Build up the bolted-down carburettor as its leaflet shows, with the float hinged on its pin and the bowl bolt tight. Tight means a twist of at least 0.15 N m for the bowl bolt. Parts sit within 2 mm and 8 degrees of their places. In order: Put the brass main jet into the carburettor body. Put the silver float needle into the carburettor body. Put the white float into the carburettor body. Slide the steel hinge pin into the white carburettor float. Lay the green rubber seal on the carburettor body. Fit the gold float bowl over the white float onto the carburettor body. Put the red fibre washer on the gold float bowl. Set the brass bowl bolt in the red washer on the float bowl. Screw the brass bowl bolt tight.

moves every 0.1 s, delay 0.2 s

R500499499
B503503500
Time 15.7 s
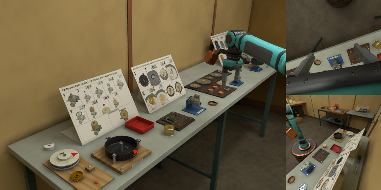C523 R617628583500600500426500433110

B510511500
B519523500
B528534501
B535542501
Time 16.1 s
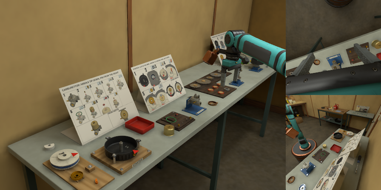C523 R614628584500600500426500433110

B540546501
B542548500
B541547501
B537543501
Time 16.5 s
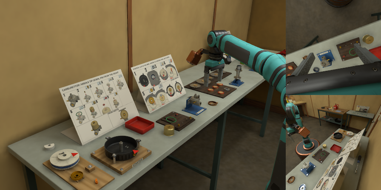C523 R588628583500600500426500433110

B530536501
B521526500
B512514500
hold
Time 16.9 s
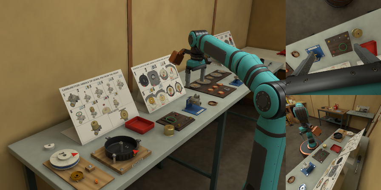C523 R569628582500600500426500433110

hold
hold
hold
R499500499
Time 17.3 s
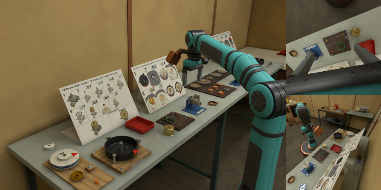C523 R567628582500600500426500433110

R497507497500499500500
R493516495500498500500
R487530493500497500500
R483540491500496500500
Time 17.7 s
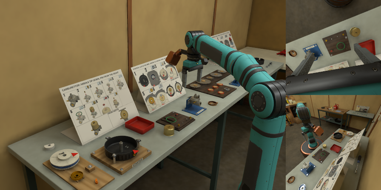C523 R566629582500600500426500432110

R480549489500495500500
R479552488501495500500
R479551489501495500500
R481549490500496500478
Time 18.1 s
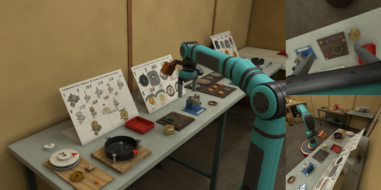C523 R559646578500600500431500428110

R483547491500496501500
R486546492500497501460
R491542494500497501467
R495538497500499500460
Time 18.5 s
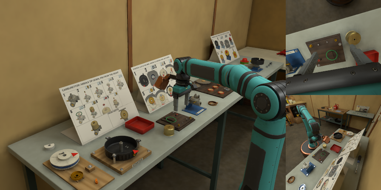C523 R553662576500600500434500425078

R498532498500499500469
R499526498
R500515499
hold
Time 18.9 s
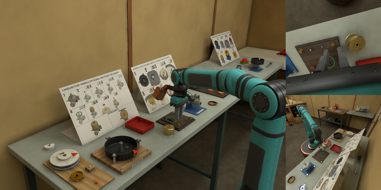C523 R551675575501600500435500424024

hold
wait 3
R500498498
hold
hold
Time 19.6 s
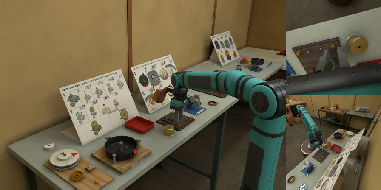C523 R551678575500600500435500424024

R501498499
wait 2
R502507499
R503515499
R503521499
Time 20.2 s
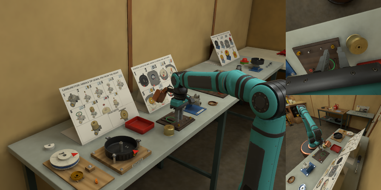C523 R552678574500600500435500424024

R502519499
R501512499
hold
hold
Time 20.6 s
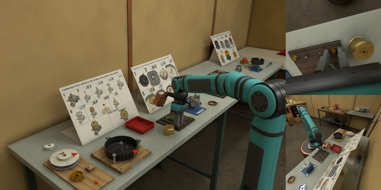C523 R552685574500600500435500424024

hold
R500499499501501500483
hold
hold
hold
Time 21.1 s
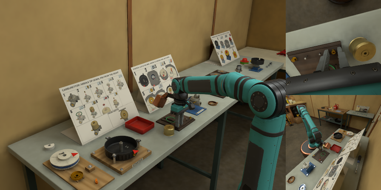C523 R552686574500600500435500424014

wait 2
R501490499
R502481501
R507472510
R513469522
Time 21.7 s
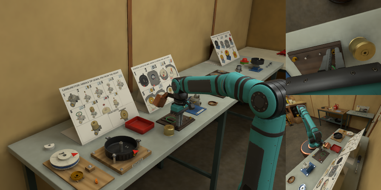C523 R553683574500600501435501424010

R519470535
R523472543
R526474547500500500500
R527475547
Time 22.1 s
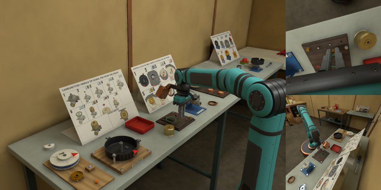C523 R558673585500600500435500424010

R527475547
R527475547
R527475548
R527476548
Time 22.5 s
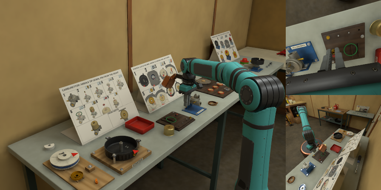C523 R566666600499600500435500424010

R526477548
R526479548
R526485546
R524493543
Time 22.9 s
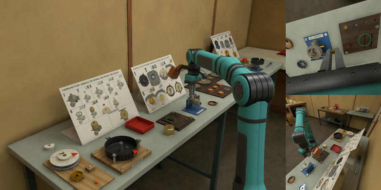C523 R576657617500600500435500424010

R518504531
R510510518
R504509506
hold
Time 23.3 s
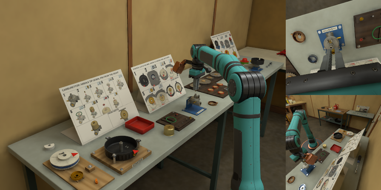C523 R583656632500600500435500424010

R500500499
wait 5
R499498498
hold
hold
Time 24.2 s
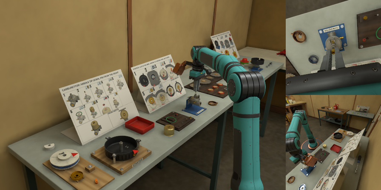C523 R584658633500600500435500424010

hold
R500499498
R500501498
R501503499
R501505499
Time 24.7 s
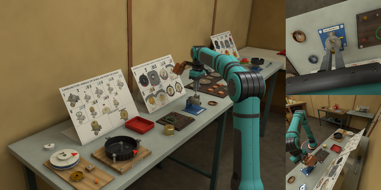C523 R584658633500600500435500424010

R500506499
R500506498
R499505499
R500505499
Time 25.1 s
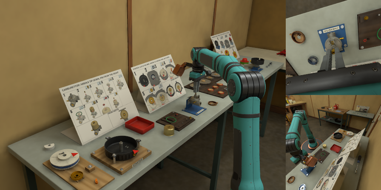C523 R584660633500600500435500424010

R500505499
R500503498
hold
hold
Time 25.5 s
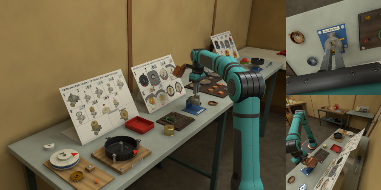C523 R584663633500600500435500424010

hold
R500500499500500499514
R500500499500500499509
hold
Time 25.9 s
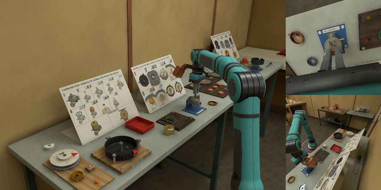C523 R584663633500600500435500424020

R500498498
hold
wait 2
R499490498
R498482495
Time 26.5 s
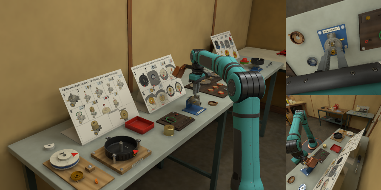C523 R584663633501600500435501424019

R491479481500500501500
R484485466
R478497453
R476507448
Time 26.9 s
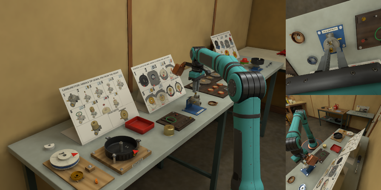C523 R581658628500600500435500424019

R475516447
R476520447
R476521448
R476522448
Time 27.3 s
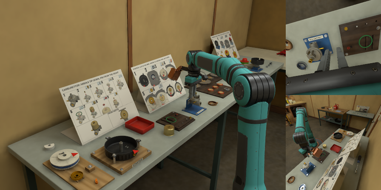C523 R574661612500600500435500424019

R476521449
R476522449500499501503
R478523454
R482525461500500500496
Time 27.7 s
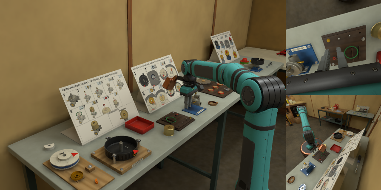C523 R565670594500600500435501424019

R488525475500500500500
R494522487
R499514496
hold
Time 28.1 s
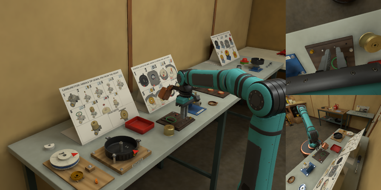C523 R559679582501600501435501424016

hold
hold
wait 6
R501505500
R501510499
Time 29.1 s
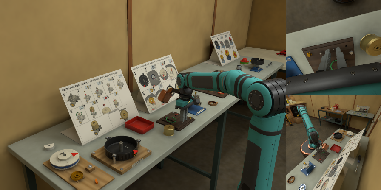C523 R559681581500600501435500424016

R500513499
R500511499
R500506499
hold
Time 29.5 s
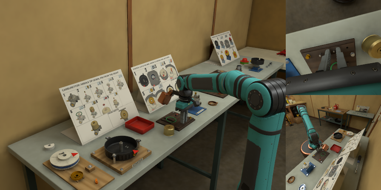C523 R560685581500600500435500424016

hold
R500499499500500500490
hold
hold
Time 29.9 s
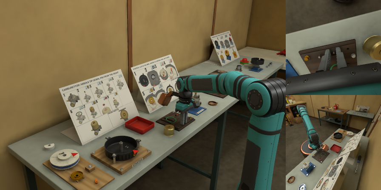C523 R560686581500600501435500424016

hold
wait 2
R500490499
R502480502
R507470511
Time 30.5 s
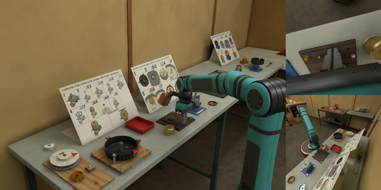C523 R559686582500600500435500424004

R514467523
R521467535
R525469543
R527471547
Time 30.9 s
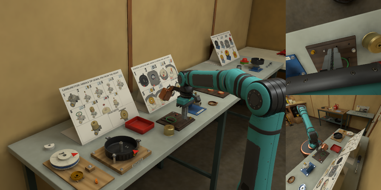C523 R562678585500600501435500424004

R528471548500500500500
R528472547
R528472547
R528473548
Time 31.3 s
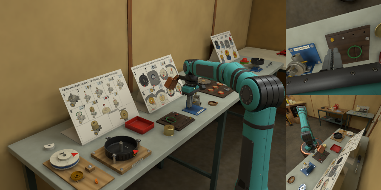C523 R570668601500600500435500424004

R528476548
R527485546
R525496541
R517508527
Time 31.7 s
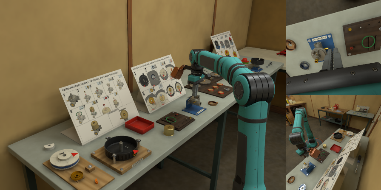C523 R582657621499600500435499424004

R508514514
R502512502
R500505499
hold
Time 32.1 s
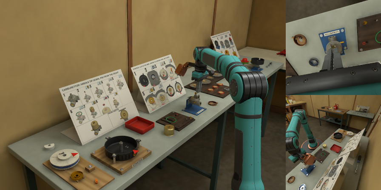C523 R587660630500600500435500424004

hold
R500500499
R500502498
R500503498
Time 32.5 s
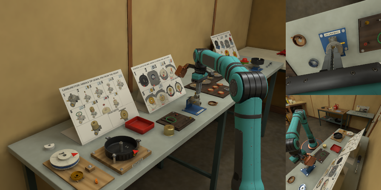C523 R587661630500600500435500424004

R500503498
R500503498
R500503498
hold
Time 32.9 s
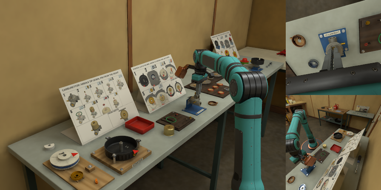C523 R587663630500600500435500424004

R500500499
hold
hold
R500499499501500500509
hold
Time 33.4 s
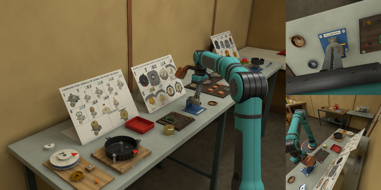C523 R587664630500600500435500424004

hold
hold
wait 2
R499488498500500500503
R496479496500499500537
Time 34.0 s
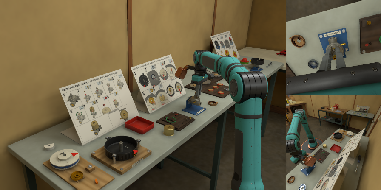C523 R587664630500600501435500424013

R486475489500495500500
R475481481500490500528
R461489472500485500500
R452495466500481500504
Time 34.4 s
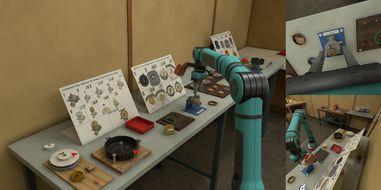C523 R585658629500600501438500422060

R447497462500479500500
R445498461499479500500
R445499461499479500500
R445500462499479500500
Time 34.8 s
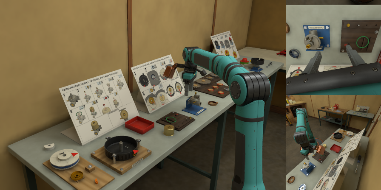C523 R568656617500600501457501410069

R445500461500478501500
R446499461500478501500
R445499461500479501500
R445500462499479500500
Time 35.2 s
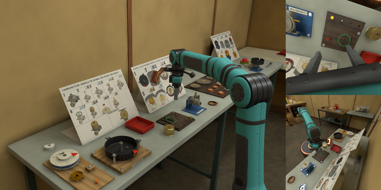C523 R546657602500600501486501401069

R445500462499479500500
R446499462500479501500
R446499461500479501500
R445500461500478501500
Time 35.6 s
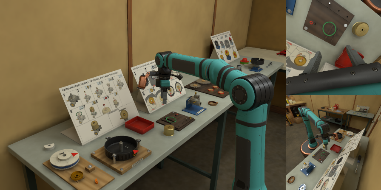C523 R527657589501600500512500401069

R445500461499478500500
R445500462499478501500
R445500462499479501500
R445500462500479501500
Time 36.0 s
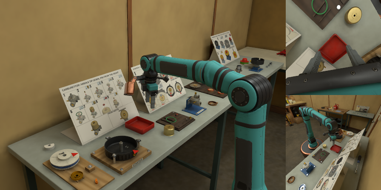C523 R508657575501600500538500407069

R445500462500479501500
R445499462500479501500
R446500462499479500500
R446500462499479500500
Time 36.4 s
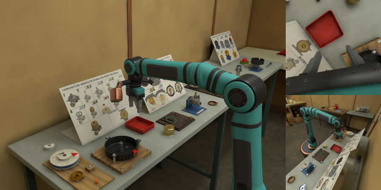C523 R491657564500600501557500418069

R445500463499478500500
R445500462499478501500
R445501463500478501500
R446500462500479501500
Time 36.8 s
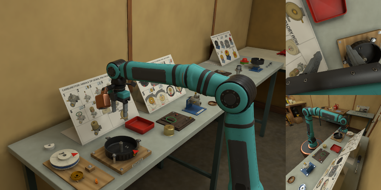C523 R472657550501600500577500436069

R446500463500479500500
R447500462499479500500
R447500463499479500500
R447499463499479501500
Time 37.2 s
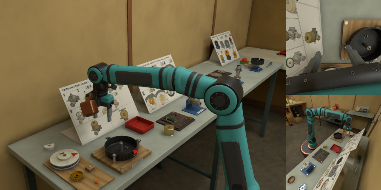C523 R452658537501600501591500458069

R446500464500478501500
R445502466500478501500
R443505469500477500500
R442508475499476500500
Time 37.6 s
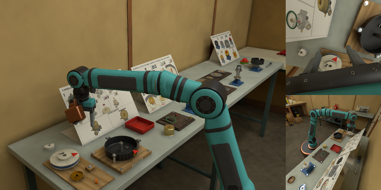C523 R433658524500600501599500484069

R441514485499474500500
R442519497499474501500
R447526511500475501500
R453530523500477501500
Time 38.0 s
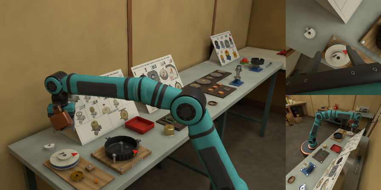C523 R412662516501600500599499514069

R461533529500480500500
R468534528500483500500
R480532518500489500500
R491526509
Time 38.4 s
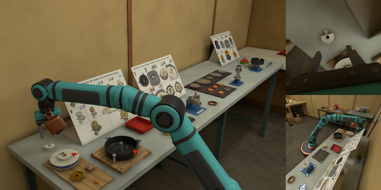C523 R395673523501600500591499541069

R499515503
R501506501
hold
hold
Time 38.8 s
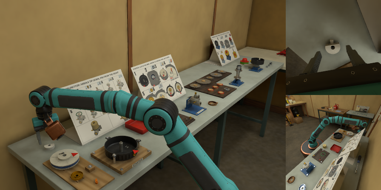C523 R391682527501600500588499547069

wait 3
R502498500
hold
hold
R501505500500502501500
R500513500500505501500
R500518500
R501517500
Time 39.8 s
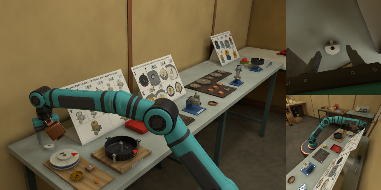C523 R391683527500600500588500547069

R501511500500501500500
hold
hold
hold
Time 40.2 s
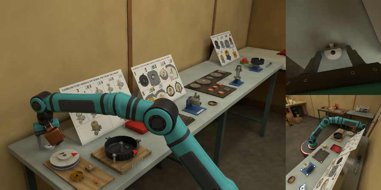C523 R391689527500600500590500543069

R502498500500500500474
hold
hold
R501498500
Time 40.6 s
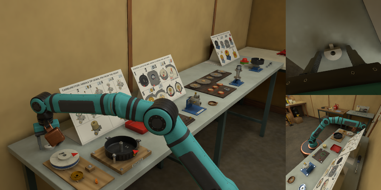C523 R391690527500600500590500543064

hold
R501498500500500501496
hold
hold
hold
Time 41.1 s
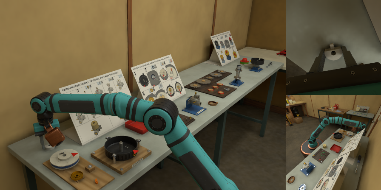C523 R391689527500600500590500543046

R501488500
R502477499
R506463495500503500500
R512456490500506500500
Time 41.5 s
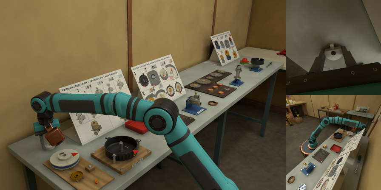C523 R391688527500600500590500543046

R522452482500511500500
R530452476500516500500
R538453473500520500500
R544456476500522500500
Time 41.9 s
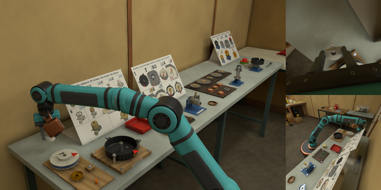C523 R395673523500600500594500535046

R551461486500524500500
R557467499500525500500
R560476512499525500500
R560483522499524500500
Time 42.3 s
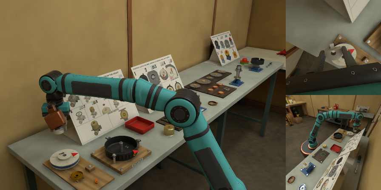C523 R411659516500600501600500507046

R559489530500523500500
R558493534500523500500
R557496537500522499500
R557498538500521499500
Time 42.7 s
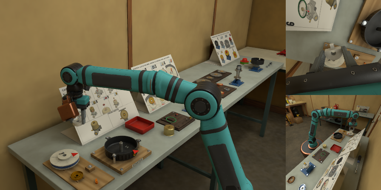C523 R432653524499600500597501478046

R556498539500521499500
R556498539501521500500
R556497538501521500500
R556498538501520500500
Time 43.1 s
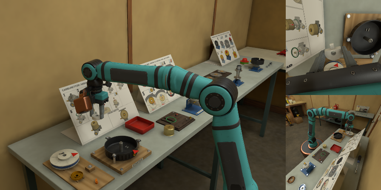C523 R454653539500600500586500450046

R556498538500520500500
R555499539500521500500
R555499539500521500500
R555499538501521499500
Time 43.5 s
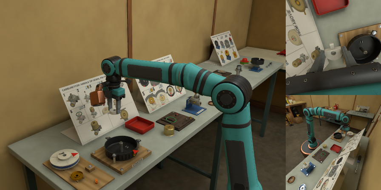C523 R470653551499600500573500432046

R556498538501521499500
R556498538501521499500
R556498539500521500500
R555498539500520500500
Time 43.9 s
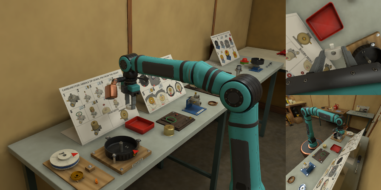C523 R490653565500600500553500415046

R555499539500520500500
R555499539501520499500
R555499538501521499500
R555498538501521499500
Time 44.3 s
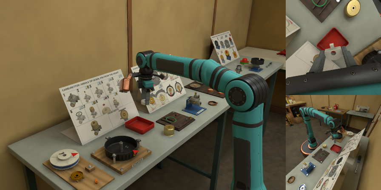C523 R509653579499600499530499405046

R555499538501521499500
R555498539501521499500
R555499539501521500500
R555499539500521500500
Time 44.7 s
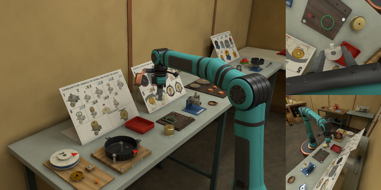C523 R531653594500600500501500400046

R555499538500520500500
R555499539500520499500
R555498538501520499500
R555499538501521499500
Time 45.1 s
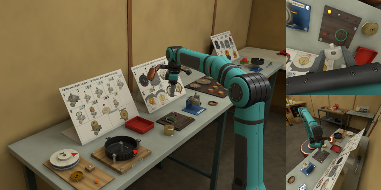C523 R548653607499600499479499402046

R554499538501521499500
R554500538501521499500
R553501537500520499500
R549504534500518499500
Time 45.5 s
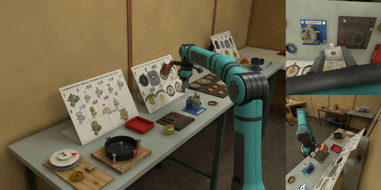C523 R569653622499600500452499412046

R537508526500513499500
R522512516501508499500
R509509507501504499500
hold
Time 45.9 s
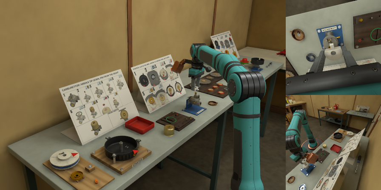C523 R583655632499600499437499422046

R500500500
R500499499
hold
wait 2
R499499498
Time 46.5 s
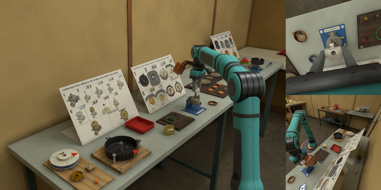C523 R584657633500600500436500424046

R498499497
hold
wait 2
R500499499
R500500499
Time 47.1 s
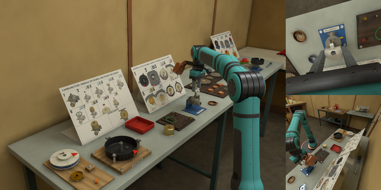C523 R584657633500600500436500424046

R499502499
R499504499
R499505499
R500505499
R500504499
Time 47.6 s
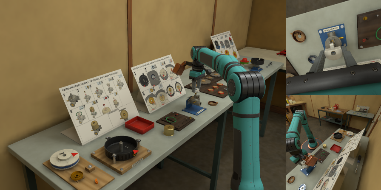C523 R584659633500600500436500424046

R500504499
R500504499
R500505499
R500505499
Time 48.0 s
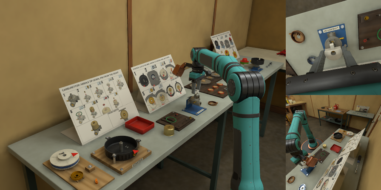C523 R584661633500600500436500424046

R500504499
R500505499
R500505499
R500505499
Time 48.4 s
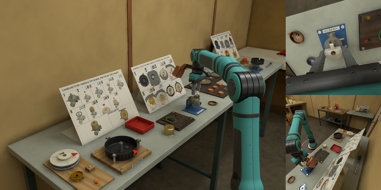C523 R584663633500600500436500424046

R500503499
hold
hold
R500499499500500500514
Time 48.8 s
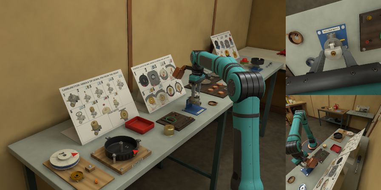C523 R584665633500600500436500424046

R500499499500500500510
hold
hold
hold
hold
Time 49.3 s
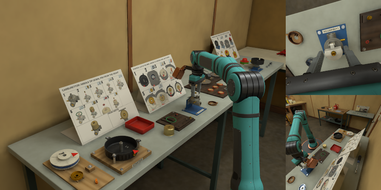C523 R584665633500600500436500424056

R500489498
R499481496501499500500
R494475484504498504500
R487478469508496510500
R481487455513495516500
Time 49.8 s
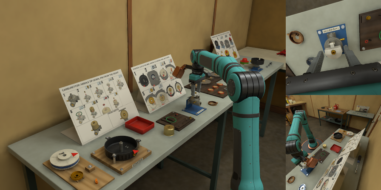C523 R584662633500600500436500423056

R479496448516494521500
R478509447518495525500
R478516448520495528495
R478521449521496531500
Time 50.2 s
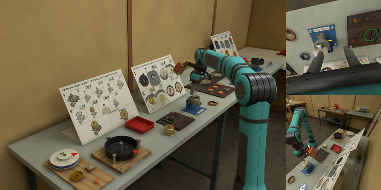C523 R578657620484598512440500420056

R479523451521496532491
R481525454521497531500
R483526459520498529488
R487526469516498524500
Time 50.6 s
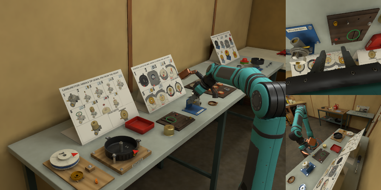C523 R570664602450580532445499416042

R490525480512499519486
R494523492508499514500
R496520498506500510500
R498512500
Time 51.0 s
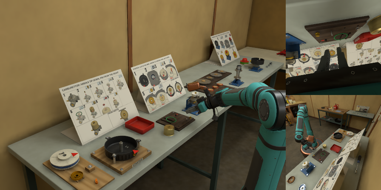C523 R565673591428553545447500415016

hold
hold
hold
hold
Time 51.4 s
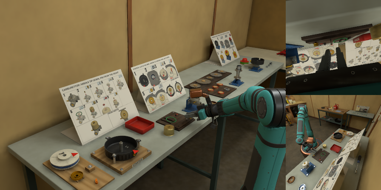C523 R564679590424544547447500415016

R500503499500499500500
R500506499
R500508499
R500507499
hold
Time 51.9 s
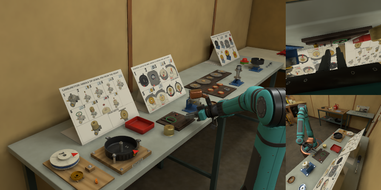C523 R564680590423544547448500415016

hold
hold
R500499499500500500484
hold
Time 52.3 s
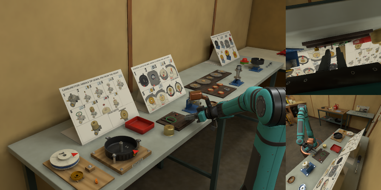C523 R564682590423544547448500415016

hold
hold
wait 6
R502491500
R504483501498501502500
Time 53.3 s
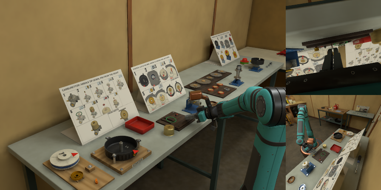C523 R564682590423544547448500415004

R513477509490502507500
R522478518480503513500
R531482528472503519500
R536485533468504521500
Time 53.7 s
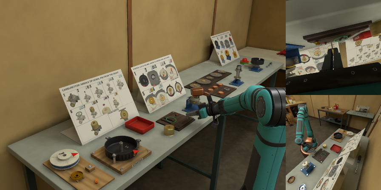C523 R566677592422543545447492416004

R538486534466505523500
R538486534466505523500
R537486533466505523500
R536487533467505523500
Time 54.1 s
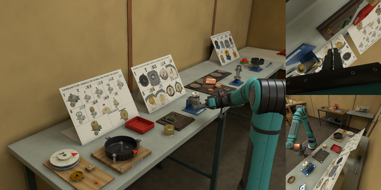C523 R579672604413538533451447431004

R535487534466505523500
R532488537466505523500
R526489543467504522500
R517492547470504520500
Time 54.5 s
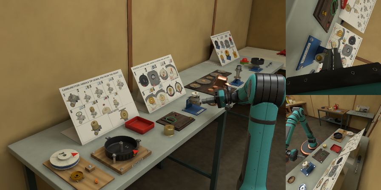C523 R591667616406525525467413464004

R505496549475504517500
R495498545482503513500
R488499530490502508500
R487498514
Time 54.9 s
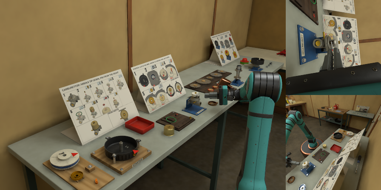C523 R596665635403510523490401502004

R491498501499501501500
hold
hold
hold
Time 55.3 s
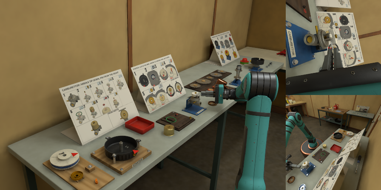C523 R593665639403508524493400506004

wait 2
R498498497
R496498496
R495498494
R495498494
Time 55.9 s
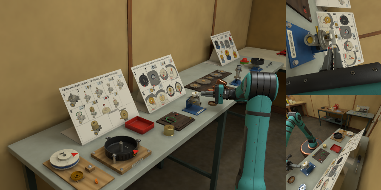C523 R593665638403508524493400506004

R496498493
R495498493
R495498493
R495498493
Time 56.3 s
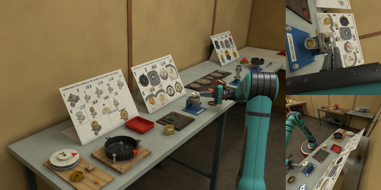C523 R591665637403508524494400506004

R495499493
R495499494
R497499496
R500498499
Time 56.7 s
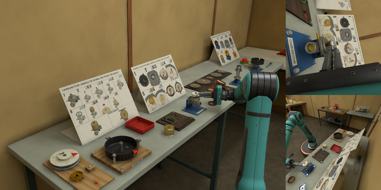C523 R590665635403508524493400506004

hold
hold
R500499500
hold
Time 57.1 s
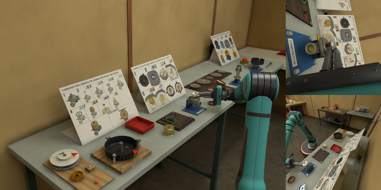C523 R589665634403508523493400506004

hold
R499499498
R498499497
hold
R498499498500500499515
R499499499500500500508
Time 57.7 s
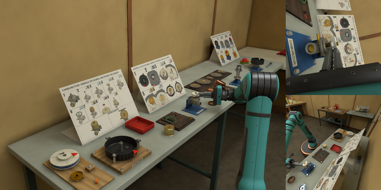C523 R589665634403508524494400506004

hold
R500501499500500500500
hold
hold
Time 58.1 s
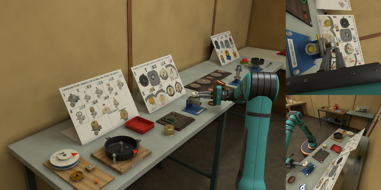C523 R589665634403507524494400506012

hold
R500498499
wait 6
R507497495
R512496491502498498500
R514492483507492495500
R509488478513484490500
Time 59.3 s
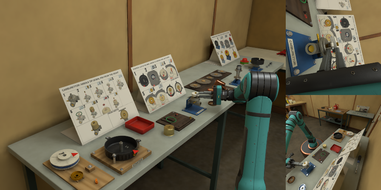C523 R589665634403508524493400506012

R503484473519478486500
R499483471522474483505
R493484470523472483500
R487488471523471482508
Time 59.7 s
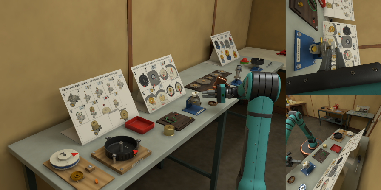C523 R593662628402515511484402491012

R479494472523471482500
R473498473523471482509
R467502474523472482500
R464505475523472482509
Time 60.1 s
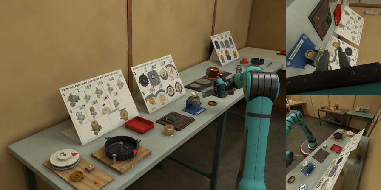C523 R590658618408537485473414457025

R463506475524472483500
R463506475524472483510
R463506475523472483500
R463506475523472482509
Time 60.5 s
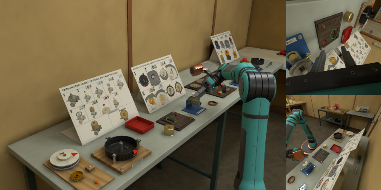C523 R576660608430565470479441422052

R463506475523472482500
R463506475523472482509
R463508476523473482500
R463512478523473483505
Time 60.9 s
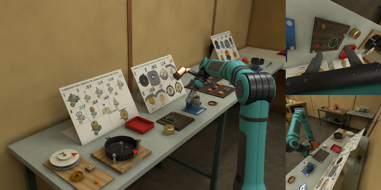C523 R564663601453583471496465407062

R465519483521476485500
R470525489518479487500
R477531497513485491500
R484532503508490494500
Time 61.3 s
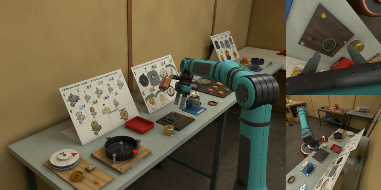C523 R551668593481597485523490403076

R490530506505495497500
R493525505503497498500
R496515502502498499500
R498506500
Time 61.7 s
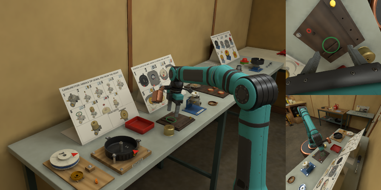C523 R544679594492600495537499407076

hold
hold
R501504500
R501510500
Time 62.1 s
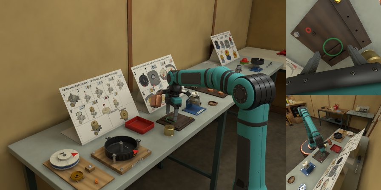C523 R543683594493600497539500408076

R501514499
R501513499
R501508499
hold
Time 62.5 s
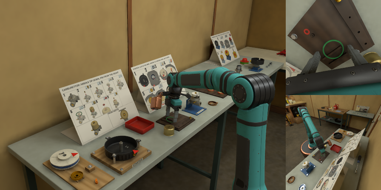C523 R544687594493600497539500408076

hold
R500499499500500500481
hold
hold
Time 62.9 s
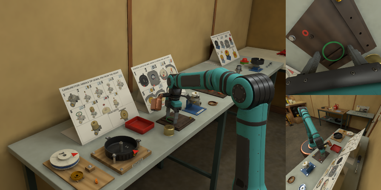C523 R544689595492600497539500408076

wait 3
R500490499
R501479499
R505466503
R511460509501500500500
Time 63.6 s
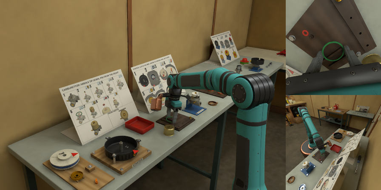C523 R544688595493600497539500408058

R522461520501500499500
R531463528501500498500
R538466535501501497500
R540467537
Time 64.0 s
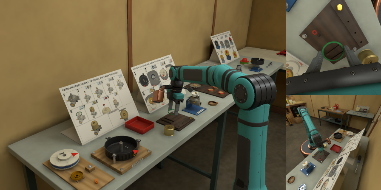C523 R547676598493600497539500408058

R541468537501500497500
R541469537501500497500
R542473538500500496500
R543479540498500496500
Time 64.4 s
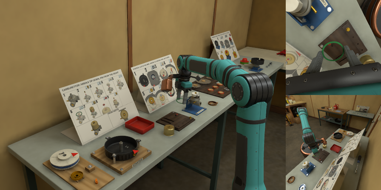C523 R561664611495600498538500408058

R543488540496500495500
R541497537495500494500
R530507527495500495500
R519512516
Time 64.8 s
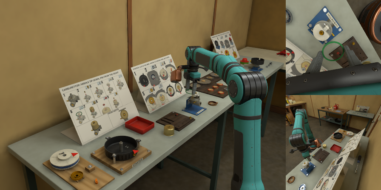C523 R576656625499600496539497408058

R508510506498500498500
hold
hold
hold
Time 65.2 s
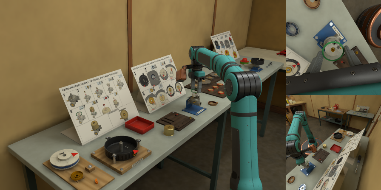C523 R584660633503600491538491408058

hold
R500501498500500501500
R499503498
R500505498499500502500
R499506498
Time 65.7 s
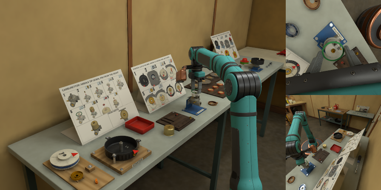C523 R584660633504599491538490408058

R500506498
R499505498
R500505498
R500505499
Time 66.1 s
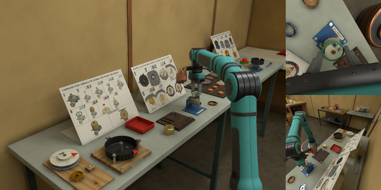C523 R584663633502599490539490408058

R500505499
R500505499
R500505499
R500506498
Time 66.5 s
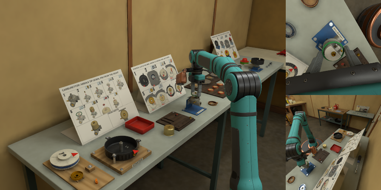C523 R584665633502599490539490408058

R499505499
R499505498
R499505499
R499505499
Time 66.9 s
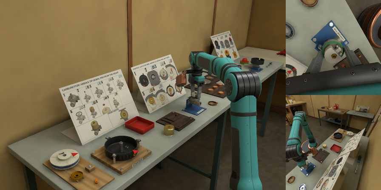C523 R584668633502599490539490408058

R500505499
R500505499
hold
hold
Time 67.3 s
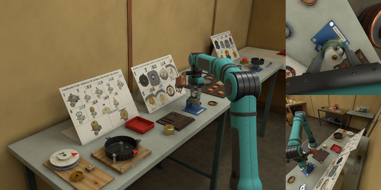C523 R584670633502599490539490408058

R500499499
hold
hold
hold
hold
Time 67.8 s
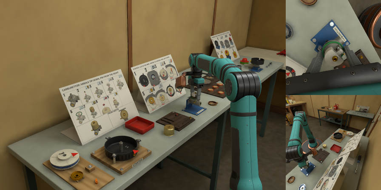C523 R584670633502599490539490408058

hold
hold
hold
R500498499500500500511
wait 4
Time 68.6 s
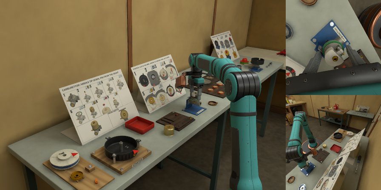C523 R584670633502599490539490408069

hold
R500491498
R500483497500500500504
R497471494500502500500
R494465488501504500503
R485469476504510501500
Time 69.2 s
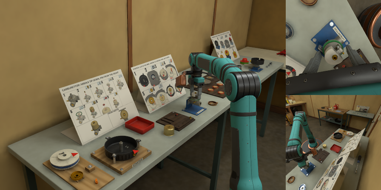C523 R584668633502599490539490408074

R477478463507515502503
R471490453507520502500
R468498449506521501500
R468504449504522500500
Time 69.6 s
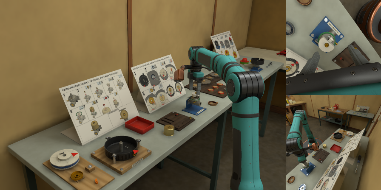C523 R578658624500600495526495404080

R467508449503522500500
R467509449501523500500
R467511449501523500500
R467511449500522500500
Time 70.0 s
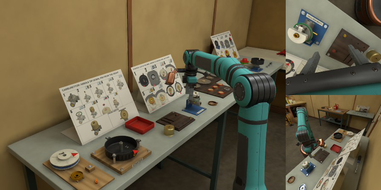C523 R568659609499600499503500400080

R467511448500522500500
R467511448500522501500
R467511448500523501500
R467511448500522501500
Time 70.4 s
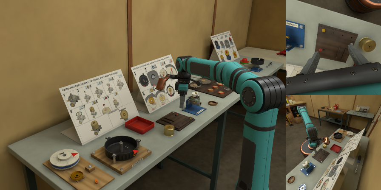C523 R557663591500600500475500403080

R467511449499522500500
R470514453499520500500
R474517460499518500500
R484520473500511500500
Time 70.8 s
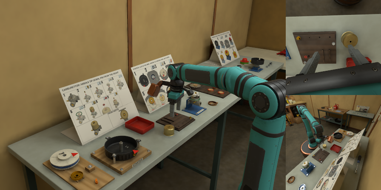C523 R545668573500600501449500414080

R492520486500506501500
R498515496
hold
hold
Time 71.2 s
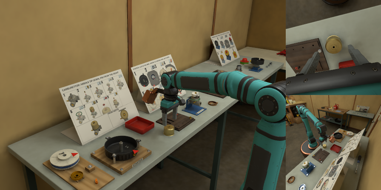C523 R538675562501600500436501423080

hold
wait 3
R501499500
hold
hold
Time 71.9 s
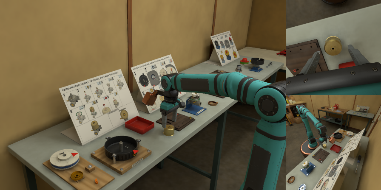C523 R538677562500600500435500424080

hold
R500505499
R500510499
R500516499
R500516499
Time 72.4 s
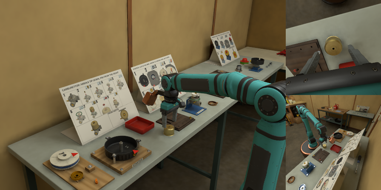C523 R538677562500600500435500424080

R500516499
R501513499
R501508499
hold
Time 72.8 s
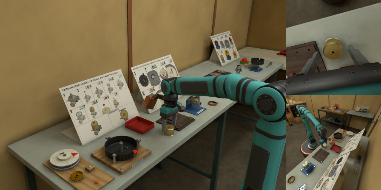C523 R538684562500600500435500424080

hold
hold
R500499499500499499472
hold
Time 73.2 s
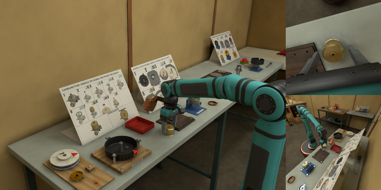C523 R538685562500600500435500424080

hold
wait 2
R501499500500500501494
hold
hold
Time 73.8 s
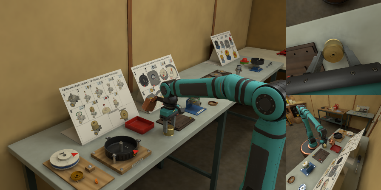C523 R538685562501600500436500423057

hold
R500489499
R501478500
R505466507
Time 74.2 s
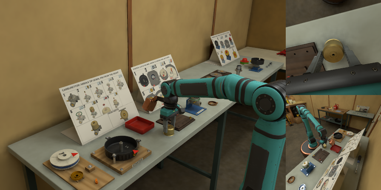C523 R538685562500600500436500423057

R512462516
R520465530
R528469541
R533474548
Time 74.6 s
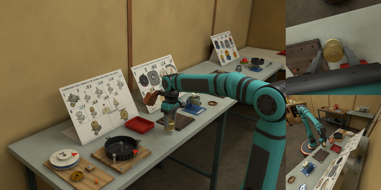C523 R539676564500600500436500423057

R535475551
R535476551501500499500
R535476552
R535477552
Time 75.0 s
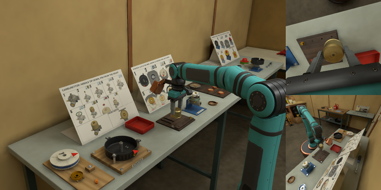C523 R551665582499600499436499423057

R535477552
R535477552
R535477551
R535480552
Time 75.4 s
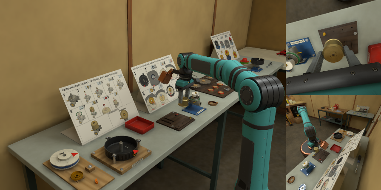C523 R562658599500600500436500423057

R535484552
R535491552
R532497548
R524506535
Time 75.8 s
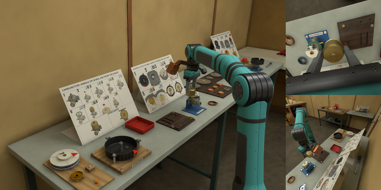C523 R574651618500600500436500423057

R515511521
R507509508
R502504502
hold
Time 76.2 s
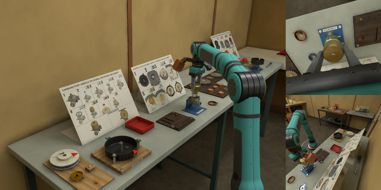C523 R584653632500600500436500423057

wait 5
R500498498
hold
hold
R499500498
R499502498
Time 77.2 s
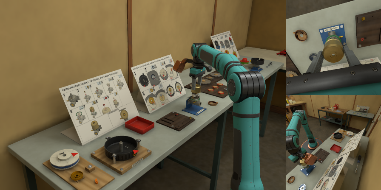C523 R584654633500600500436500423057

R500504498
R500504498
R500505499
R500504499
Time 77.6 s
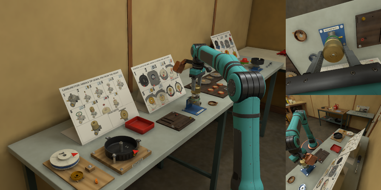C523 R584655633500600500436500423057

R500505499
R500505499
R500505498
R500505498
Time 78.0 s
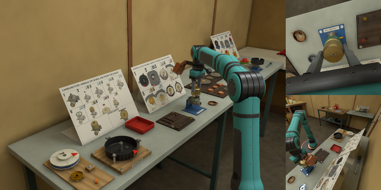C523 R584658633500600500436500423057

R500504498
R500504499
R500504499
R500505499
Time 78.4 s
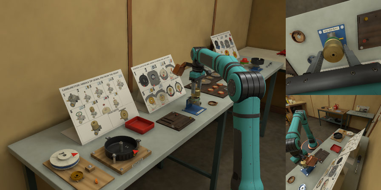C523 R584660633500600500436500423057

R500505499
R499505499
R499505499
R499505498
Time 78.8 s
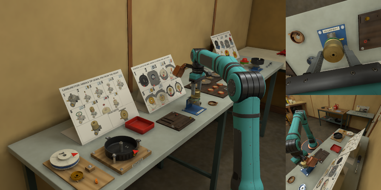C523 R584662633500600500436500423057

R500505498
R500504498
R500503499
hold
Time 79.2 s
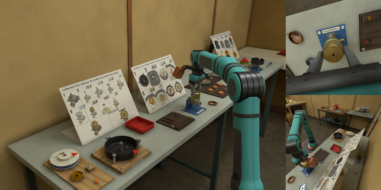C523 R584664633500600500436500423057

hold
hold
R500500498500500500514
R500500498500500500509
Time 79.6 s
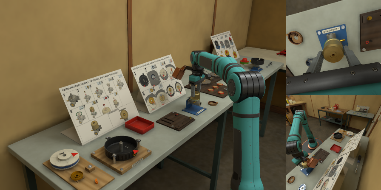C523 R584665633500600500436500423057

hold
R500498499
hold
hold
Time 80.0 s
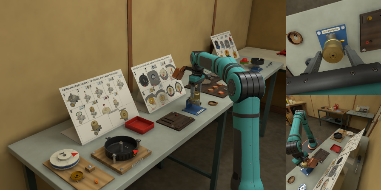C523 R584666633500600500436500423066

R500489499
R498480498500501501500
R490471493500506501500
R480472486500513500500
R467481477500523500500
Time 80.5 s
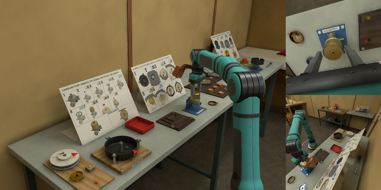C523 R583662633500600500435500424066

R458495472500530500500
R456514470500534500500
R458529473500535500500
R463540475500535500500
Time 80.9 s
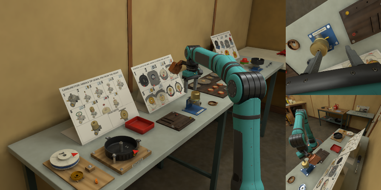C523 R570657624500600500414500450066

R466543478500534500503
R471543480500530500500
R476541483500525500460
R485535489500515501460
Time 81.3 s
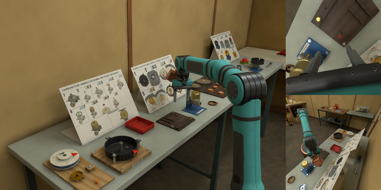C523 R559671617500600500401500485069

R492526494500507501462
R498515498
hold
hold
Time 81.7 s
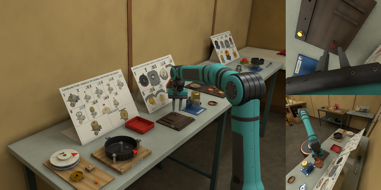C523 R553683614500600499400500503023

hold
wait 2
R500504499
R500509499501500500500
R500513499
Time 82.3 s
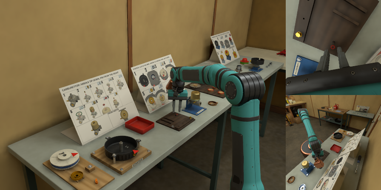C523 R553684614500600499400500503023

R500511499
R500507498
hold
hold
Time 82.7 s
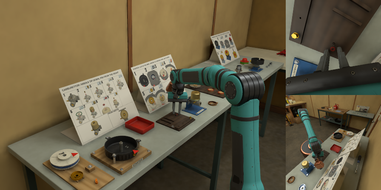C523 R554688614500600500400500503023

R500499499500500500488
hold
hold
hold
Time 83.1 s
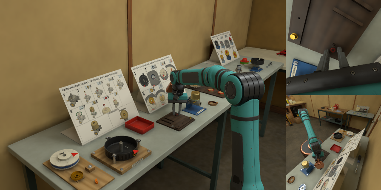C523 R554689614500600500400500503015

hold
R500499499500500500497
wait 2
R500490499
R501480499
R504467501
R508461504
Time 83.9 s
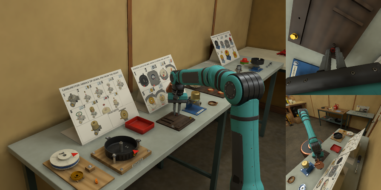C523 R554688614500600500400500503013

R517457511
R525457516
R533456521
R536457523
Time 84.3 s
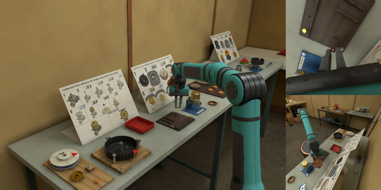C523 R556676615500600500400500503013

R538458524
R539462524
R541473526
R540486526
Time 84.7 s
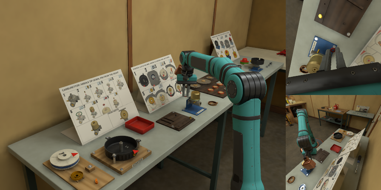C523 R570659625499600500400499503013

R530501520
R518509511
R507510503
hold
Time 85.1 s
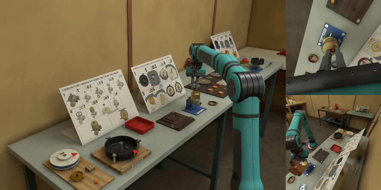C523 R582655633499600500400499503013

hold
hold
R500500499
R500503498
R500505498
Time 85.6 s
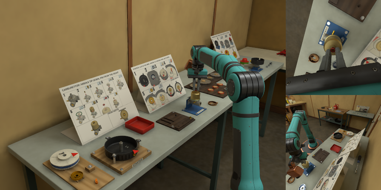C523 R584658634500600500400500503013

R500505498
hold
hold
hold
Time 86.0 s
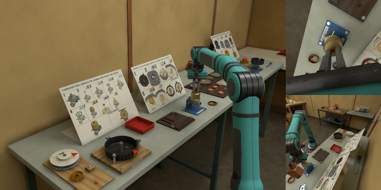C523 R584660634500600500400500503013

hold
R500499499500500500506
hold
hold
hold
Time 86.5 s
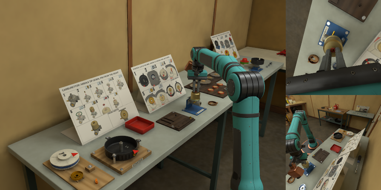C523 R584660634500600500400500503019

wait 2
R499491496501497500500
R498485493501493500505
R495483485501483500500
R493488478500473500500
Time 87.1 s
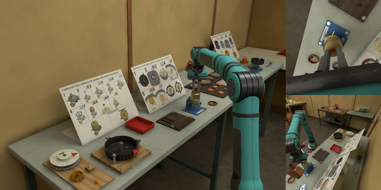C523 R584659634500600500400500501020

R491495473500465499500
R491500471500462499500
R491505472500461500500
R492509473500461500503
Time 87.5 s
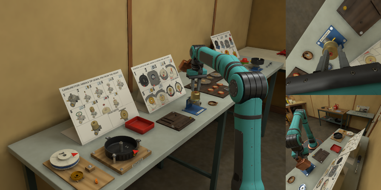C523 R581656626500600500405500468024

R492512474500462500500
R492514474500462500496
R492515474499462500500
R492516474499461500500
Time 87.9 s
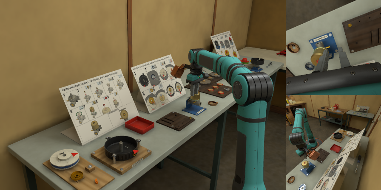C523 R578660616501600501435501424023

R492516474500461500500
R492516474500461500500
R492516475500462500500
R492517475499462500500
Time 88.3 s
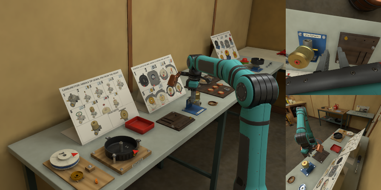C523 R575666609501600501472501404023

R492520476499463500500
R493522477499466500500
R495524483500476500500
R497523491
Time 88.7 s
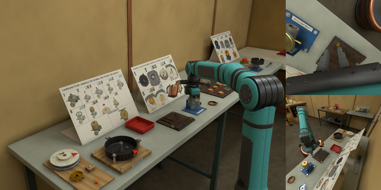C523 R573673600501600500519500402023

R499515497
hold
R500500499500500501500
hold
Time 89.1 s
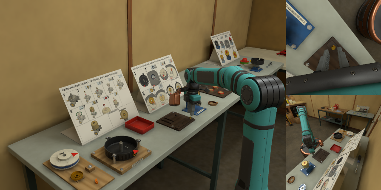C523 R572680597501600501534500406023

hold
R500504498500499500500
R500510498500497500500
R500514498
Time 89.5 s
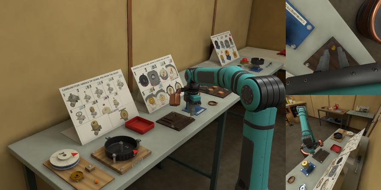C523 R572680597500600500534500406023

R500513499
R500508499
hold
hold
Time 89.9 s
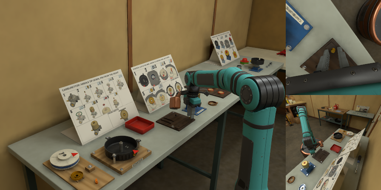C523 R572685597500600500536500407023

hold
R500499499500500500477
hold
hold
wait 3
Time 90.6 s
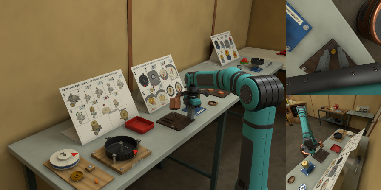C523 R572686597500600500536500407018

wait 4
R500490498
R500480500500499500500
R503468507500495500500
R506461516500491500500
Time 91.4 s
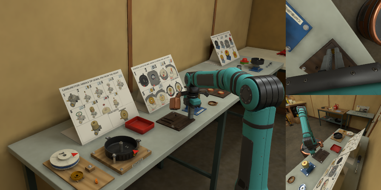C523 R572685597500600500536500407009

R509458526500486500500
R512457533500483499500
R513456537500481499500
R514456538500480499500
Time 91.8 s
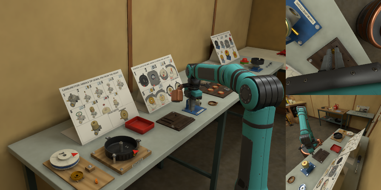C523 R573673602499600500545500411009

R514457540500479500500
R515461541501478500500
R515473544501479500500
R515486543501481499500
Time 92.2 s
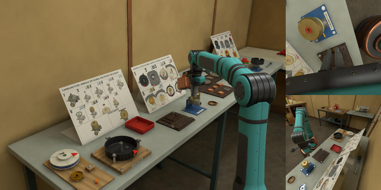C523 R578658616500600500565500424009

R511501533500487499500
R507509520500493499500
R503509507500497500500
R501504501501499500500
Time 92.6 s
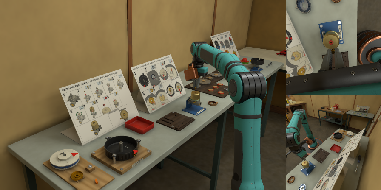C523 R583652631500600500581500442009

hold
hold
hold
hold
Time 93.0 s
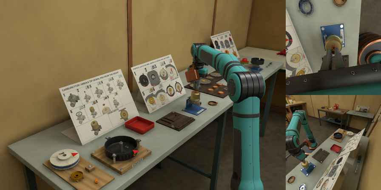C523 R584654633500600500583500444009

R500501499
R500503498
R500505498
R500504498
R500504499
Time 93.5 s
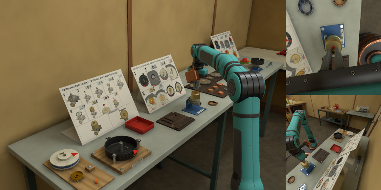C523 R584655633500600500582500443009

R500504499
R500505499
R500504499
hold
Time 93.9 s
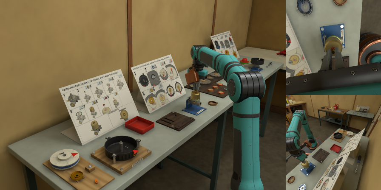C523 R584658633500600500582500443009

R500500499
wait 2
R500500499500523500500
R500499499500546500500
R500499499500564500500
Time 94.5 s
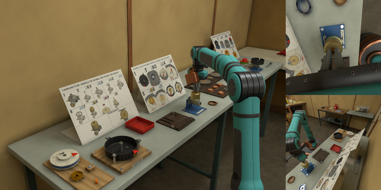C523 R584658633500600500582500443009

R500499498500567500500
R500499498501567500500
R500499499501567500500
R500499499501568500500
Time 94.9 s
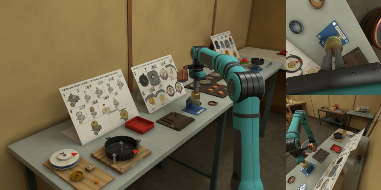C523 R584658633500600499532499405009

R500499499501568500500
R500499499501567500500
R500499499501567500500
R500499499501567500500
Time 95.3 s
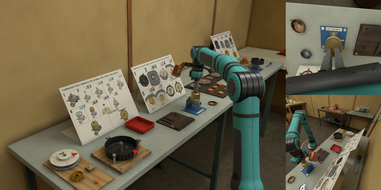C523 R584658633500600499451500413009

R500499499501568500500
R500499499501567500500
R500499499500567499500
R500499499500567499500
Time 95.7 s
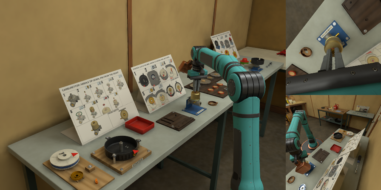C523 R584658633499600500403499477009

R500499498500568499500
R500499498500568499500
R500499498500567500500
R500499499500567500500
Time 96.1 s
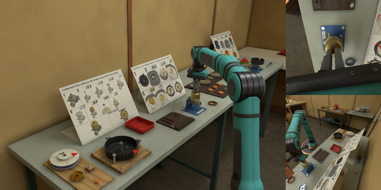C523 R584659633500600500418500557009

R500499499500567500500
R500499499499567500500
R500499499499567500500
R500499499499568500500
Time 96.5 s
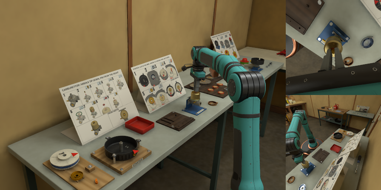C523 R584659633500600501487499599009

R500499499500568500500
R500499498500566500500
R500499498500548500500
R500499498499526500500
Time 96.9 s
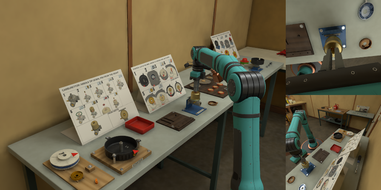C523 R584659633500600500565500576009

hold
hold
hold
R500499499500500500514
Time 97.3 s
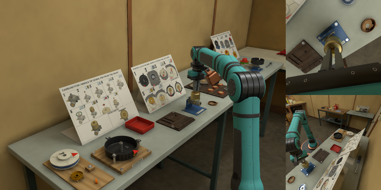C523 R584659633500600500591500542009

R500499499500500500507
hold
hold
R500498498500491500500
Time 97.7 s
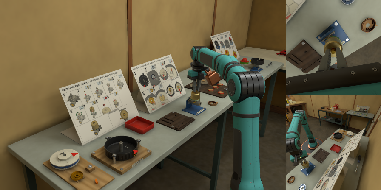C523 R584659633500600500591500542016

R500498498500470500500
R500498498500449500500
R500498499500436500500
R500499499501433500500
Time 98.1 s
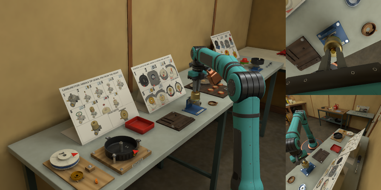C523 R584659633500600500574500567016

R499499499501433500500
R500498498501433500500
R500498498500433500500
R500498498500433500500
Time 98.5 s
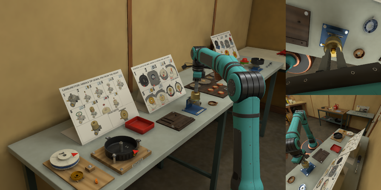C523 R584659633500600500512500599016

R500499499500433500500
R500499499501432500500
R500499499501432500500
R500498498501433501500
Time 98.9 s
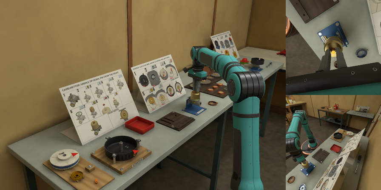C523 R584659633500600499435501576016

R500498498500433501500
R500498499500433500500
R500499499500433500500
R500498499500433500500
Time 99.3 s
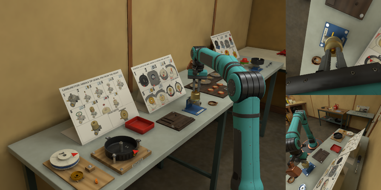C523 R584659633500600500400500502016

R500498498500433501500
R500498499500433501500
R500499499500433500500
R500499499500433500500
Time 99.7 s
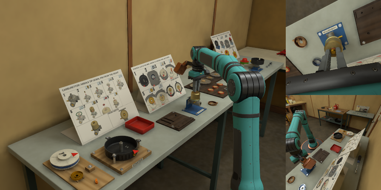C523 R584659633500600500431500428016

R500499498500433500500
R500498498500433500500
R500498499500432500500
R500498499500432500500
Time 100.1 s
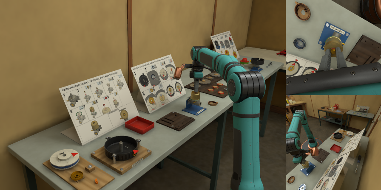C523 R584659633500600500517500401016

R500499499499438500500
R500499498499458500500
R500499499500480499484
hold
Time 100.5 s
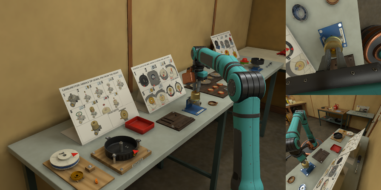C523 R584659633500600500576500435016

hold
R500498498500501500500
R500498498500506500500
R500498498500526500500
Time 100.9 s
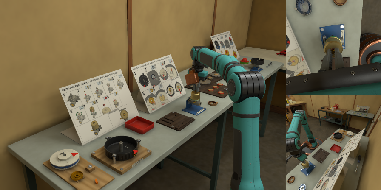C523 R584659633500600500582500443009

R500498498500547500500
R500498498500562500500
R500498498500566501500
R500498498500567501500
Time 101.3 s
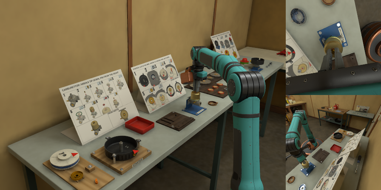C523 R584659633500600500557500418009

R500498499500568500500
R500498499500568500500
R500498499501567500500
R500498499501567500500
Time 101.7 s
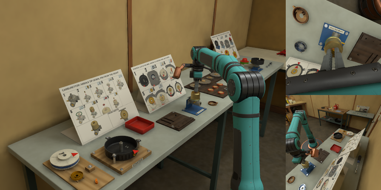C523 R584659633500600499477499403009

R500498499501567500500
R500498499501567500500
R500498499501567499500
R500498499500567499500
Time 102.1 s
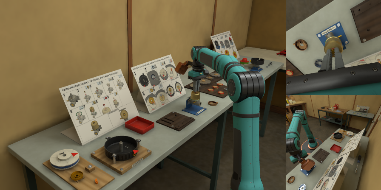C523 R584659633499600499413499451009

R500498499500567499500
R500498499500567499500
R500498499500567499500
R500498499500567499500
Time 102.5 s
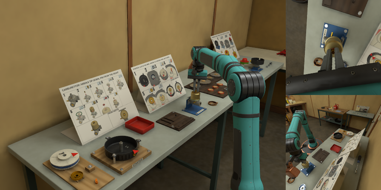C523 R584659633499600499405500531009

R500498499500567499500
R500498499500568499500
R500498499500568499500
R500498499500567499500
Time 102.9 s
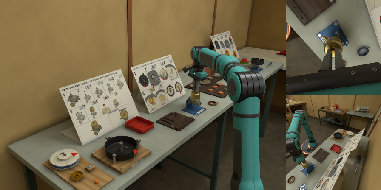C523 R584659633500600500469500595009

R500498499500567500500
R500498498500567500500
R500498498500567500500
R500498498500565500500
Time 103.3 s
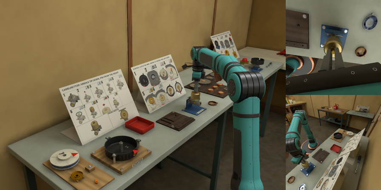C523 R584659633500600500540500592009

R500498498500546500500
R500498498499524500500
hold
hold
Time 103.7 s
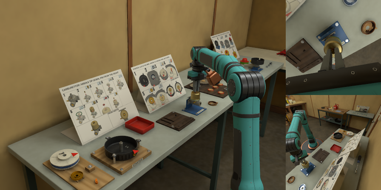C523 R584659633500600501590499544009

hold
R500498498500500500515
R500498498500500500507
hold
hold
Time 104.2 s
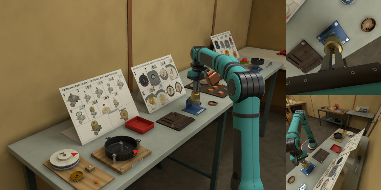C523 R584659633500600500591500542022

R500499499500489500500
R500499499500468500500
R500499499500447500500
R500499499500436500500
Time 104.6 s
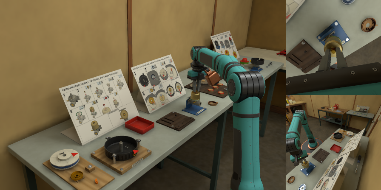C523 R584659633500600500590500544016

R500498499501433500500
R500498498501432500500
R500498498501432500500
R500499498500433500500
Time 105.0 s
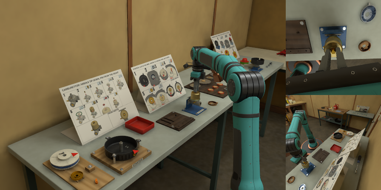C523 R584659633500600499540500592016

R500499499500433500500
R500498499500433500500
R500498499501433500500
R500498498501433500500
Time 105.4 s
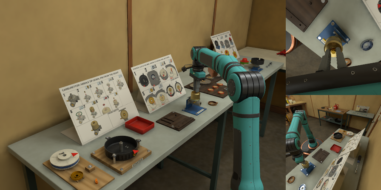C523 R584659633500600499459501591016

R500499498500433500500
R500498498500433500500
R500498499500433501500
R500498499500433501500
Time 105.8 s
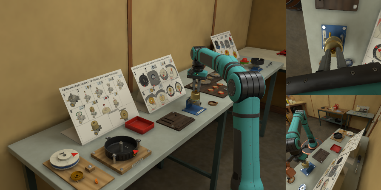C523 R584659633501600500402501521016

R500499499500432501500
R500499499500432500500
R500499499500433500500
R500498498500433500500
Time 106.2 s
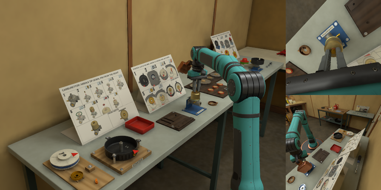C523 R584659633500600500419500442016

R500498498500433500500
R500498499500433500500
R500498499500433500500
R500499499499433500500
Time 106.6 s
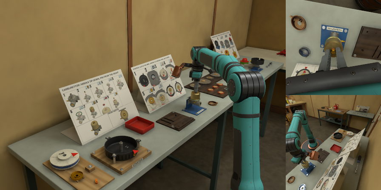C523 R584659633500600500478500402016

R500499499499433500500
R500499499500440500500
R500498499500460500500
R500498498500482500484
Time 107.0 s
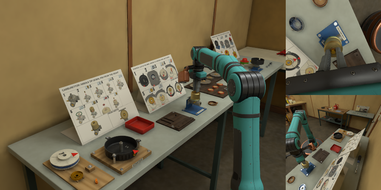C523 R584659633500600500557500418016

hold
hold
hold
R500499498500507500500
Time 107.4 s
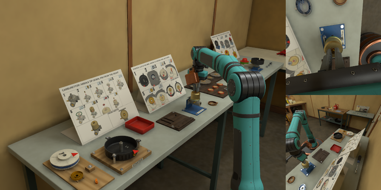C523 R584659633500600500582500443009

R500499498500527500500
R500499498500549500500
R500499498500563500500
R500499498500567500500
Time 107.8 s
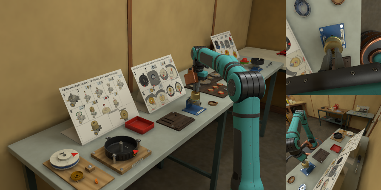C523 R584659633500600500570500429009

R500499498500568500500
R500499499500568500500
R500499499500568500500
R500499499500568500500
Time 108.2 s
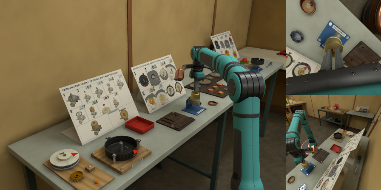C523 R584659633500600500507500400009

R500499499501567500500
R500499499501567500500
R500499499501567500500
R500499499501567499500
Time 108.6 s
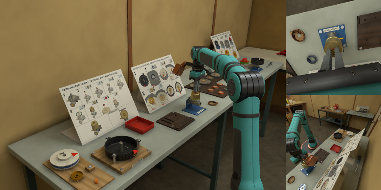C523 R584659633500600499430499428009

R500499499500567499500
R500499499500567499500
R500499499500568500500
R500499499501568499500
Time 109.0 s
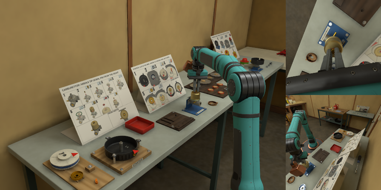C523 R584659633500600500400500502009

R500499499500567499500
R500499499500567499500
R500499499500567500500
R500499499500567500500
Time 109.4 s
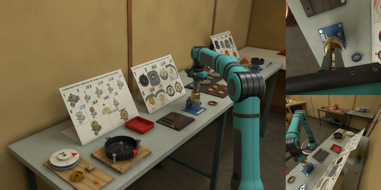C523 R584659633500600500435500576009

R500499499500567500500
R500499499500567500500
R500499498500567500500
R500499498499567500500
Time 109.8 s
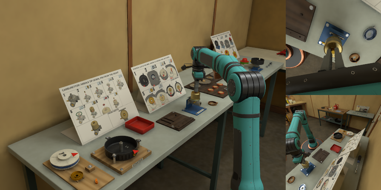C523 R584659633500600500512500599009

R500499498499564500500
R500499498499544500500
R500499498500522500500
hold
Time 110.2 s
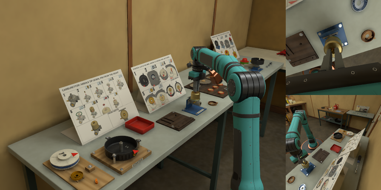C523 R584659633500600500581500559009

hold
hold
R500499498500500500514
R500499498500500500507
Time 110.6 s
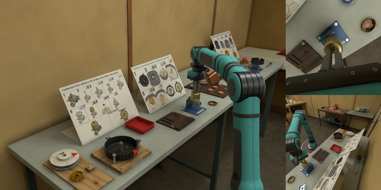C523 R584659633500600500591500542009

hold
hold
R500498499500496500500
R500498499500477500500
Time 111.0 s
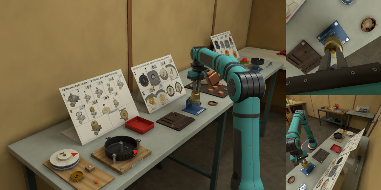C523 R584659633500600500591500542016

R500498499500455500500
R500499499500438500500
R500499499500433500500
R500499499500432500500
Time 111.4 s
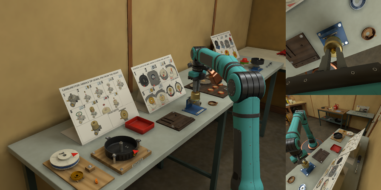C523 R584659633500600500572500569016

R500498498500433500500
R500498498501433500500
R500498498501433500500
R500498498501432500500
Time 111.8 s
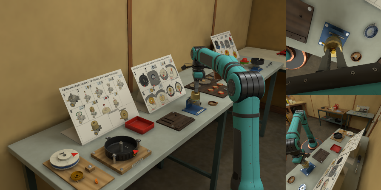C523 R584659633500600499497501600016

R500499499500432500500
R500499499500433500500
R500499499500433500500
R500498498501433501500
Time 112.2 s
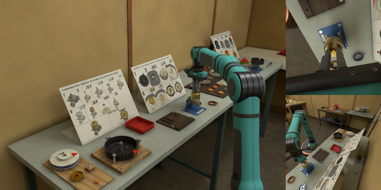C523 R584659633500600499418501557016

R500498498501433501500
R500498498500433501500
R500498499500433500500
R500499499500433500500
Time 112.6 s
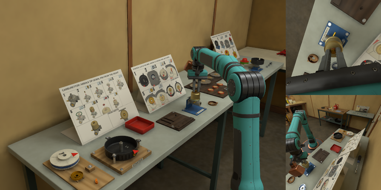C523 R584659633500600500403500478016

R500499499500433500500
R500499499500433500500
R500498499500433500500
R500498499500433500500
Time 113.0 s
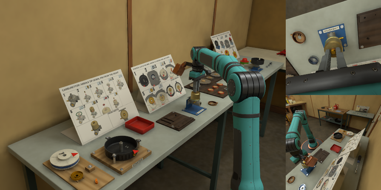C523 R584659633500600500442500419016

R500498498500433500500
R500499499499432500500
R500499499499432500500
R500499499499434500500
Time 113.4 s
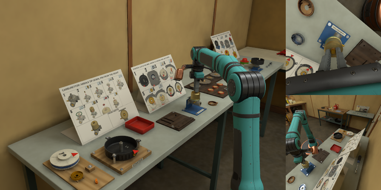C523 R584659633500600501521501402016

R500498498500452500500
R500498498500474500484
hold
hold
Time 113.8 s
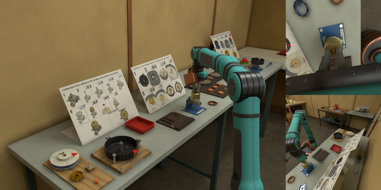C523 R584659633500600500580500440016

hold
R500499499500502500500
R500499499500519500500
R500499499500541500500
R500499499500560500500
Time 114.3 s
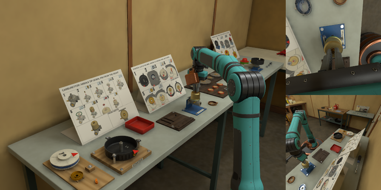C523 R584659633500600500582500443009

R500499499500566500500
R500499499500567500500
R500499499501567500500
R500499499501567500500
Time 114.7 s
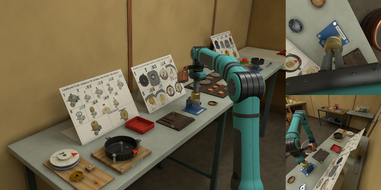C523 R584659633500600500535500406009

R500499499501567500500
R500499498501567500500
R500499498501567500500
R500499498500568500500
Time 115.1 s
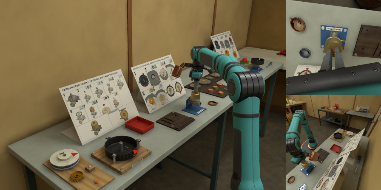C523 R584659633500600499454499411009

R500499498500568500500
R500499498500567499500
R500499498500567499500
R500499498500567499500
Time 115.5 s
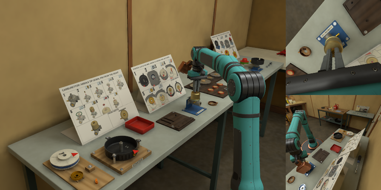C523 R584659633499600500403499474009

R500499498500567500500
R500499498500567500500
R500499498500567500500
R500499498499567500500
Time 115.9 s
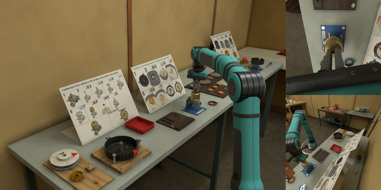C523 R584659633500600500422499562009

R500499498499567500500
R500499498499567500500
R500499499499567500500
R500499499499567500500
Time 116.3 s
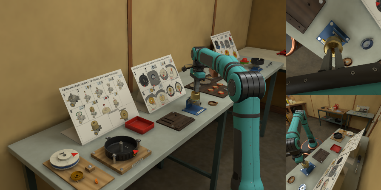C523 R584659633499600501483499598009

R500499499499567500500
R499499499499567500500
R499499499500553500500
R500499499500531500500
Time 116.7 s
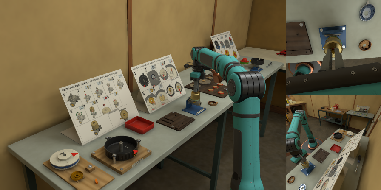C523 R584659633500600500561500579009

hold
hold
hold
R500499499500500500515
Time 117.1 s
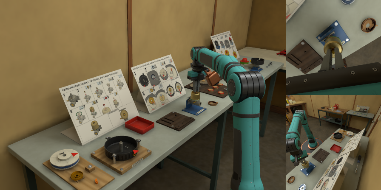C523 R584659633500600500591500542009

R500499499500500500507
hold
hold
hold
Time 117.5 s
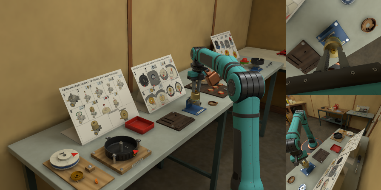C523 R584659633500600500591500542024

hold
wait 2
R500498498500495500500
R500498498500475500500
R500498498500453500500
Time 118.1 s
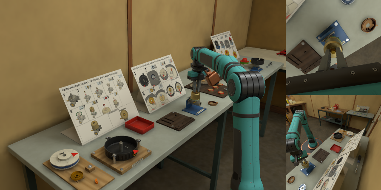C523 R584659633500600500591500542016

R500498499500437500500
R499499499500433500500
R499499499501432500500
R499499498501433500500
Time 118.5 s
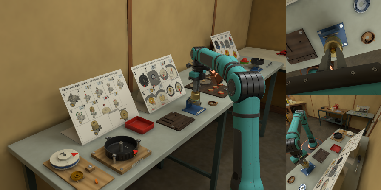C523 R584659633500600499554500584016

R500498498501433500500
R500498498500433500500
R500498499500432500500
R500498499500433500500
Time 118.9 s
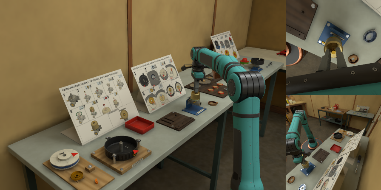C523 R584659633500600500485500599016

R500498499501433500500
R500499498501433500500
R500499498500433501500
R501499498500433501500
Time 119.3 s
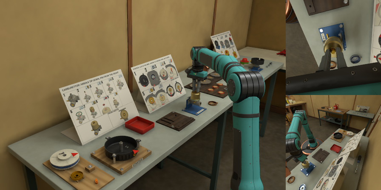C523 R584659633500600499417501555016

R501498499500433500500
R500498499501432500500
R499498499500432500500
R500499499500433500500
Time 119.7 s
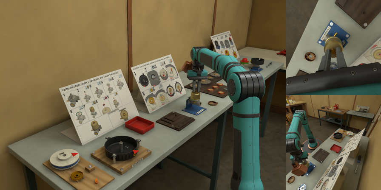C523 R584659633500600500406500466016

R501499499500433500500
R500498498500433500500
R500498498499433500500
R500498499499433500500
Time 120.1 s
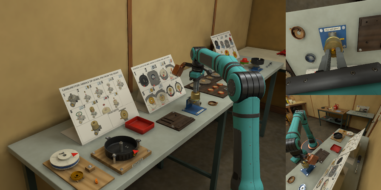C523 R584660633500600500453501412016

R500499499499433500500
R500498499500433500500
R500499499500435500500
R500498499500454500500
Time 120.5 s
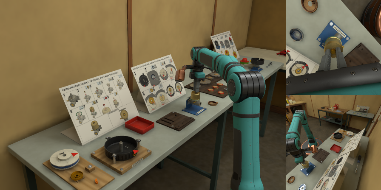C523 R584659633500600500533500406016

R500499499500476500484
hold
hold
hold
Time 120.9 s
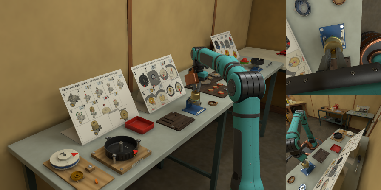C523 R584659633500600500581500442015

R500498498500503500500
R500499498500521500500
R500499498500542500500
R500499498500559500500
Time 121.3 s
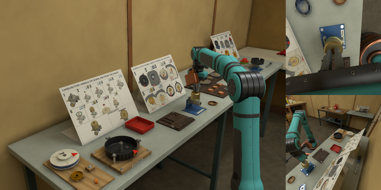C523 R584659633500600500581500441009

R499499498500565500500
R499499498500567500500
R499499498500567500500
R500500499500567501500
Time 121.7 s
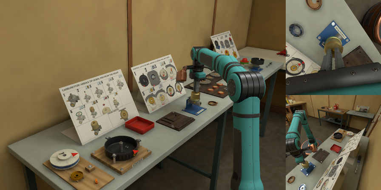C523 R584659633501600500515500401009

R500501499501567501500
R500503499501567501500
R500505499501566500500
R499506499500566500500
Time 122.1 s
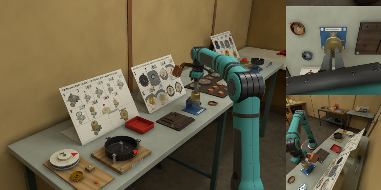C523 R584659633500600500446500416009

R499508499500566500500
R499509499500559500500
R500509499500538499500
hold
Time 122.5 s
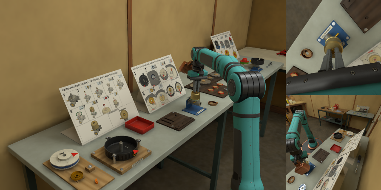C523 R584660633499600500400499490009

hold
hold
R500508499500508500500
R500508499500516500500
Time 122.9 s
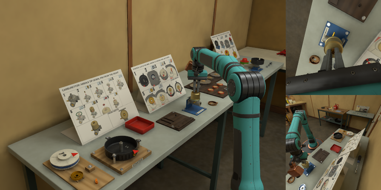C523 R584660633500600500400500505009

R500508499500522500500
R500508499499523500500
R500508499499523500500
R500508499500523500500
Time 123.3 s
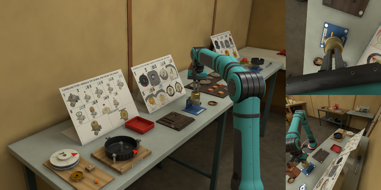C523 R584660633500600501403500523009

R500508499500523500500
R500508499500524500500
R500508499500524500500
R500508499500524500500
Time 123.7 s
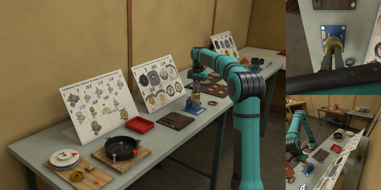C523 R584660633500600500413500550009

R500508499500523500500
R500508499499523500500
R500508499499523500500
R500508499499524500500
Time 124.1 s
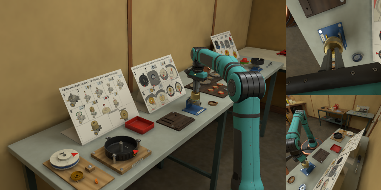C523 R584660633500600501431499572009

R500508499500524500500
R500508499500523500500
R500508499500523500500
R500508499499523500500
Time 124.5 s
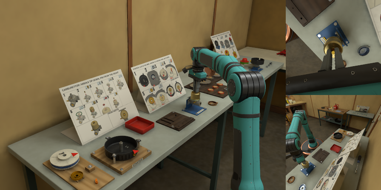C523 R584660633500600500455500589009

R500508499499524500500
R500508499499524500500
R500508499500524500500
R500508499500524500500
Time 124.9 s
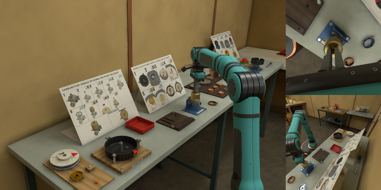C523 R584660633500600500481500598009

R500508499500524500500
R500508499499524500500
R500508498499524500500
R500508498499523500500
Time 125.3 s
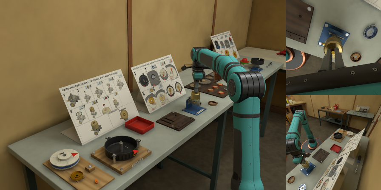C523 R584660633500600501514500599009

R500508498500518500500
R500508498500513500500
R500508498499510500500
R500508498499509500500
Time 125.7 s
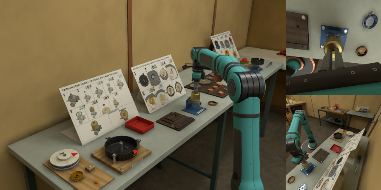C523 R584660633500600501534499594009

R500508498499508500500
R500508498500508500500
R500508498499508500500
R500508498499509500500
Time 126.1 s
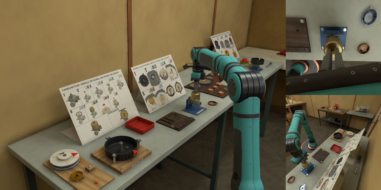C523 R584660633500600501544500590009

R500508498499509500500
R500508498499509500500
R500508498499508500500
R500508498499508500500
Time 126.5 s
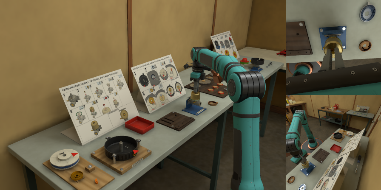C523 R584660633500600501553500585009

R500508498500508500500
R500508498500509500500
R500508498499509500500
R500508498499509500500
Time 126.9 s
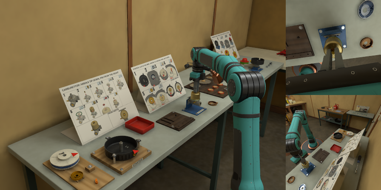C523 R584660633500600501560500580009

R500508498499508500500
R500508498500508500500
R500499499500499500500
hold
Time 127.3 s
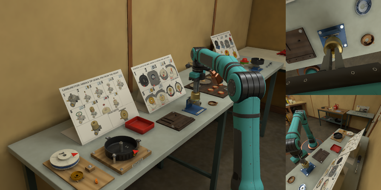C523 R584660633500600501568500574009

hold
hold
hold
R500503498
R500507498
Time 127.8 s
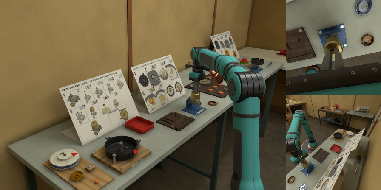C523 R584660633500600500566500575009

R500508498
hold
hold
R500508499499506500500
R500508499499512500500
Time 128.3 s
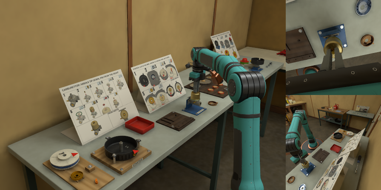C523 R584660633500600501566499575009

R500508499499517500500
R500508499499518500500
R500508499500515500500
R500508499500511500500
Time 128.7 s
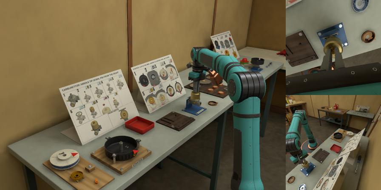C523 R584660633500600501575500566010

R500508499500508500500
R499508499499507500500
R499508499499507500500
R499508499500508500500
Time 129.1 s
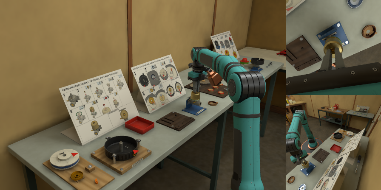C523 R584660633500600501584500554010

R500508499500511500500
R500508499500514500500
R500508499499511500500
hold
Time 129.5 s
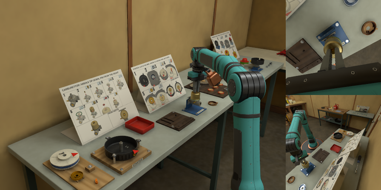C523 R584660633500600501589499546010

hold
R500508499500501500500
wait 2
R499503499
R499498499500500500514
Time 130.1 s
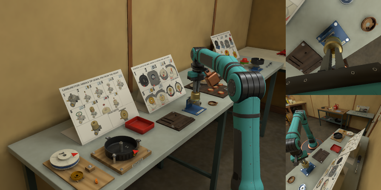C523 R584660633500600501592500539010

R500497499500499500509
hold
hold
hold
hold
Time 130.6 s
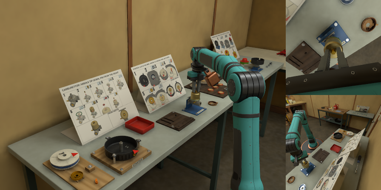C523 R584660633500600500592500540019

hold
R499491498
R500484498
R503474495
R507469492
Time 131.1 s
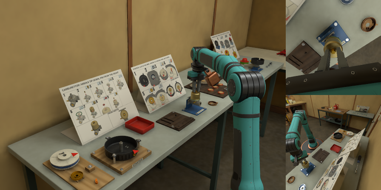C523 R584659633500600501592500540019

R511465489
R513466487
R512471489
R509478491
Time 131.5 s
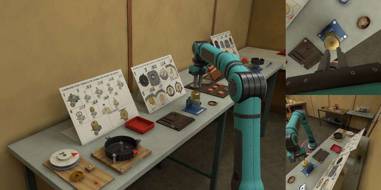C523 R586649631500600501592500540019

R505488494
hold
R501498498
hold
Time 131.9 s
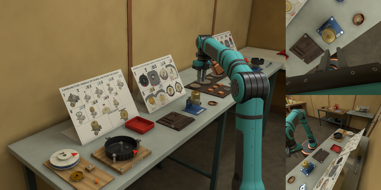C523 R589641628500600501592500540019

hold
hold
hold
hold
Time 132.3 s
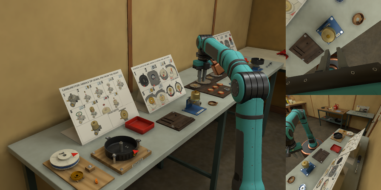C523 R590641628500600501592500540019

hold
hold
hold
hold
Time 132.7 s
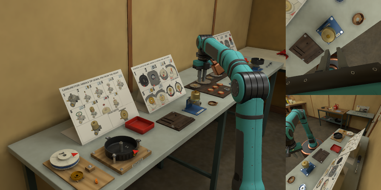C523 R589641628500600501592500540019

done
